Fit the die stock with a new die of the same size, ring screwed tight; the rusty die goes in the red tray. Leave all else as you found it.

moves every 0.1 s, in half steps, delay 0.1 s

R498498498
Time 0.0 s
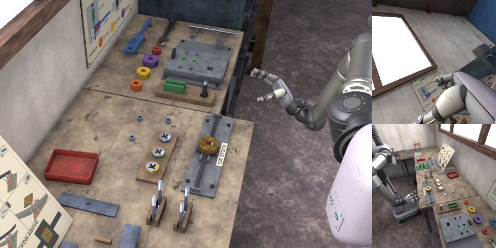C541 R570697525402485487494462592081t513490603i518589604m503590605r489590602e627645493

B499496500
B495486500
B490472500
B486459500
B483450499
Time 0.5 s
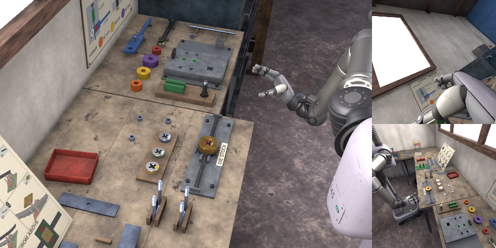C541 R573696535402485487494462592081t513490603i518589604m503590605r489590602e631645504

B481446499
B481446500
B482449500
B485457500
B489467500
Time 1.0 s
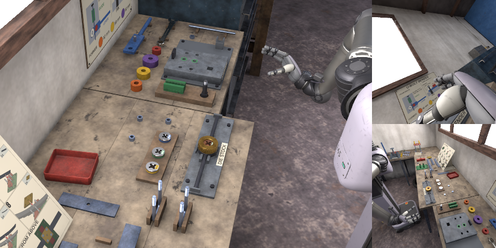C541 R585697564402484487494462592081t513490603i518589604m503590605r489590602e642645532

B493480500
hold
hold
hold
hold
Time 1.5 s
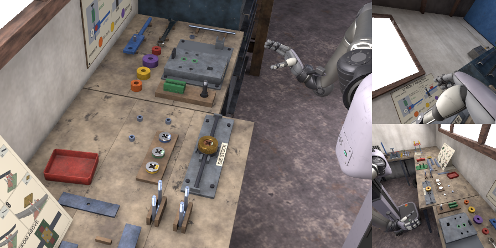C541 R586696568402485487494462592081t513490603i518589604m503590605r489590602e644645536

hold
hold
hold
hold
hold
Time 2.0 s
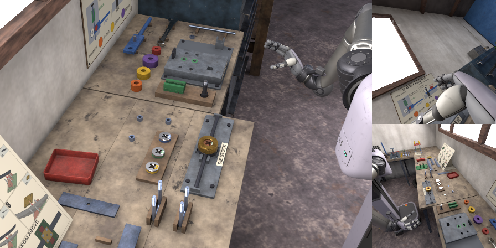C541 R587697568402485487494462592081t513490603i518589604m503590605r489590602e644645536

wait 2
Rr500497501
Ri501500500m501500500r500480499
Ri502500500r501451484
Rm502500500r502450462
Rr502468458
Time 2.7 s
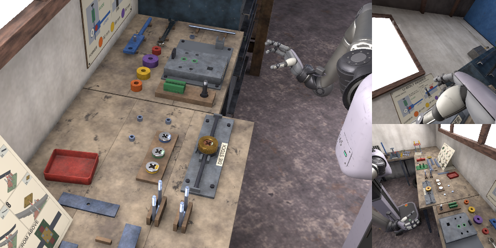C541 R587697568402485487494462592081t513490603i519589604m504590605r490543587e644645537

hold
hold
Rr500500495
R494496498498504498500t500505501i500495501m500495500r500500496
R478484494488512496500
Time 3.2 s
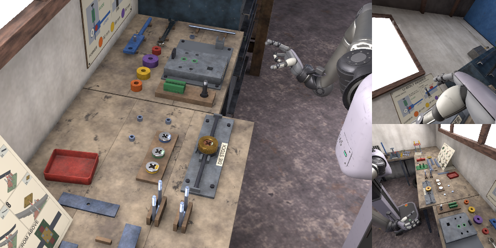C541 R586697568402485488494462592081t513490604i520588605m505589605r491534557e644645536

R460472490476522490500m500495500
R442462484462536484500m500498500
R432460478452546476500
R430464470446552472500
R430472462442554468500
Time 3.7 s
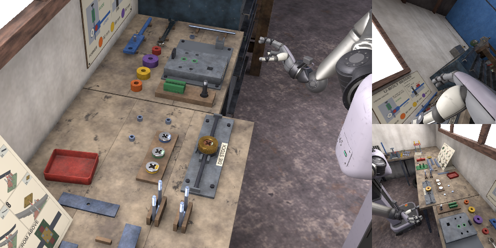C541 R576690567402497518518487598077t513494604i520584605m505584605r491533555e653635531

R434484456440554468500e498484498
R438494452438556468500
R442504448436556468500
R442512442434556468500
R444518436434556468500
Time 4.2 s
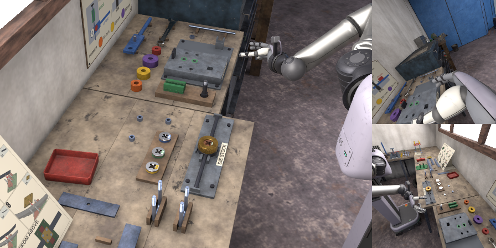C541 R563689559419533549557520580077t513494604i520584605m505584605r491533555e647638534

R442522428434556470500
R440524420434558470500
R438528410432558472500
R438532398434556474500
R438534390434554476500
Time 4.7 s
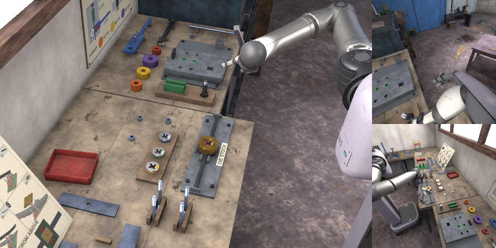C541 R552697543452572551587534535077t513494604i520584605m505584605r491533555e617649542

R440536384438552478500
R444536382442550480500
R448538380446546480500e398522472
R450538378448544480500e408524468
R454540378450542478500e414520464
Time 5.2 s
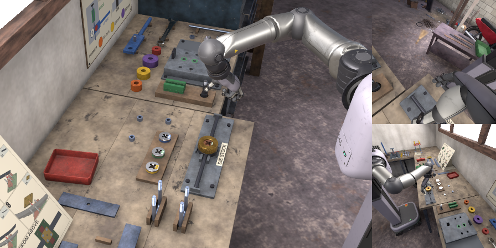C541 R541706518480594528596524489077t513494604i520584605m505584605r491533555e591653537

R456536380454538478500e424522462
R464532394460532480500
R472526410468526482500
R480520434476520486500
R488512456484512492500
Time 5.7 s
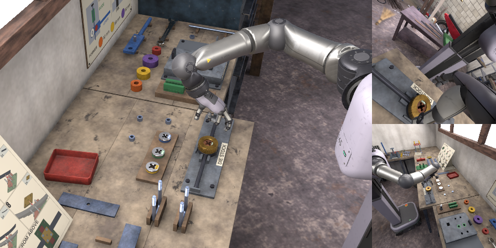C541 R534713496498600504593503462077t513494604i520584605m505584605r491533555e578658530

R494506476492506496500
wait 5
R502498498
hold
R502498496
hold
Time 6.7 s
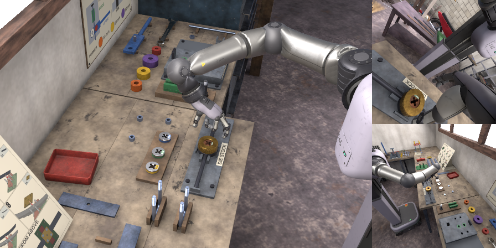C541 R533713493500600500592500460077t513494604i520584605m505584605r491533555e576659529

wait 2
R502510500
R502524500
R502544500
R500554500
R500556500
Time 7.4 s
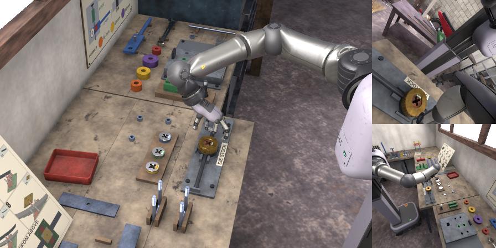C541 R533718493500600500592500460077t513494604i520584605m505584605r491533555e576661528

R500550500
R502538500
R502524500
hold
hold
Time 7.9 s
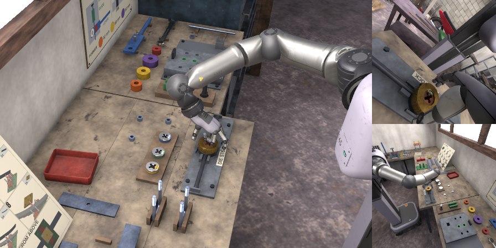C541 R533727493500600500592500460077t513494604i520584605m505584605r491533555e575663527

R500500498
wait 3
Rt500506500i500495500m500495500
hold
Rt500506500i500495500m500495500
Rt500506500i500496500m500495500
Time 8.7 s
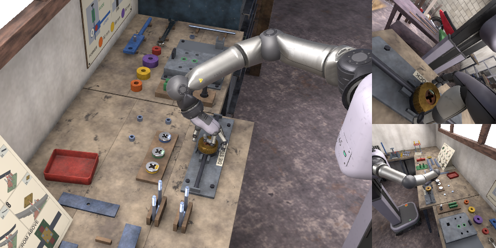C541 R533728493500600500592500460067t513500604i520579605m505580605r491533555e575663527

Rt500506500i500495500m500495500
Rt500506500i500495500m500495500
Rt500505500i500495500m500495500
Rt500501500i500495500m500495500
Ri501500500m500495500
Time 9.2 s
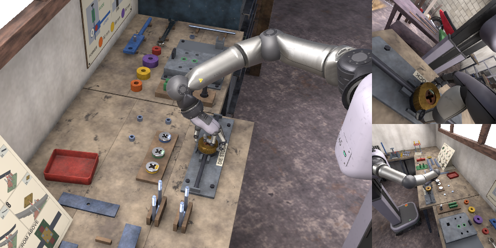C541 R533728493500600500592500460055t513505604i520572605m505572605r491533555e575663527

Rt500513499i500495500m500495499r500500499
Rt501528496i499488499m500489498r500500498
Rt503538491i498482498m500484496r500500497
R502498498500498500500m500483496
R502496498500492500500t503537490i499481497m500481495r500500498
R502496498500482500500r500500498
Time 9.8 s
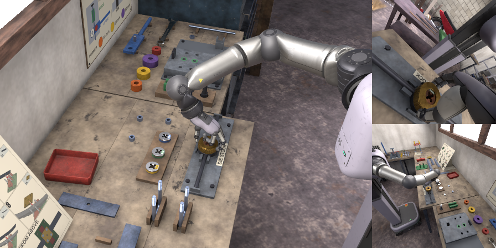C541 R533728493500600500592500461051t513508604i520571605m505572605r491534552e575663526

R502496498500468500500t503537490r500500498
R502496498500450500500
R502494498500430500500r500501498e474486482
R502494498500410500500e468466480
R502494498500388500500e462444476
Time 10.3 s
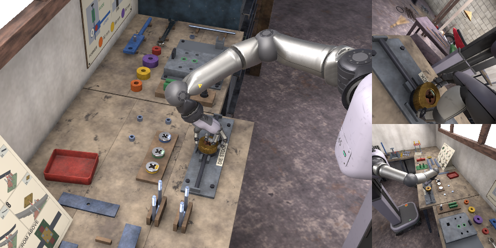C541 R533727493500600500600500500051t513508605i521571605m506572605r491534549e571661523

R502494498502374500500t504537490r500501498e464440476
R502494498502368500500e472438480
R502494500502366500500
R502494500500364498500
R502494500500364498500
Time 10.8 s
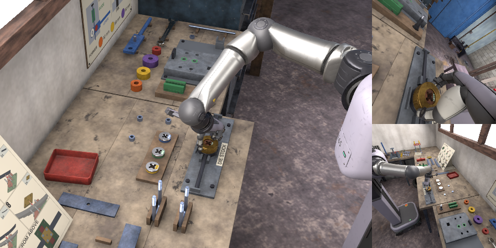C541 R533727493500600500558500581051t514508605i521571605m506571605r491535547e566650520

R502494500500364500500
R500494498500364500500
R500494498500364500500
R500494498502364500500e566484550
R500494498500364500500
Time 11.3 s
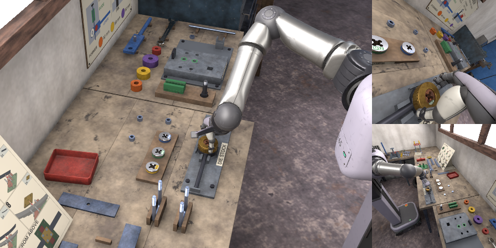C541 R533727493500600499463501593051t514508605i521571605m506571605r491535547e574644527

R502494498500364502500
R502494498500364502500
R502494496500364502500e636524554
R502496496500364500500
R502496498500366500500
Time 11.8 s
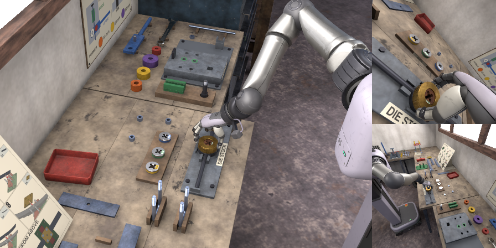C541 R534727493502600500402502520051t515508605i521571605m506571605r491535547e598646540

R502496496498374502500
R502496494496386504500
R500494496496410504500t501536490i497479498r500501499e450400480
R500494498498436504500e384334446
R498494506502454502500
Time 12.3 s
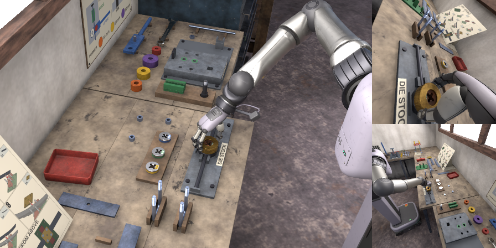C541 R534727492500600499416499445051t507507604i519569605m505571605r491536547e601639540

R498492512504460500500t511539490i499484497m500483496e348330380
R498494508502462500500e374390384
R498494506500460500500e406436406
R500494502500444500500
R500494498500412500500t500537490i499480497
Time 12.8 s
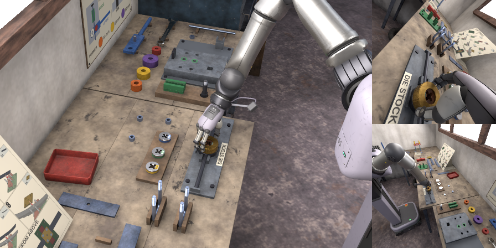C541 R533727493499600500437500422051t516508604i519572605m505571605r491536546e576616519

R502494496500386498500
R502494496500370498500e418520414
R504494496500366498500
R504494496500364498500
R504494496500364498500e462536462
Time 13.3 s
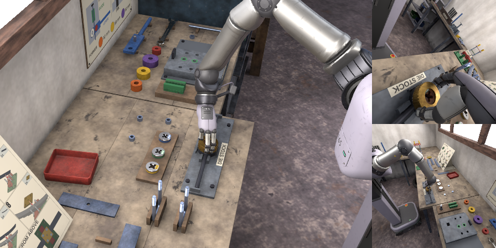C541 R533727493499600500522500403051t515508604i520571605m505571605r491536546e560620502

R504494496500364498500e478534488
R504494498500364500500e490532508
R504494500500364500500t500537490e494530514
R502494500500374500500e498526516
R502494500500394500500e500522516
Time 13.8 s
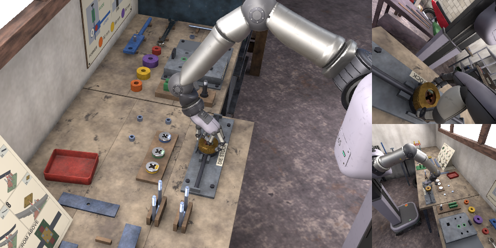C541 R533727493500600500594500466051t513508604i520571605m505571605r491536546e557627501

R500494500500424500500e504516516
R502494500500458500500
hold
R502494498
hold
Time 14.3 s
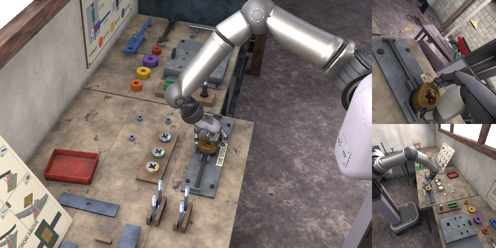C541 R533727493500600500600500498051t512508604i520571605m505571605r491536546e557629503

hold
Rt501520497i499490499m500490498
R502496498t499500500i499500500m500499500
R502498498t500499500i500502500m500501500
R502498498500502500500t500498500i500503500m500503500
R500498498500520500500t500497500i500503500m500504500
R500500498500546500500t500491499i500507500m500508500r500499502
R502500498500582502500i500507500m500507500r500499504
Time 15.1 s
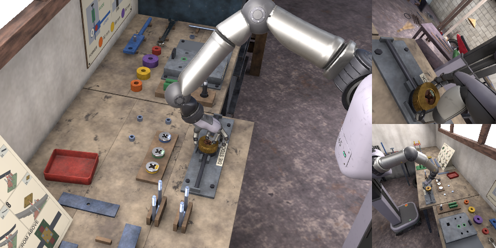C541 R533727493500600500599500488062t512502604i520576605m505577605r491536547e558629505

R502500500502610500500t500495500i500503500m500503500r500499504
R502498498500628500500t500500501r500499505
R502498498500636500500r500499504
R502498498500638500500r500499504
R502498498500638500500
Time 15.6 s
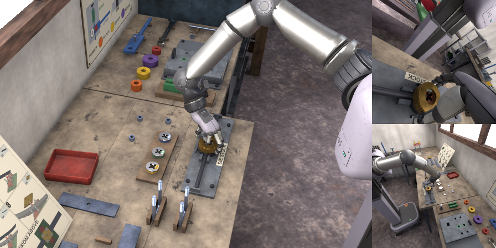C541 R533727493500600500553501415069t512498605i520579605m505580605r491534554e568629518

R502498498500638500500t500501500
R502498498498638500500r500500501
R500496498498640500500
R500498498500640500500
R500498498500638500500
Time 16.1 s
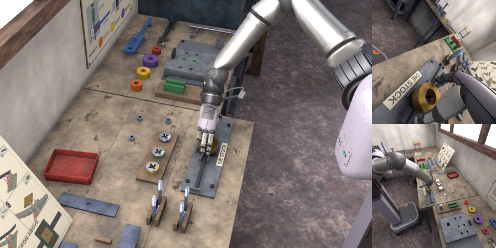C541 R533727493500600500455500411068t512499605i520579605m505580605r491534555e584625529

R500498500500638500500
R500498502500638500500e550530534
R502500502502638500500
R504500502502638500500
R504500502504638498500
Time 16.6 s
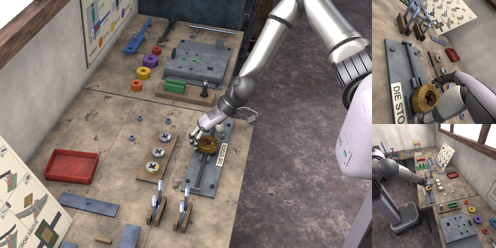C541 R533727492500600499400500491068t512499605i520579605m505580605r491534555e592631535

R502498504504640500500
R500498502504638500500
R500498498502638502500
R500498498502638502500
R500498498502640502500
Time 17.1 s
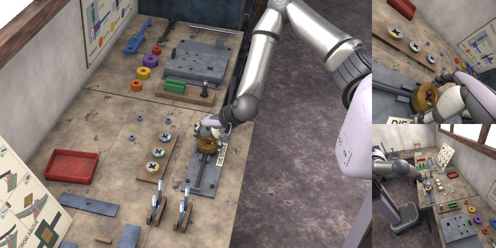C541 R533727493500600499440501580068t512499605i520579605m505580605r491534555e574636527

R502498496502640500500
R502498496502638500500e450532458
R502498496500638500500
R502498496500638500500
R502498496500638498500
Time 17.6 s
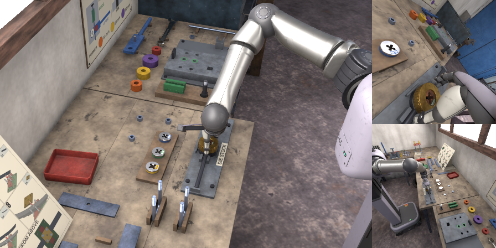C541 R533727493499600500537500593068t512499605i520579605m505580605r491534555e564642518

R502498496500638498500
R502498496500638500500
R502498498500640500500
R502498498500636500500
R502498498500618500500
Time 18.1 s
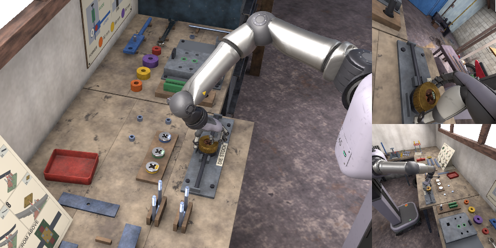C541 R533727493500600500598500518068t512499605i520579605m505580605r491534555e565647519

R500498498500594500500
R500498498500560500500
hold
R502498498
hold
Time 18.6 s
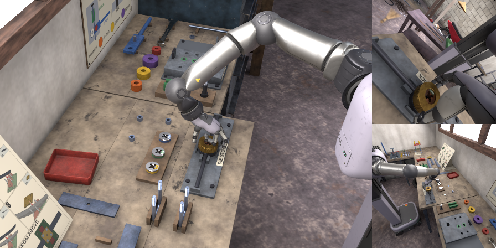C541 R533727493500600500597500474068t512499605i520579605m505580605r491534555e568648522

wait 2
Rt500504500i500495500m500495500
hold
Ri500495500m500495500
Rt500503500i500495500m500495500
Rt500503500i500495500m500495500
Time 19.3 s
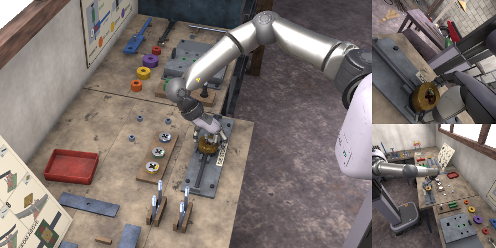C541 R533727493500600500597500474059t512503605i520574605m505575605r491534555e568648523

Rt500503500i500499500m500495500
R500500500t500503500i500501500m501500500
R500500500500496500500t500505500i500496500m500497499
R500498500500482500500t501519498i499488499m500490498r500500498
R502498498500460500500t502532494i498482498m500483496e488504490
R500496498500426500500t503535493i498481498m500482496r500500497
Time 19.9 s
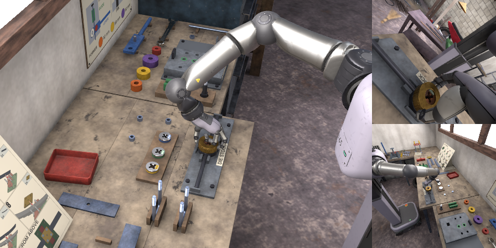C541 R533727493500600500598500480052t512507605i520571605m505571605r491534555e567648522

R500496498500394500500t503536491i498479497m500480495
R500494498500372500500r500500498
R500494498502362500500r500500498
R500494498502360500500r500500498
R500494498500360500500
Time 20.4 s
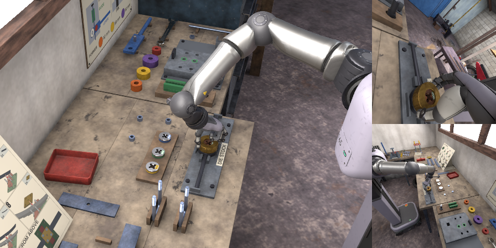C541 R533727493500600500582500558051t513507605i520571605m505570605r491534551e563644517

R500494498500362500500r500500498
R500494498500362500500e524474522
R500494498500362500500
R502494498500360500500r500501498
R502494498502360500500
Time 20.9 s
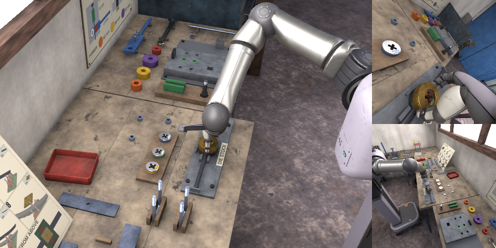C541 R533727493500600499494501600051t513507605i520570605m505570605r491534549e568639522

R502494498500360500500
R502494496500360500500e598488566
R502494496500360502500t501537491r500501499
R502496496500360502500
R502496496500360502500
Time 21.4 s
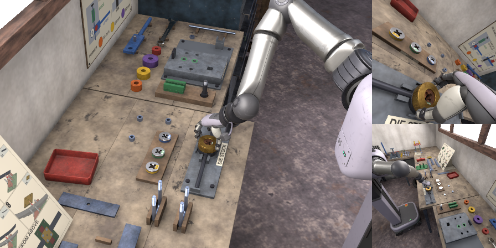C541 R533727493501600500412501547051t513507605i520570605m505570605r491535547e587636534

R502496496500360502500
R500496496500360502500
R500494498500360502500
R500494500500360500500
R500494500500360500500
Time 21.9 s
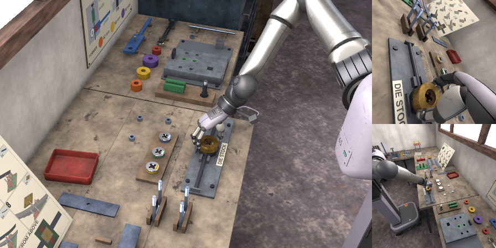C541 R533727493499600500414500449051t512507605i520570605m505570605r491536546e590625532

R502494500500360498500e418482448
R502494498500360498500
R502494498500360498500
R502494498500360498500e418520444
R502496498500360500500
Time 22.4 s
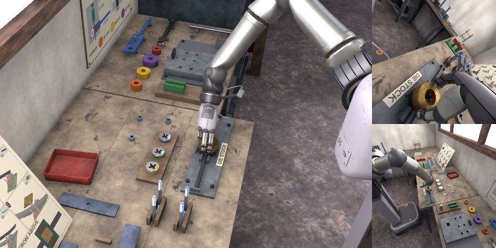C541 R533727493500600500500500400051t512507605i520570605m505570605r491536546e573625522

R502496498500360500500
R500496498500362500500
R500494498500362498500
R500494498500364498500e448502424
R500494498500380500500e464500442
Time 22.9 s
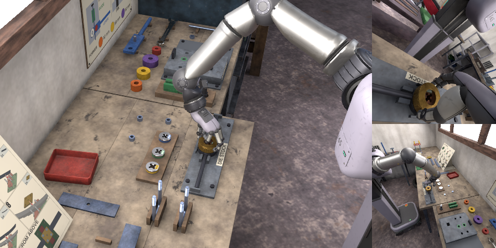C541 R533727493500600500585500447051t511507605i520570605m505570605r491536546e560628507

R502494498500404500500e480498464
R502496498500440500500
hold
Rt505536491
hold
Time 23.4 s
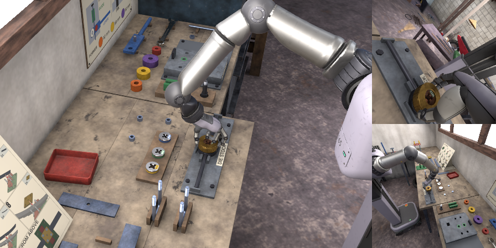C541 R533727493500600500600500499051t511507605i520570605m505570605r491536546e557628503

hold
Rt502519498i499490499m500490498
Rt499500500i499500500m500499500
R502498498t500499500i500502500m500501500
R500500498500504500500t500498500i500503500m500503500
R500500496500522500500t500497500i500503500m500504500
R502500498500546500500t501492499i500507500m500508500r500499502
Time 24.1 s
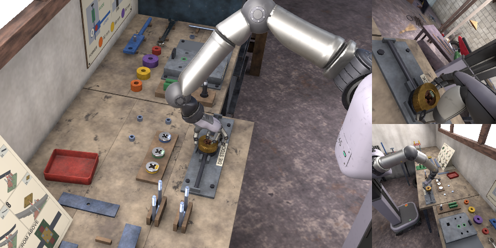C541 R533727493500600500600500497057t511504605i520573605m505573605r491536546e557629503

R502498498500580500500i500507500r500499504
R502498498500610500500t501496500i500504500m501504500r500499504
R502498498500628500500t501500501r500499505
R502498498500636500500r500499505
R502498498500638500500t500502500
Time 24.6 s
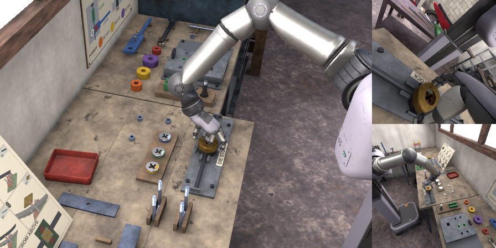C541 R533727493500600500576500435070t512498605i520580605m505580605r492534552e564629514

R500498498500640500500
R500498498500640500500r500500501
R502498498500638500500
R502498498498638500500
R500498498498638500500
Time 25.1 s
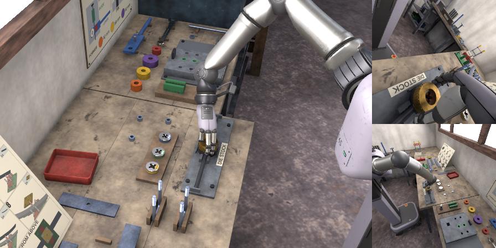C541 R533727493500600500484500401068t512499604i520580605m505580605r492534555e581625527

R500498500500638500500
R500498500500638500500
R502498500502638500500e554534536
R502500500502638500500
R504500502502638498500
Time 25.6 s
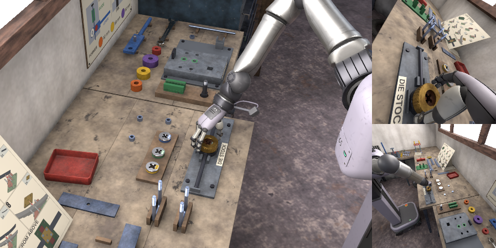C541 R533727492500600499408499462068t512499604i520580605m505580605r492534555e593628535

R504500504502638498500
R502498504502640500500
R500498502504640502500
R498498498504638502500
R498498498504638502500
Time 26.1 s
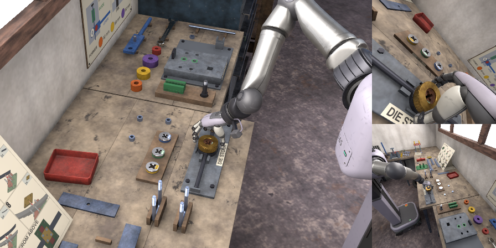C541 R533727493501600499419501559068t512499604i520580605m505580605r492534555e579635530

R500498496502638500500
R502498496502640500500
R504498496500638500500e452532460
R504498496500638500500
R502498498500638500500
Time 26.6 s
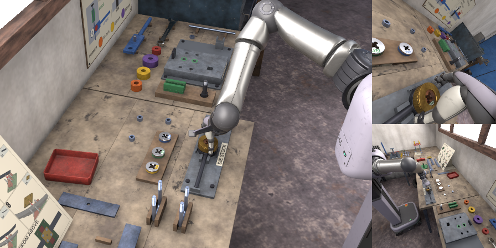C541 R533727493500600500507500600068t512499604i520580605m505580605r492534555e565640519

R502498498500640500500
R502498496500640500500
R502498496500638498500
R502498496500638498500
R502498498500634500500
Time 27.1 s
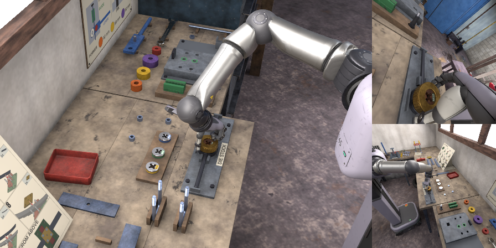C541 R533727493500600500589500546068t512499604i520580605m505580605r492534555e564646518

R500498498500618500500
R500498500500596500500
R500498498500560500500
R502498498500530500500
R502498498
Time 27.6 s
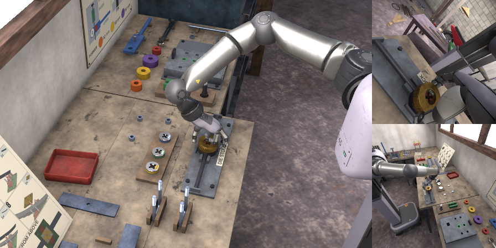C541 R533727493500600500597500476068t512499604i520580605m505580605r492534555e568648523

hold
hold
Rt500505500i500496500m500495500
hold
Rt500505500i500496500m500495500
Rt500505500i500496500m500495500
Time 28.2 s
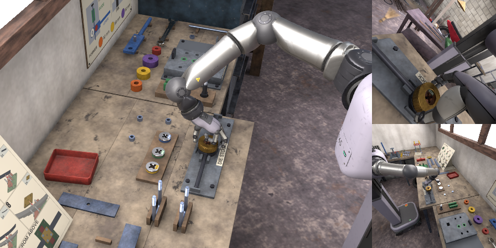C541 R533727493500600500597500474060t512503604i520576605m505576605r492534555e568648523

Rt500505500i500496500m500495500
R502498498500498500500t501500500i500496500m500495500
Rt500499500i500496500m500500499
R502498498500496500500t500506500i500498500m500497499
R500498498500482500500t501522498i499492499m500491498r500500498
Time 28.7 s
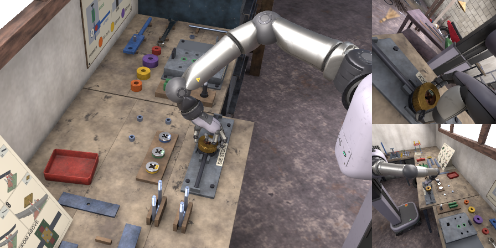C541 R533727493500600500597500475055t513504604i520572605m505572605r492534555e568648523

R500498498500462500500t502535493i499486498m500485497e488504490
R500496498500426500500t502538491i499483498m499483496r500500497
R502496498502394500500i499481498m499481496
R502494498502372500500r500500498
R502494498502362500500t502537490r500500498
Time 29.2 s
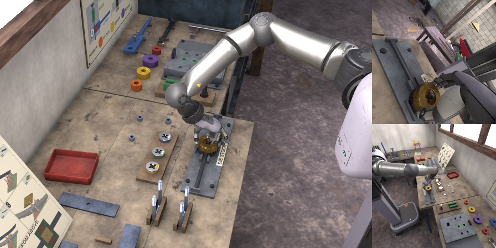C541 R533727493500600500598500520051t513507605i520571605m504571605r492534552e564647519

R502494498500360500500r500500498
R502494498500360500500
R502494498500360500500r500501498
R502494498500360500500e526474524
R502494498500362500500
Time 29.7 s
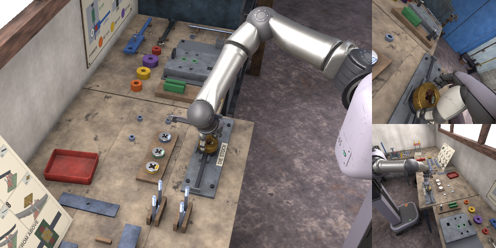C541 R533727493500600500534500594051t513508605i520571605m504571605r492534549e565640519

R502494498500362500500m501481495r500501498
R502494498500362500500
R500494498500360500500
R500496498500360500500
R502496498500360502500e618500570
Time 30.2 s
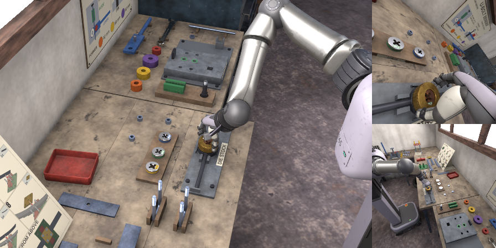C541 R533726493501600500437501578051t513507605i521571605m505570605r492536547e578636529

R502496498500360502500
R502496498500360502500
R502496496500360502500
R500496496498360502500
R500494498498360500500
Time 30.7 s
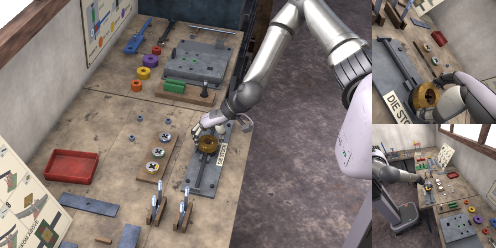C541 R533726493500600500401500487051t513508605i521571606m505571605r492536547e595632537

R498494502500360500500
R500494500500360500500
R500494500500360498500e412476440
R502494500500360498500
R502494498500360498500
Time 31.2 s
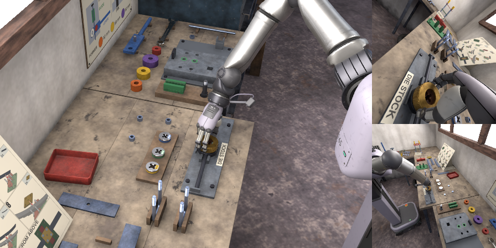C541 R533726493499600500460500408051t513508605i521571606m505571605r492536547e579622525

R502494498500362498500e418520442
R502494498500362500500
R502494498500362500500
R502494498500360500500
R502494498500360498500
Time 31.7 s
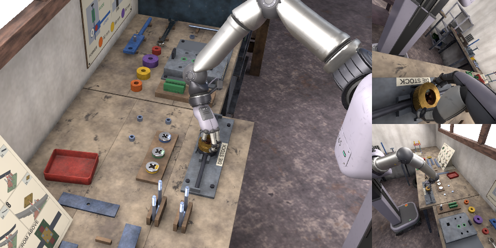C541 R533726493499600500557500418051t513508605i521571606m505571605r492536547e564627512

R502494498502364498500
R502498496502382498500e468502448
R502498496500406500500e482502470
R502498498500440500500
hold
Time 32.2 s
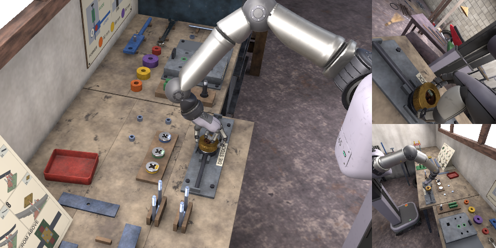C541 R533726493500600500600500491051t512508604i521571606m505571605r492536547e557628503

hold
hold
hold
R502486498
R500472498500504500500
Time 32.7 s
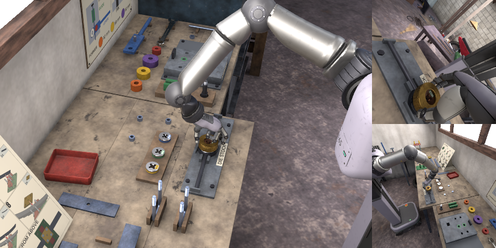C541 R533726493500600500600500499051t512508604i521571606m505571605r492536547e557627502

R498456504500514500500
R494448512500532500500i497481497r500501500
R490456526500560500500
R484474538500586500500
R482490546500604500500
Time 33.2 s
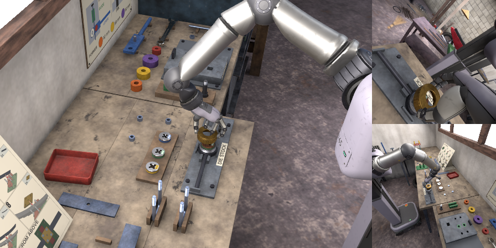C541 R532718497500600500595500470050t512508605i520570605m505571605r491536547e562624508

R480500548500610500500
R478504548500612500500
R478504548500612500500
R480504550500612500500
R480504550500612500500
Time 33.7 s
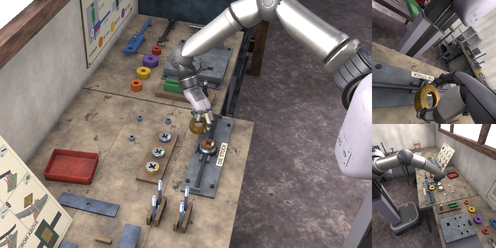C541 R527719507500600500543500410050t512508605i520569605m505571605r491536547e570628520

R480506548500612500500
R478506548500610500500
R478506548502610500500
R480506548502612500500
R480512546500612502500
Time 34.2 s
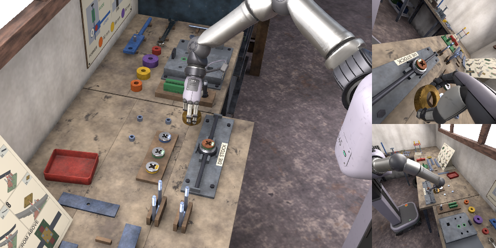C541 R522721518501600500463500407050t512508605i520569605m505571605r491536547e581627529

R482522544500608502500
R486544534500588500500
R492560522500564500500
R496560508502538500500
R500546502502520500500
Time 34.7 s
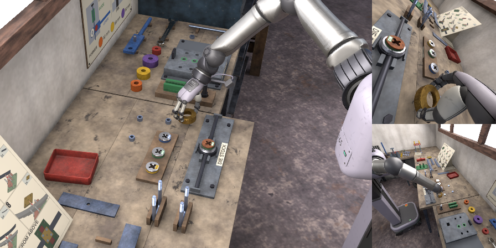C541 R519730525500600500417500444050t512508605i520569605m505571605r491536547e586631532

R500528498
hold
hold
R502502500500500500500t504537490
R500502500500500500500
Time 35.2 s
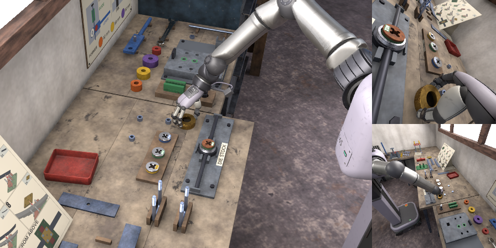C541 R519733525500600500415500447050t512508605i520569605m505571605r491536547e585634533

hold
hold
R502502498
R500498498500500500500
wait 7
R502500498t501527495i498488499m500486498
R502502498t500508500i499497500m500496500
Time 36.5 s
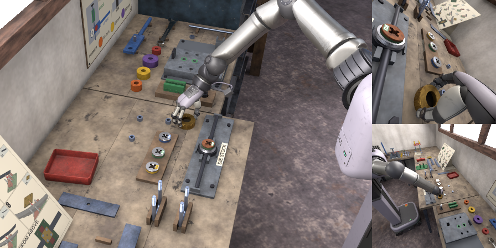C541 R519733525499600500415499448051t513507605i520570605m505572605r491536547e586634533

Rt500499500i500501500m500501500
Rt500498500i500502500m500502500
Rt500497500i500503500m500503500
Rt500496500i500504500m500504500
R500488498500502500500t500491499i500509500m500510500r500499504
R500474498500504500500t500494500i500507500m500506500
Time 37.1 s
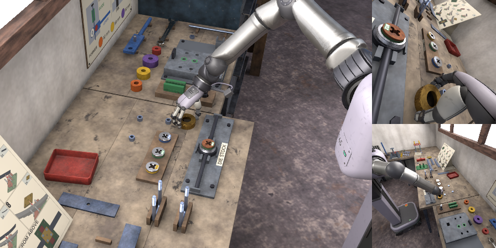C541 R519734525500600500415500448063t513501604i520576606m505578605r492536548e586634533

R502450496500508500500t500497500m500502500r500499504
R504432490500514500500t500501500r500499504
R514422466500528500500r500499504
R528424438500542500500
R542440410500552498500r500499502
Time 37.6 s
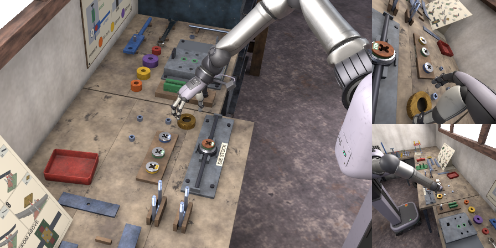C541 R520721520499600499408499461069t513499604i520580605m505580605r492534554e590622531

R550458394502558498500
R554472384500562498500
R554480386500562500500e508492498
R546490406500558500500e496512506
R536500432502552500500e480524506
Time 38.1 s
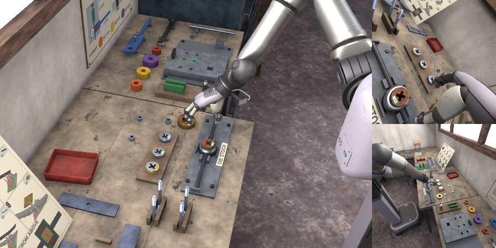C541 R531714498500600499400500504068t513499604i520580605m505580605r492534555e594615529

R520508462502540498500e474526504
R510510482500528500500e480522502
R502508494500516500500e488516502
R502504496500508500500
R500500498
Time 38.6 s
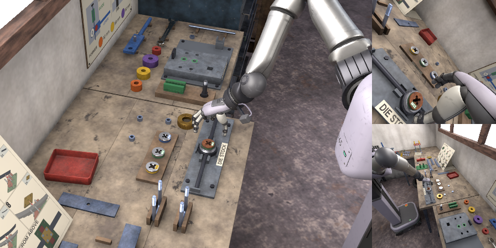C541 R534716493500600500403500524068t513499604i520580605m505580605r492534555e590619529

hold
hold
hold
R500500498
R498500498
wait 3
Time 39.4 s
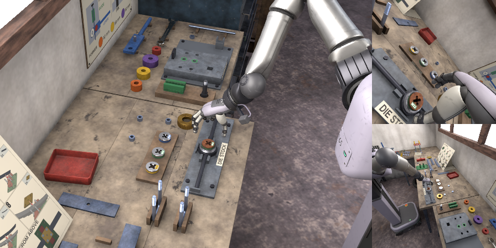C541 R533716493500600500403500524068t513499604i520580605m505580605r492534555e589619529

R500508498t500506500i500497500m500496500
R500520498i500496500m500495500
R500534498i500496500m500495500
R500544500t500501500i500499500m501500500
R502544500t500507500i500498500m500497499
R502540498t500501500i500498500m500498500
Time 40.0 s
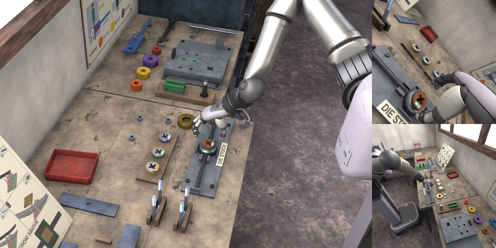C541 R533722493500600500403500524059t513504604i520576605m505576605r492534555e586624530

R500528498t500505500m500497500
R500520498t499498500m500499500
Ri500499500
Rm500501500
hold
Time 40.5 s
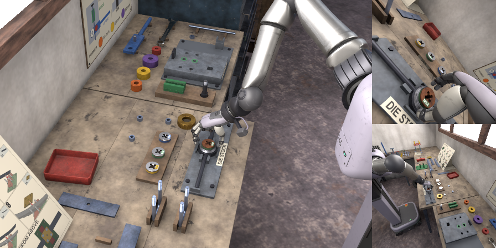C541 R533727493500600500403500524054t512506604i520574605m505573605r492534555e584628530

Rt500499500
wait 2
Rt500505500i500496500m500495500
hold
Rt500505500i500496500m500495500
Rt500505500i500495500m500495500
Rt500504500m500495500
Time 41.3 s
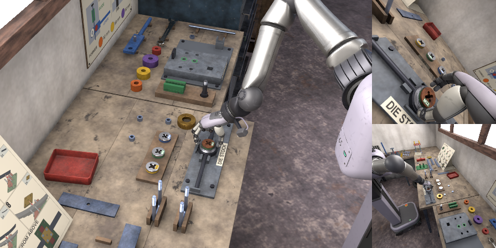C541 R533727493500600500403500524046t512510604i520569605m505568605r492534555e584628530

Rt500504500i500495500m500495500
Rt500504500i500495500m500495500
Rt500504500i500495500m500495500
Rt500504500i500495500m500499500
Rt500499500i500494500
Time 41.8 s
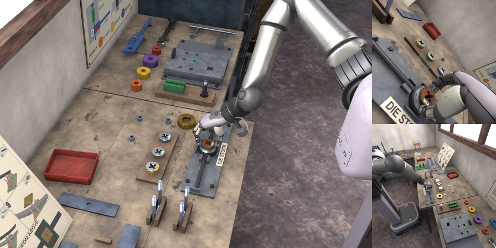C541 R533727493500600500403500524036t512515605i520562606m505563606r492534555e584628530

Rt501505499i500497499m500496499
Rt501512498i500494499m500493498r500500498
Rt502519496i499493498m500490497
Ri499492498r500500497
R502496498i499491498m500489497
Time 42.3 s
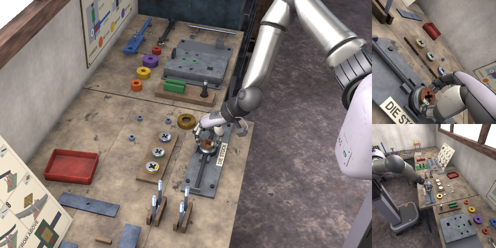C541 R533727493500600500403500524033t512516604i520561605m505563606r492534554e584628530

R502486498r500500498
R496470496r500500498e514482500
R486448494500500504500
R458446488500500510500i499490498m499494498r500500498
R422458480500502516500
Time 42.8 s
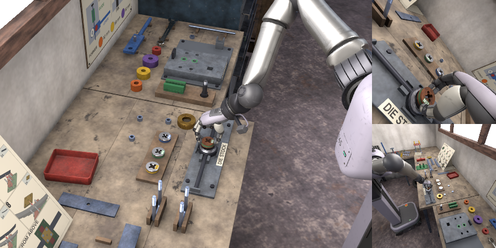C541 R532722493499600500403499524032t513517604i520561605m506560605r492534551e586624530

R388472474500502522500r500501498
R370484470500502526500
R366488468500502528500
R366490468500502530500t501517496r500501499e430534458
R366490468500502530500
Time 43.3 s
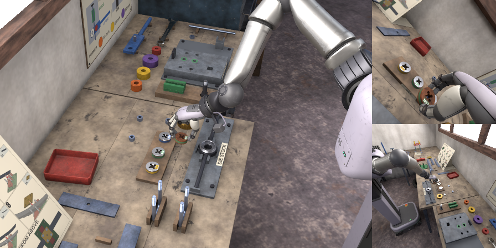C541 R507717488483599500405483526031t513517604i521561605m505560605r492535548e572626521

R366490468500502530500
R366492468500502528500
R366494468500502526500i498490498m501494498r500501499
R366498468500502520500
R364504470498502514500e442558424
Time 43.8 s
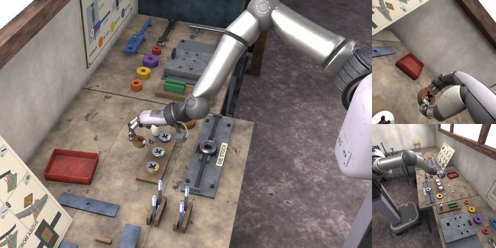C541 R478716481464593500410466527031t512517604i520561605m505560605r492536547e558634508

R364508470
R364510470500502506500
R372508470500502506500
R388506472
R410502476
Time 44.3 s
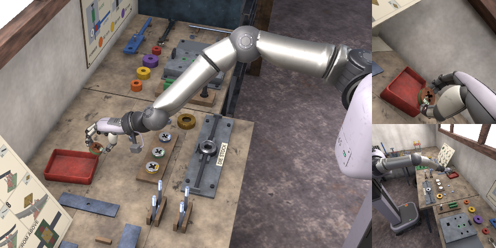C541 R450719475460592500412462529032t512517604i520561605m506560605r492536547e548650486

R434498482500500504500
R460494486500500506500
R482494494
hold
hold
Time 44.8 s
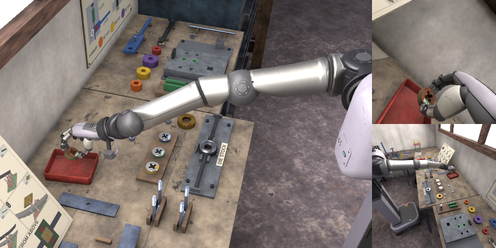C541 R439719472458591500413460529032t512517604i520561605m506560605r492536547e548665473

hold
hold
hold
hold
R502502498
R502516498e500522498
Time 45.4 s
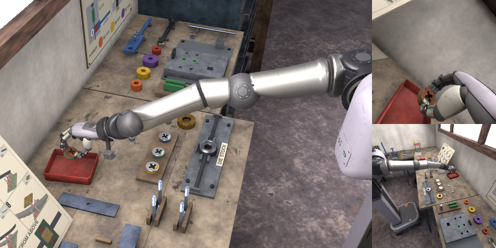C541 R439719473458591500413459529032t512517604i520561605m506560605r492536547e548665473

R502534498e500538500
R502548498e500554500
R500552500e502560496
R502548500e498550502
R502532498e498532504
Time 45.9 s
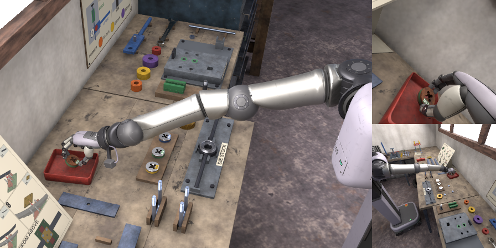C541 R439729473458591500413460529032t512517604i520561605m506560605r492536547e549676472

R502514498e496516506
Re498506502
Rt503517496m500494499
hold
hold
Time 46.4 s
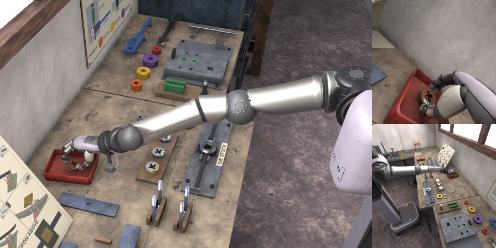C541 R439731473458591500413460529032t513517604i520561605m506560605r492536547e548677473

Rt501513498i499492499m500496499
Rt500504499i500497499m500499499
Rt499499500i500501500m500501500
R502494498500498500500t500498500i500502500m500502500
R502484498t500497500i500503500m500503500
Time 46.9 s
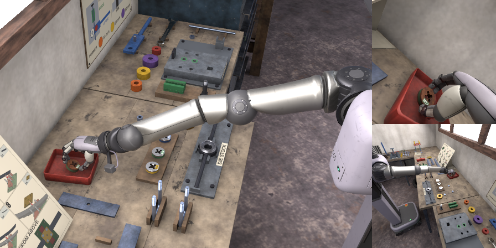C541 R439731472458591500413460529035t513515604i520563605m506562605r492536547e548677473

R504470500500500498500t500496500i500505500m500506500r500500501
R506450500500500494500t500491500i500510500m500511500r500499504
R512432502500500492500e492410536
R536428506500500486500r500499504
R566438516500500482500r500499504
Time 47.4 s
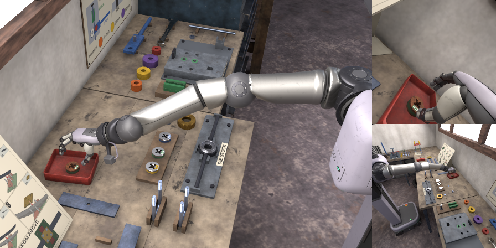C541 R440721473462592500412463529054t513506604i520573606m506573605r492535551e547662480

R594460522500498478500r500499504
R612480526500498476500r500499503
R620494528500496476500
R622500528500496476500e550430578
R622502528500496476500e552440572
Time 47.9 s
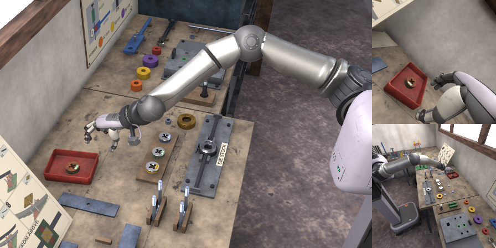C541 R462717479477597500406477527056t513505604i520573606m506573605r492534555e554640497

R622500528500496474500e554448566
R622500528502496474500
R620502528502498474500
R608504524500498478500
R592504520500498480500
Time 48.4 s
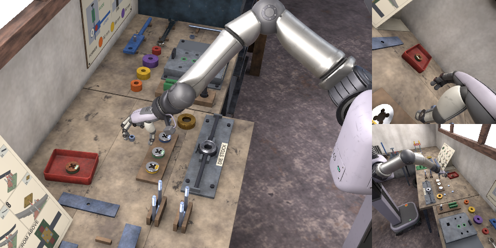C541 R487717485493600500403494525056t513505604i520573606m506573605r492534555e566630509

R564510514500498486500
R540514508
R520514502
hold
R502502498500500498500
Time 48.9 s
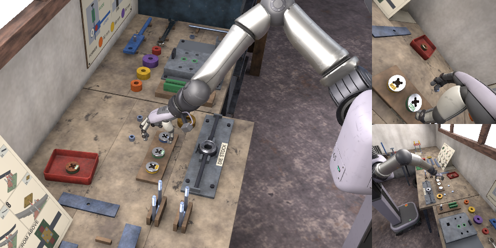C541 R496719487499600500403499525056t513505604i520573606m506573605r492534555e570628513

hold
hold
hold
R502508498
R502520498
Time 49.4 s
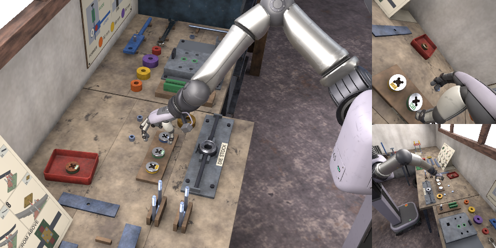C541 R496720487500600500403500525056t513505604i520573606m506573605r492534555e569629512

R502536498
R502546498
R502546498
R502540498
R502530498
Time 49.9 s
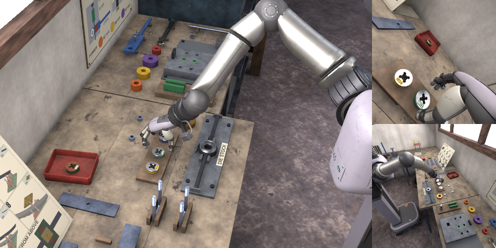C541 R497729487500600500403500525056t513505604i520573606m506573605r492534555e566634512

R502520498
Re498514506
hold
hold
hold
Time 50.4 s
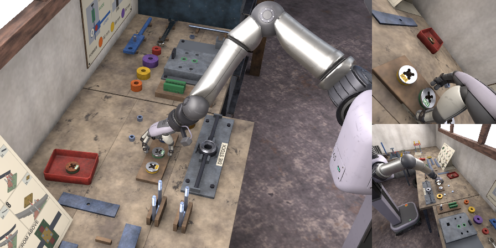C541 R497731487500600500403500525056t513505604i520573606m506573605r492534555e565636513

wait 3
R502498500
hold
hold
R502498498
hold
hold
Rt500506500i500496500m499495500
hold
Ri500496500m500495500
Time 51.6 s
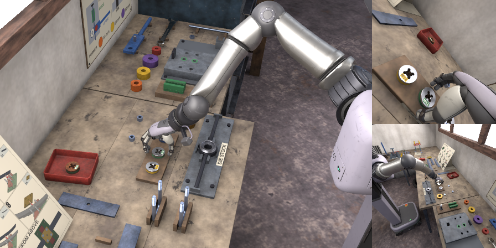C541 R497731487500600500403500525049t513509604i520570606m505570605r492534555e565636513

Rt500505500i500495500m500495500
Ri500495500m500495500
Rt500504500i500495500m500495500
Rt500504500i500495500m500495500
Rt500504500i500494500m500495500
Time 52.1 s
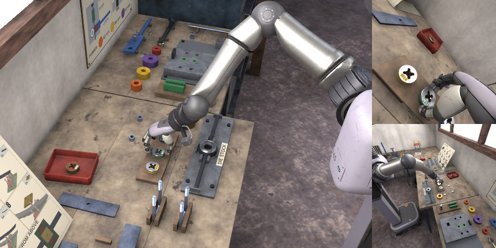C541 R497731487500600500403500525036t513515604i520564606m505563605r492534555e565636513

Rt499504500i500494500m500495500
Ri500498499m500499499
Rt501510498i499496498m500497498r500500499
Rt502517496i499494498m500494497r500500497
R502494498t502517496i499492499m500493498
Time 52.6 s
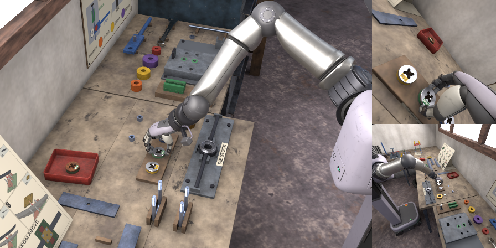C541 R497731487500600500403500525032t513517604i520562605m505561605r492534554e565636513

R500486498t501517496i499491498m500492498
R502470498i499490498r500500498
R502452498m500491498r500500498
R520442502r500500498
R550442506
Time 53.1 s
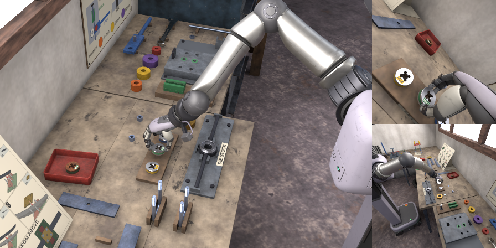C541 R497725487500600500403500524031t513517604i521561605m505561605r492534550e568632513

R580456512r500501498
R602474514e578484558
R612490516e582500562
R614498516t502516496r500501498e586510562
R608502514e584514556
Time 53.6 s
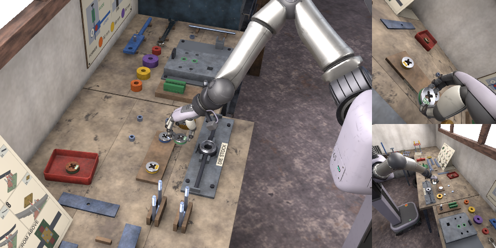C541 R517720491500600500403500525031t513517604i521561605m505561605r492535548e584628525

R596502510e578516546
R576502506e564514534
R554500504e546510522
R534500502e530506514
hold
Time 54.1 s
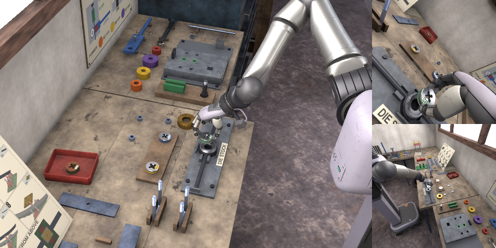C541 R533720493500600500403500524031t514517604i521561605m505560605r492536547e597631532

hold
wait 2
R500500498
R500504498
R500510498
R500512498
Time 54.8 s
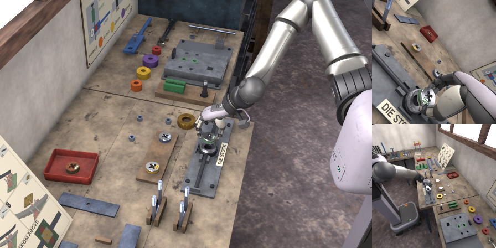C541 R533721493500600500403500524031t514517604i521561605m505560605r492536547e597632533

R500512498
R500512498
R500514498
R500512498
R500512498
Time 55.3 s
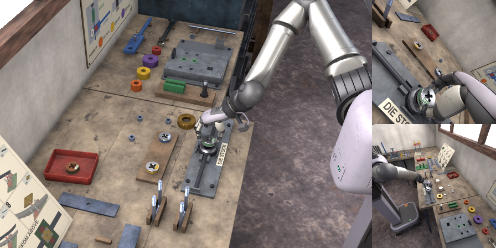C541 R533724493500600500403500524031t514517604i521561605m505560605r492536547e595634533

R500512498
R500512498
R500510498
R500508498
hold
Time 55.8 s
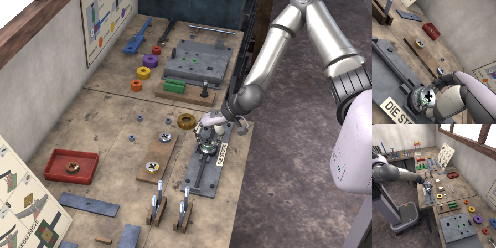C541 R533727493500600500403500525031t514517604i521561605m505560605r492536547e594636534

hold
hold
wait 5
Rt500509499i499496500m500496499
Rt500499500i500499500m500499500
Rt500499500i500501500m500502500
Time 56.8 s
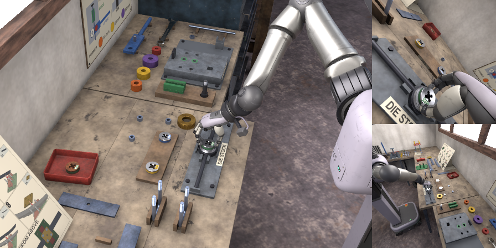C541 R533727493500600500403500525032t514516604i520561605m505560605r492536547e594636534

R500496498500498500500t500498500i500503500m500503500
R500486498500496500500t500497500i500504500m500505500
R500474500500494500500t500493500i500508500m500509500r500499502
R494456510500484500500t500485500i500515500m500516500r500499504e534464494
R488444526500472500500t499483500i499515500m500518500r500500505e546444486
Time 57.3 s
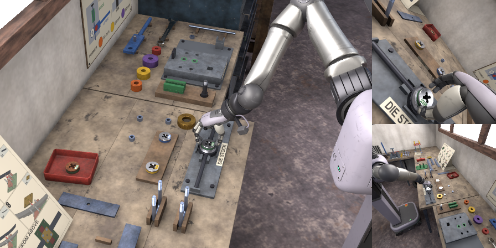C541 R533724494500600500402500522046t513510604i521568605m505568605r492535548e596633533

R472454560500454500500i499512500r500499505e538428472
R458470592500438500500i499507500r500499504e502416448
R446484618500430502500i500503500r500499503
R440490624500426502500r500500502
R446494608500430502500
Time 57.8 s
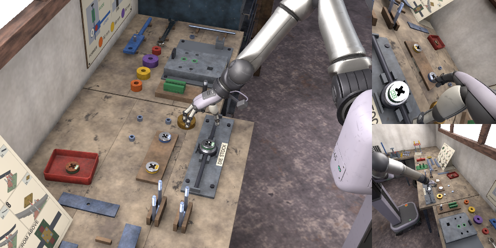C541 R526718510500600500401500484077t512494604i520584606m505584605r492534555e594617522

R458502584500438500500
R476514554500454500500
R490522528500468500500
R498518508500482500500
hold
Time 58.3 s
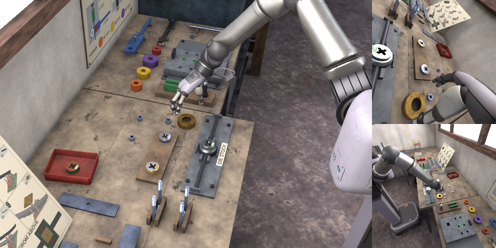C541 R519720525500600500414500449077t512494604i520584606m505584605r492534555e583622519

hold
hold
hold
R500510502
R500522504
R498540506
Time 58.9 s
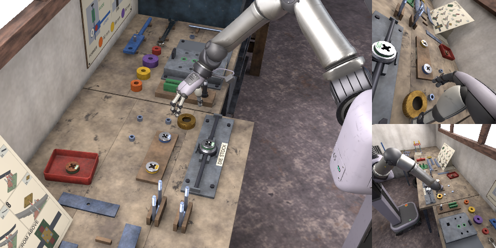C541 R519722525500600500415500447077t512494604i520584606m505584605r492534555e582624520

R498550508
R500552504
R500546502
R500534500
R500522498
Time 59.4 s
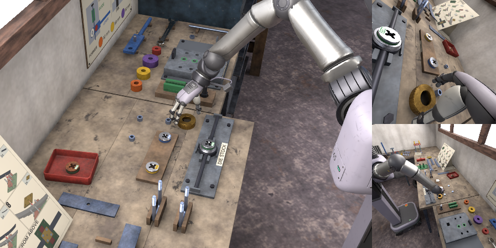C541 R518732526500600500415500447077t512494604i520584606m505584605r492534555e580631524

hold
hold
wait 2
Rt500505500i500496500m500495500
hold
Rt500505500m500495500
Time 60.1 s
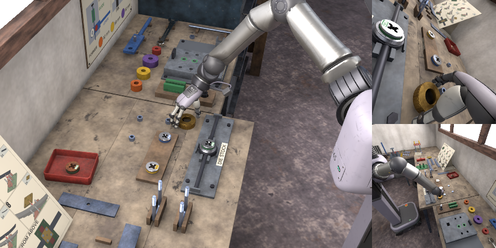C541 R518734526500600500415500447072t513497605i520581606m505581605r492534555e580633525

Rt500504500i500497500m500495500
Rt500505500i500497500m500495500
Rt500505500i500497500m500495500
Rt500504500i500497500m500495500
Rt500504500i500497500m500495500
Rt500504500i500497500m500499500
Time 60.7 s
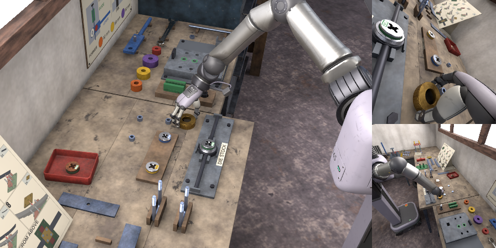C541 R518734526500600500415500447055t513505605i520574606m505573605r492534555e580633525

Rt500499500i500497500
Rt500499500i500497500m500501500
Ri500496500
Rt501513500i500496500m500494499r500500499
Rt502527496i499489499m500487497r500500497
Rt503538491i499483498m500482496
Rt502535491
R500492498500496500500t502536490i498480497m500480495r500500498
R502484498500492500500r500500498
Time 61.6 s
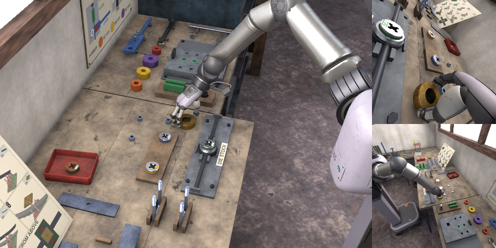C541 R518734526500600500415500447051t513508605i521572605m505572605r492534552e580633525

R500464498500480500500r500500498
R500442498500466500500e492470476
R504426488500444500500m499481496r500500498e488468470
R512424472500420500500e484472470
R524438452500400500500e480482472
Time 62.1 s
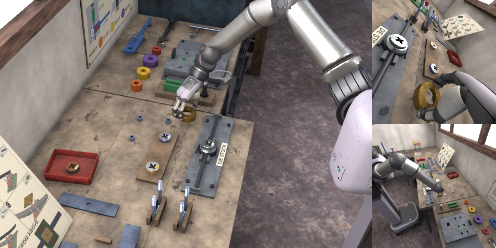C541 R519723525500600500435500424051t512508604i520571605m505571605r492534549e578627520

R532460434500388500500r500501498e472492472
R536478422500384500500e466498468
R538490416500382500500
R540492414500382500500
R540494414500382498500r500501499
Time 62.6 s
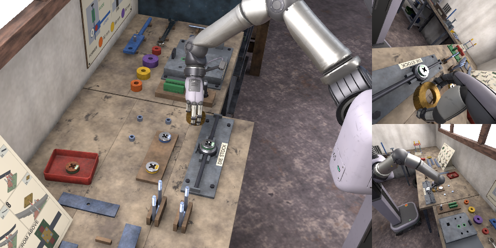C541 R526718509499600500513500401051t512508604i520571605m504571605r492535547e572626513

R538494416500384498500
R536498420500386498500e462488436
R530510434500396500500
R522524454500412500500e468512462
R514532474498432500500e476524488
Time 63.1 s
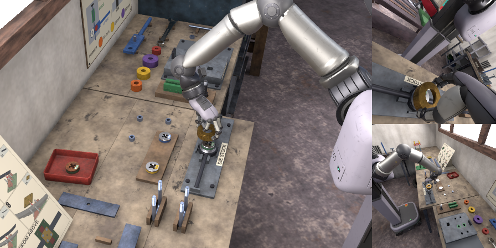C541 R533719494500600500580500440051t512508604i520571605m504571605r492536546e565624502

R506530488498456500500e482528502
R502520496500474500500e490520506
hold
hold
hold
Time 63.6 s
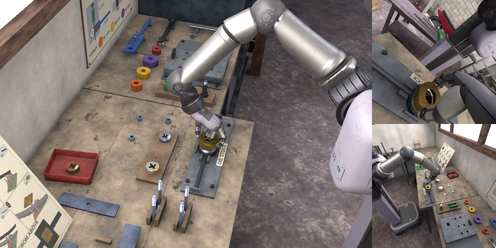C541 R533724493500600500591500459051t512508604i520571605m504571605r492536546e562628502

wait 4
R502496498
hold
hold
R502500496500494500500
R502504496500488500500e498508504
R502508496500476500500e496514508
R502508498500466500500e496518512
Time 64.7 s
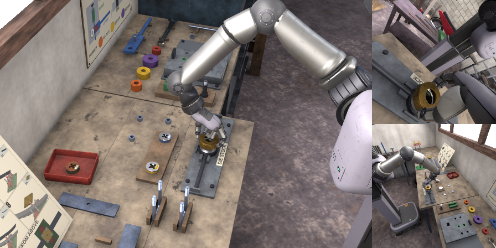C541 R533724493500600500593500462051t512508604i520571605m504571605r492536546e562629503

R502508498500458500500e496516510
R502506496500456500500e496516508
R500506496500458500500e496516508
R502506498500464500500
R502502498500476500500
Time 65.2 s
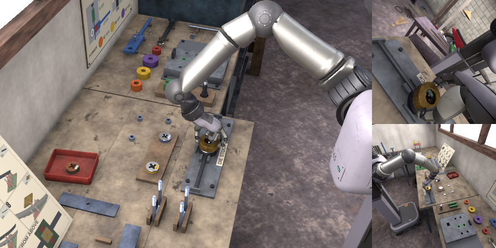C541 R533726493500600500600500491051t512508604i520571605m504571605r492536546e561632504

R502500498
hold
hold
R502500498500510500500
R502500498500524500500t500536490m502482495
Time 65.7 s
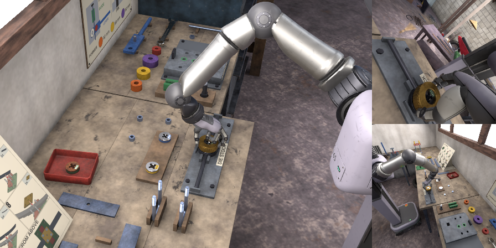C541 R533727493500600500600500498050t514508604i519571605m504570605r492536546e561633504

R502500498500548500500
R502500498500572500500
R502500498502598500500
R502500498502618500500
R502498498500630500500
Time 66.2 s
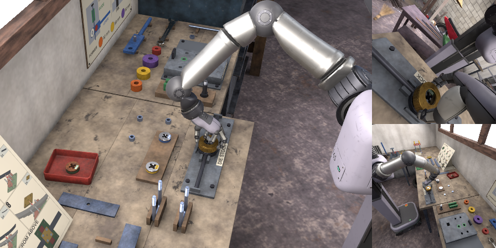C541 R534727493500600500589500454051t510507604i521570605m507570605r492536546e565633511

R500498498500636500500t506538491i497483498m499482496
R500498498500636500500
R500500498500636500500
R502500498500636500500
R502500498500636500500e576470532
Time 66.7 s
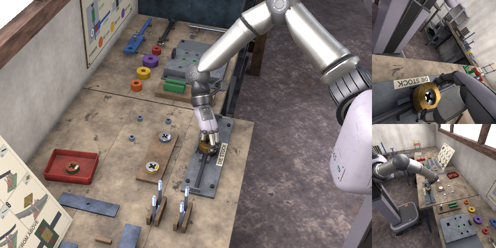C541 R533727493500600500510500401051t511507604i520571605m506571605r492536546e581630524

R502500498500636500500
R502500498500636500500
R502500498500636500500t506538491m499482496
R502500498500636500500
R502500498502636500500e526518520
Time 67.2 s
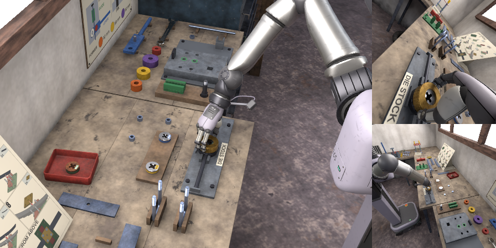C541 R533727493500600499422500438051t511507604i519570605m506570605r492536546e593625528

R502500498502634500500
R502500498502634498500
R502500500500634498500
R502500498500636500500
R502500498502636500500
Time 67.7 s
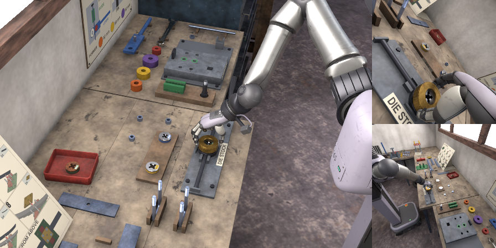C541 R533727493501600499405501531051t513507605i519571605m505570605r492536546e588632529

R500500498502636500500
R500500496502636500500
R500500496502636500500e422524446
R500500496502636500500
R500500498500636500500
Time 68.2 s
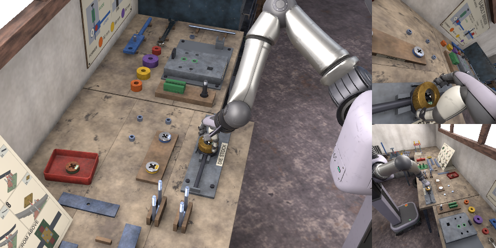C541 R534727493500600500475500597051t514507605i519571605m505570605r492536546e570635517

R500500498500636500500
R500500498500636500500
R500500498500636500500
R500500498500636500500
R500500500500636500500
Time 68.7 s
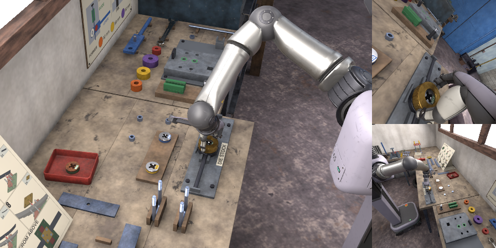C541 R534727493500600500568500574051t514507605i519571605m505570605r492536546e564642514

R500500500500636500500
R500500500502636500500
R500500500502636500500t502537490
R502500500500636500500
R502500500500636500500
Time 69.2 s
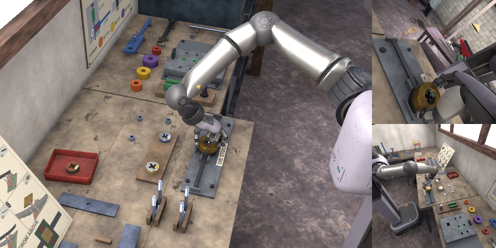C541 R533727493500600500599500483051t513507605i519571605m505570605r492536546e568646520

R502500500500634500500
R502500500500618500500
R502500500500596500500
R502500500500560500500
hold
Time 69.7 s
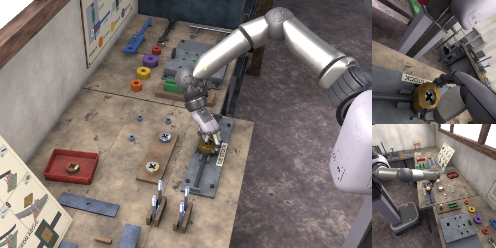C541 R533727493501600500552499415051t511507604i519571605m505570605r492536546e580648531

R502500498500510502500
hold
hold
hold
Rt503520498i500491500m500491499
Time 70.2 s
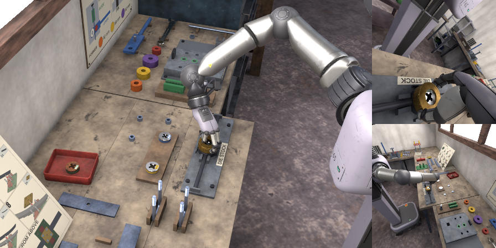C541 R533727493500600499545499411054t510505604i519572606m505572606r492536546e582648531

Rt500501500i500500501m500499500
Rt500499500i500502500m500501500
R502498500502496500500t500498500i499503500m500503500
R502498500502478500500t500497500i500504500m500504500
R500498498502454500500t501492500i500507500m500508500r500499502
R500498498500418500500i501507500m500508500r500499504
R500498498500388500500t502496500i501503500m500504500r500499504
R500498496500370500500t501500500i501500499r500499505
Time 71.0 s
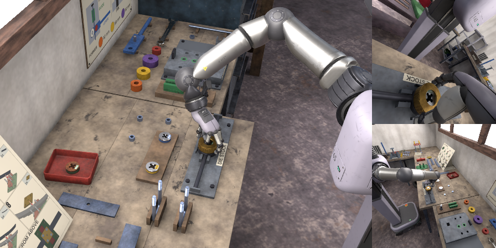C541 R534727493500600500577500436071t511497604i520580606m505581606r492535550e574647526

R500498496500364500500t501502500r500499505
R500498498500362500500
R500498498500362500500
R500498498500360500500r500500501
R502498498500360500500r500500501
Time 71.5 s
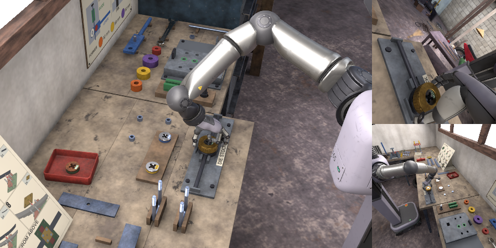C541 R533727493499600500595501531068t512499604i520579605m505580606r492534555e564644515

R502498498500360500500
R502498498502362500500e508474498
R500498498502362500500
R500498498502362500500
R500498498500362500500
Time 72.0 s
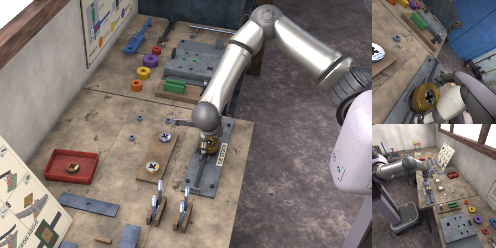C541 R533727493500600500523500597068t512499604i520579605m505580606r492534555e566638515

R502498498500362500500
R502498498500360500500
R502498496500360500500
R502498496502360500500e598496570
R500496496502362500500
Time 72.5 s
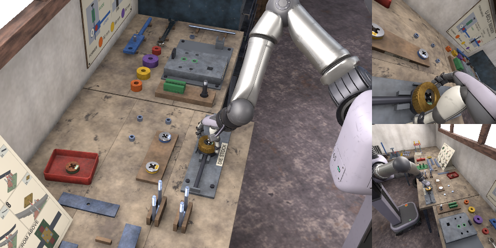C541 R533727493501600499429501571068t512499604i520579605m505580606r492534555e580634525

R500498496500360502500
R500498496500360502500
R502498494500360502500
R502498496500360502500
R502498498500360500500
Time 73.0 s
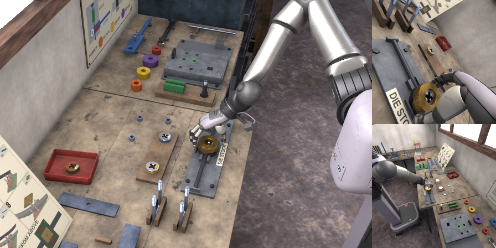C541 R533727493500600500403500477068t512499604i520579605m505580606r492534555e595629531

R502498500500360500500
R504498500500360498500
R504498498500360498500e434508470
R504500498500360498500
R504500496500362498500
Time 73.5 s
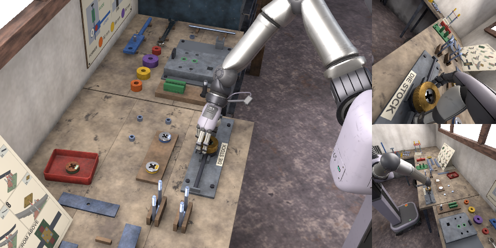C541 R533727493499600501470500405068t512499604i520579605m505580606r492534555e585626524

R502498496500362498500e418530460
R502498498500362498500
R502498496500362498500
R502498496500362498500
R502498496500362498500
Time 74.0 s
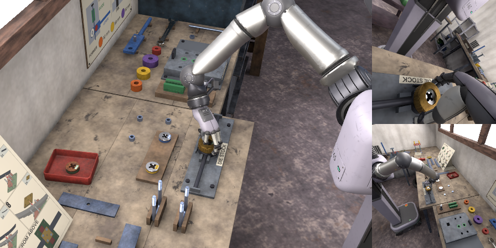C541 R533727493499600500566501424068t512499604i520579605m505580606r492534555e569632514

R502498498500364498500
R502498498500382498500
R502498498500404498500e478500466
R502498498500440500500
hold
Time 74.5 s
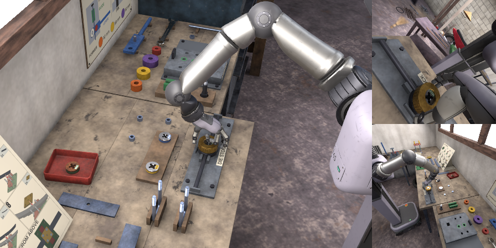C541 R533727493500600500600500495068t512499604i520579605m505580606r492534555e561633505

hold
hold
hold
Rt500506500i500494500m500496499
hold
R500498500i500494500m500495500
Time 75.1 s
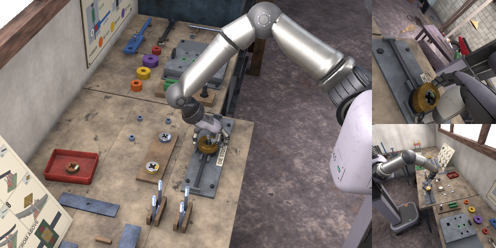C541 R534727493500600500600500499061t512503604i520575605m505577605r492534555e561633504

Rt500505500i500494500m500495500
Rt500505500i500494500m500495500
Rt500501500i500499500m500495500
Rm500495500
R502498498500504500500t501514500i499493500m500495500r500500499
R502498498500518500500t502528496i499486499m500489498r500500497
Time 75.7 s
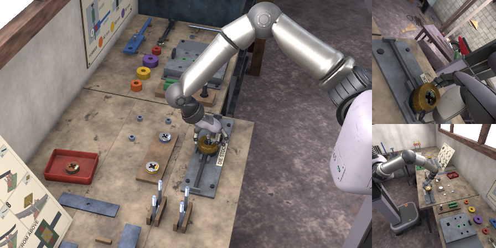C541 R534727493500600500600500498054t512505604i520571605m505571605r492534555e561633505

R500498498500540500500t503538491i498481497m500484496
R502498498500576500500
R502498498500608500500t504537491i498480497m499482496r500500498
R502498500500630500500t504537490r500500498
R502498500500638500500r500500498
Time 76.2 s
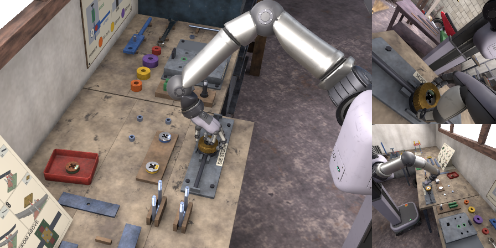C541 R533727493500600500583500445051t512508605i520570605m505571605r492534551e566634512

R502498500500642500500
R502498498500642500500r500500498
R500498498500642500500
R500498498500642500500
R500498500500642500500i498479497r500501498
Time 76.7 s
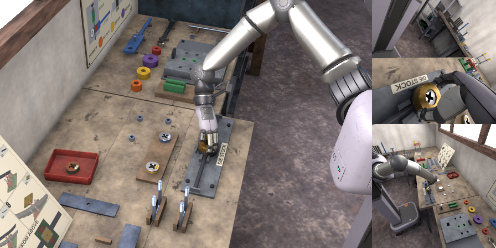C541 R533727493500600500495500400050t512508605i520571605m505571605r492534549e582630525

R500498500500642500500
R500498500500642500500
R500498500500642500500
R500498500500642500500r500501499e530498512
R500500502502642500500
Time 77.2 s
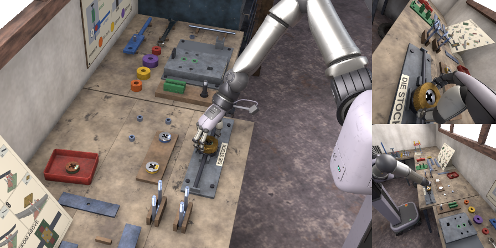C541 R533727493500600499411500454051t512508604i520570605m505571605r492535547e594626528

R502500502502642500500
R502500502502640498500
R502498502502640500500
R502498502502642500500
R502498502502642500500
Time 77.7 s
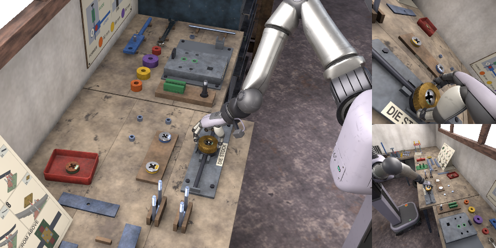C541 R533727493500600499415500553050t512508605i521570605m505571605r492536547e584631526

R502500500502642500500
R502500498502642500500e420524446
R504500498502642500500
R504498498500642498500
R504498498500642498500
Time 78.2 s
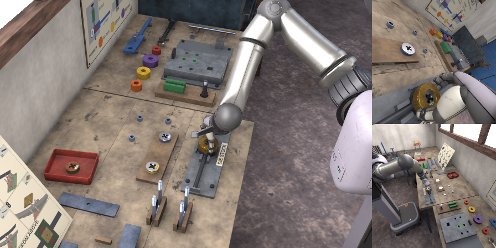C541 R533727493500600500503500600051t513507605i520570605m505571605r492536547e567636515

R504500498500642500500
R504500498500642500500
R502498496500642500500
R502500496500642500500
R502498496500640500500
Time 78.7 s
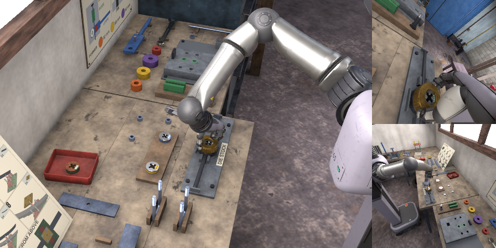C541 R533727493500600500588500548050t513507604i521570605m505571605r492536547e563642514

R502498498500640500500
R502498498500642500500
R502498498500642500500
R502498498500642500500
R502498498500638500500t502537491m501483496
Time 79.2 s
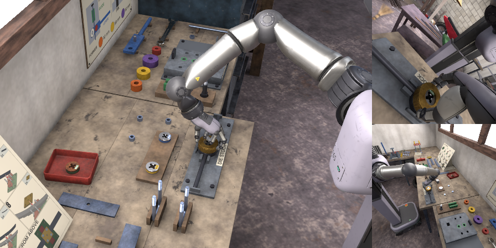C541 R533727493500600500586500449050t513507605i520570605m505571605r492536547e571646523

R502498498500620500500
R502498498500596500500
R500498498500560500500
R500498498500530500500
hold
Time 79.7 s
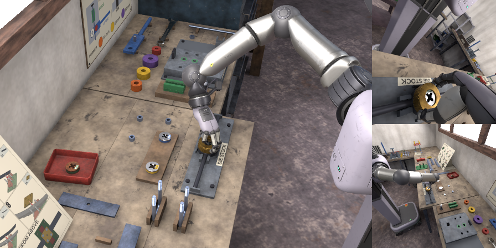C541 R534727493500600500538500408050t511507604i521570605m506571605r492536547e583648532

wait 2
Rt504529495i498485498m499487497
Rt501510500i499495500m500495500
Rt500499500i500501500m500501500
R500500498500496500500t500498500i500502500m500502500
R500500498500478500500t500497500i500503500m500503500
R500500498500454500500t500497500i500504500m500504500
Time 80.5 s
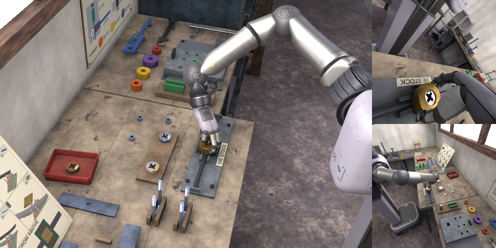C541 R534727493500600500541500409056t511504605i521573605m506574605r492536547e582648532

R500498498500418500500t501491499i499510500m500510500r500499504
R500498498500388500500t501494500i499506500m500506500r500498506
R502498498500370500500t501497500m499502500r500498507
R500498496500362500500
R500498498500360500500t501502500r500500503
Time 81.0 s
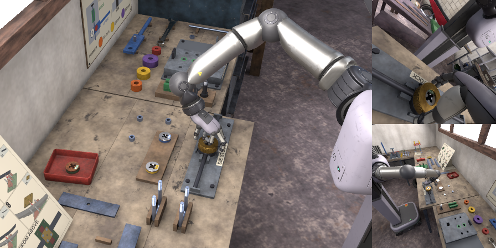C541 R534727493500600500593500463070t512498604i520580606m505580606r492533554e569646522

R502498498500360500500
R502498498500360500500
R502498498502360500500
R500498498502358500500
R500498498502358500500
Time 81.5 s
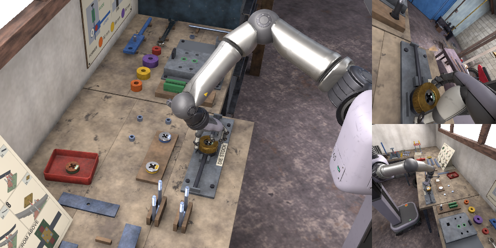C541 R534727493500600500579500561068t512499604i520580606m505580606r492534555e564641514

R500498498500360500500
R500498498500360500500
R502498498500360500500e536474526
R502498498500360500500
R502498496500360500500
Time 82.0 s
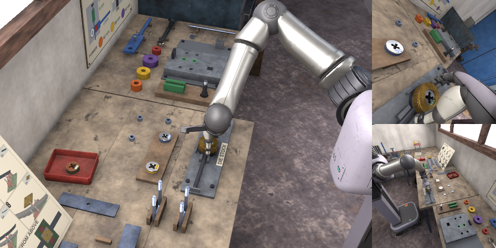C541 R533727494500600500488500599068t512499604i520580606m505580606r492534555e569635517

R500498496500358500500
R500498496502358500500
R502496496502358502500
R502498496500360502500e606494556
R502498496500358502500
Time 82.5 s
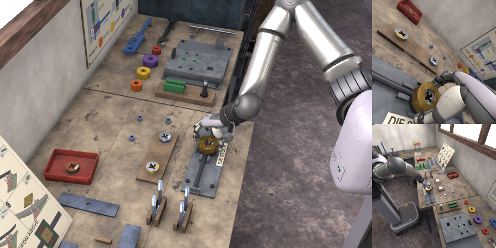C541 R533727493500600500409500541068t512499604i520580606m505580606r492534555e587632529

R500498496500358500500
R500498496502358500500
R502498498500358500500
R504498498500358500500
R504498500500358498500e458502482
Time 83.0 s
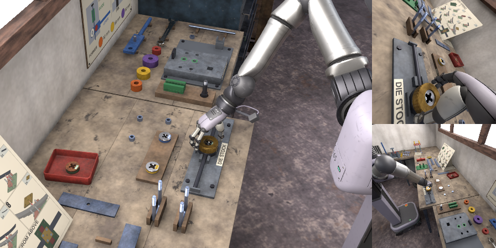C541 R533727493499600500419500442068t512499604i520580606m505580606r492534555e593626528

R506500500500360498500
R504500498500360498500e432524478
R504498498500360498500
R502498498500358498500
R502498496498360498500
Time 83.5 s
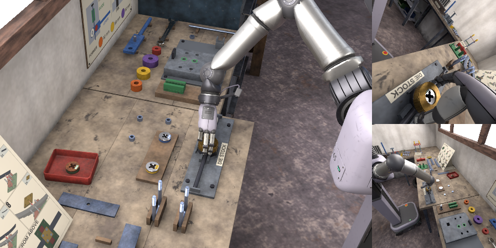C541 R533727493499600501509501400068t512499604i520580606m505580606r492534555e579630523

R502498496498360498500e418526444
R502498496500360498500
R502498496500360498500
R502498496500362498500
R502498498500380498500
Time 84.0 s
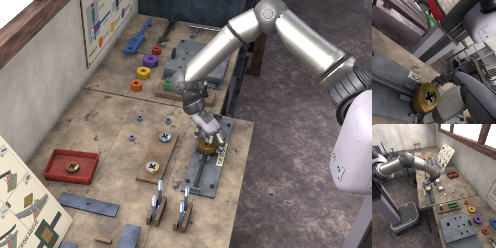C541 R533727493500600500590500456068t512499604i520580606m505580606r492534555e564634510

R500498498500404500500
R502498498500440500500
hold
hold
hold
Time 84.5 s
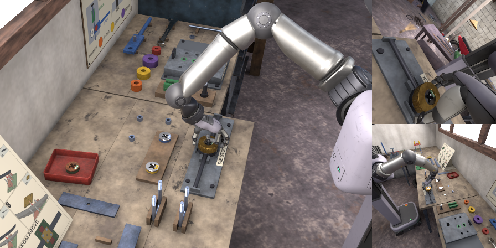C541 R533727493500600500600500499068t512499604i520580606m505580606r492534555e561633505

hold
Rt500506500i500496500m500496500
hold
Ri500496500m500496500
Rt500505500i500496500m500495500
Rt500502500i500496500m500495500
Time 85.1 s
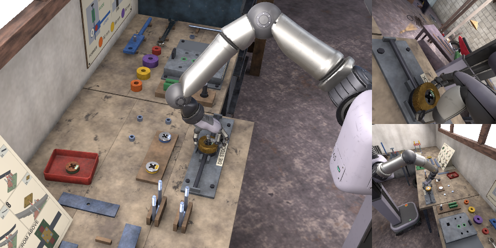C541 R533727493500600500600500499058t513505604i520575605m505575606r492534555e561633505

R502500500t500501500i500496500m500495500
Ri500496500m500495500
R502500500500504500500i499500500m500500499
R500498498500518500500t501515500i499495500m500494499r500500499
R500498498500540500500t502529496i499488499m500488497r500500498
R502498498502574500500t504538491i499482498m500482496
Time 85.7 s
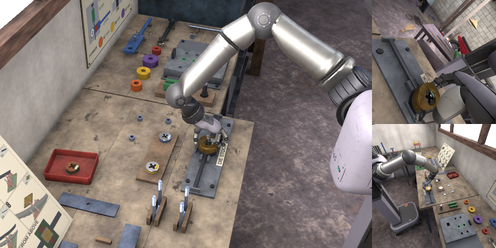C541 R533727493500600500600500493053t512506605i520572605m505571605r492534555e562634506

R502498498502602500500r500500498
R502498498500622500500t504537490i498481497m500481495r500500498
R502498500500630500500r500500498
R502498500500634500500r500500498
R502498498500634500500e570480556
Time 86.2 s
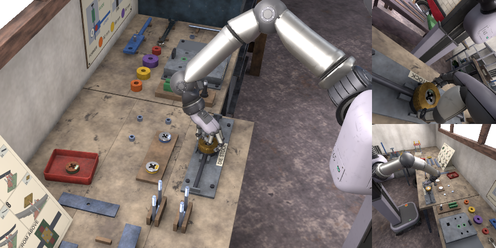C541 R533727493500600500567500426051t511508604i520571605m505571605r492534551e570633517

R502498498500634500500r500500498
R502498498500634500500
R502498498500634500500r500500498
R502498498498634500500
R502498498500634500500
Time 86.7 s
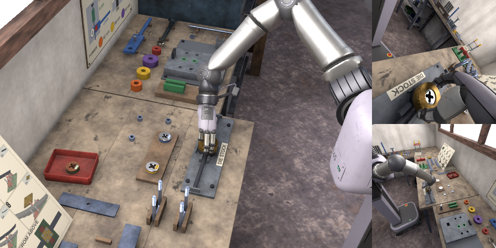C541 R533727493500600500476500403051t511508604i520571605m505571605r492534549e586628526

R502498498500634500500t505536490r500501499
R502498498500632500500
R502498498500632500500e534510520
R502498498500632500500
R502500498502632500500m500482496r500501499
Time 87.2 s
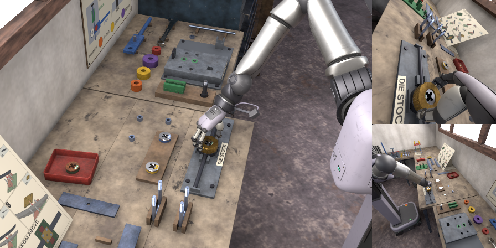C541 R533728493500600499406500466051t512507604i520571605m505571605r492535548e595628530

R502498500502632500500
R502498500502632500500
R502498500502632500500
R502498498502628500500
R502498496502614500500
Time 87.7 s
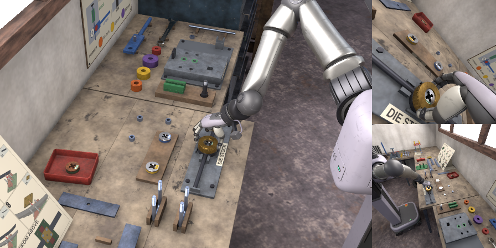C541 R533728493500600500419500558051t514508604i520571605m505570605r492536547e581633526

R502498496500592500500
R502498496500560500500
hold
hold
hold
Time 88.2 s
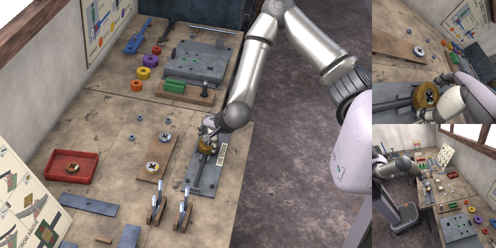C541 R534728493500600500458500591051t514508604i520571605m505571605r492536547e573634520

R500498498
hold
R500498498500510500500
R500498498500526502500
R500498498500542500500
R500498498500550500500
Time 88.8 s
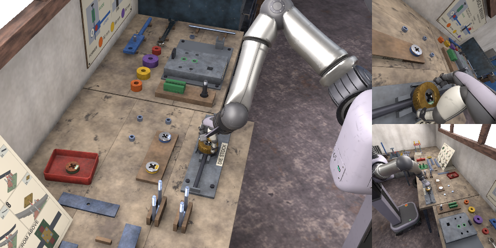C541 R533728493500600500470500595051t513508604i520571605m505571605r492536547e571635519

R502498498500552500500e480514486
R502498498500554500500
R502498498500554500500
R502498498500554500500
R502498498500554500500
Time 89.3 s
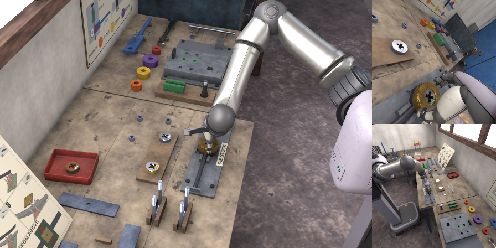C541 R533728493500600500508500600051t512508604i520571605m505571605r492536547e567637515

R502498498500554500500
R502498500500554500500
R502498498500554500500
R502498498500544500500
R502498498500528500500
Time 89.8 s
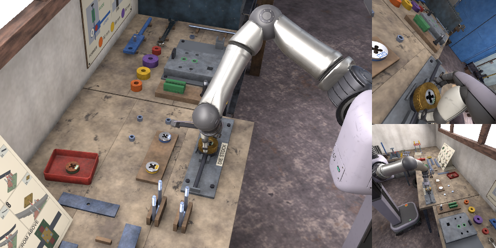C541 R533728493500600500544500590050t509508604i521570605m506571605r492536547e564640514

R504498498t509536491
hold
Rt512537490m498480495
hold
Rt509528495i497486499m498485497
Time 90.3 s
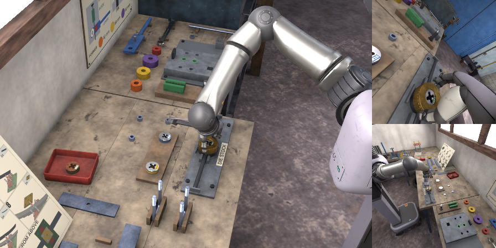C541 R533728493500600500549500587050t509508604i521570605m506571605r492536547e564640514

Rt502510500i499495500m500495500
Rt499499500i500501500m501501500
Rt499498500i500502500m501502500
Rt500498500i500503500m500503500
Rt500497500i500504500m500504500
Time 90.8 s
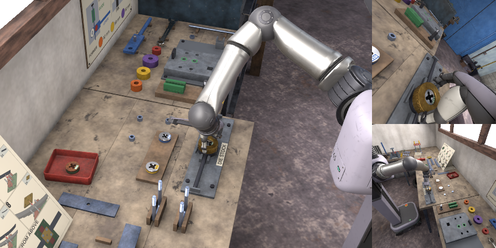C541 R534728493500600500549500587056t508504604i522573605m507573606r492536547e564640514

Rt502489500i499511500m499511500r500499504
Rt503489500i499511500m499512500
Rt504493500i499507500m499506500r500499504
Ri499501500r500499505
Rt502501500
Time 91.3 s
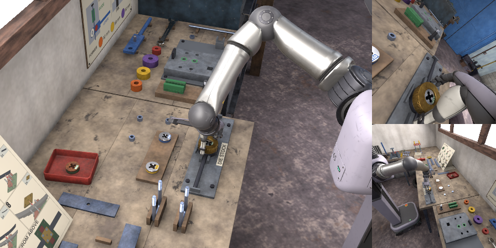C541 R534728493500600500549500587078t511494604i521584606m506584606r492534552e564640514

Rr500500503
Rr500500502
R500490498t501495499i500506499m500506500
R500476498
R504456498502498502500
R508434498502500508500
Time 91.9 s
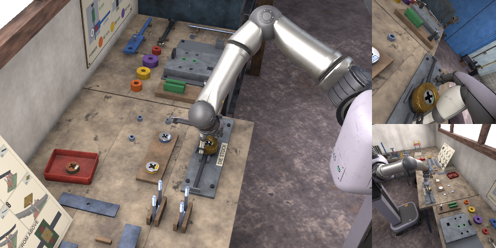C541 R533726493500600500549500587081t513490603i520589604m506589606r492534556e565638514

R518420494504500516500
R528416492508500528500e552458528
R536418490510500536500e558462532
R540422488510500540500
R538430488510500540500
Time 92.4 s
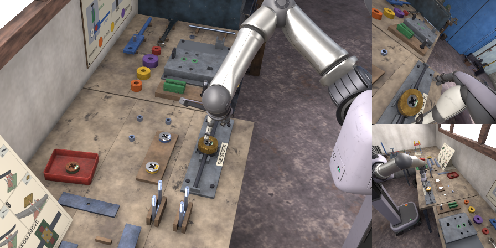C541 R538709492483598504549505587081t513490603i520589604m506590606r492534556e576630520

R534440490510500534500
R528454492508500528500
R520466494506500520500
R512480496504500512500
R506490496
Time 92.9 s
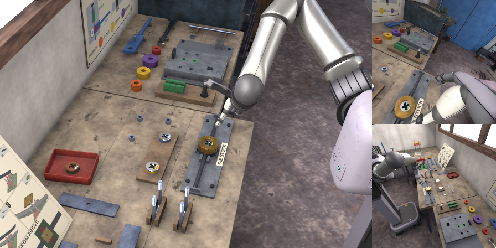C541 R543698491462592509547511588081t513490603i520589604m506590606r492534556e583626522

hold
hold
R500498498
hold
hold
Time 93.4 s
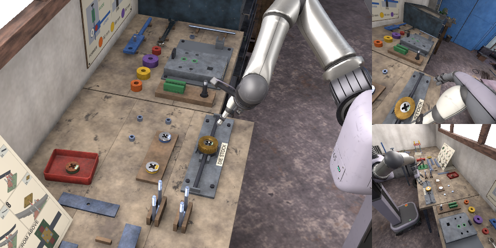C541 R543698491460591510546511588081t513490603i520589604m506590606r492534556e583625522

hold
hold
hold
hold
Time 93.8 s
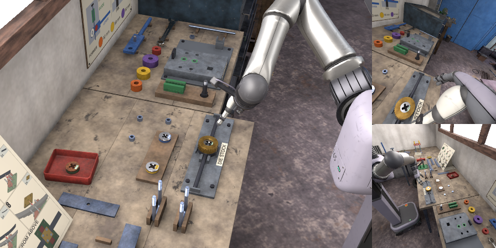C541 R543698491461591510546511588081t513490603i520589604m506590606r492534556e583625522

hold
hold
hold
hold
hold
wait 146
done
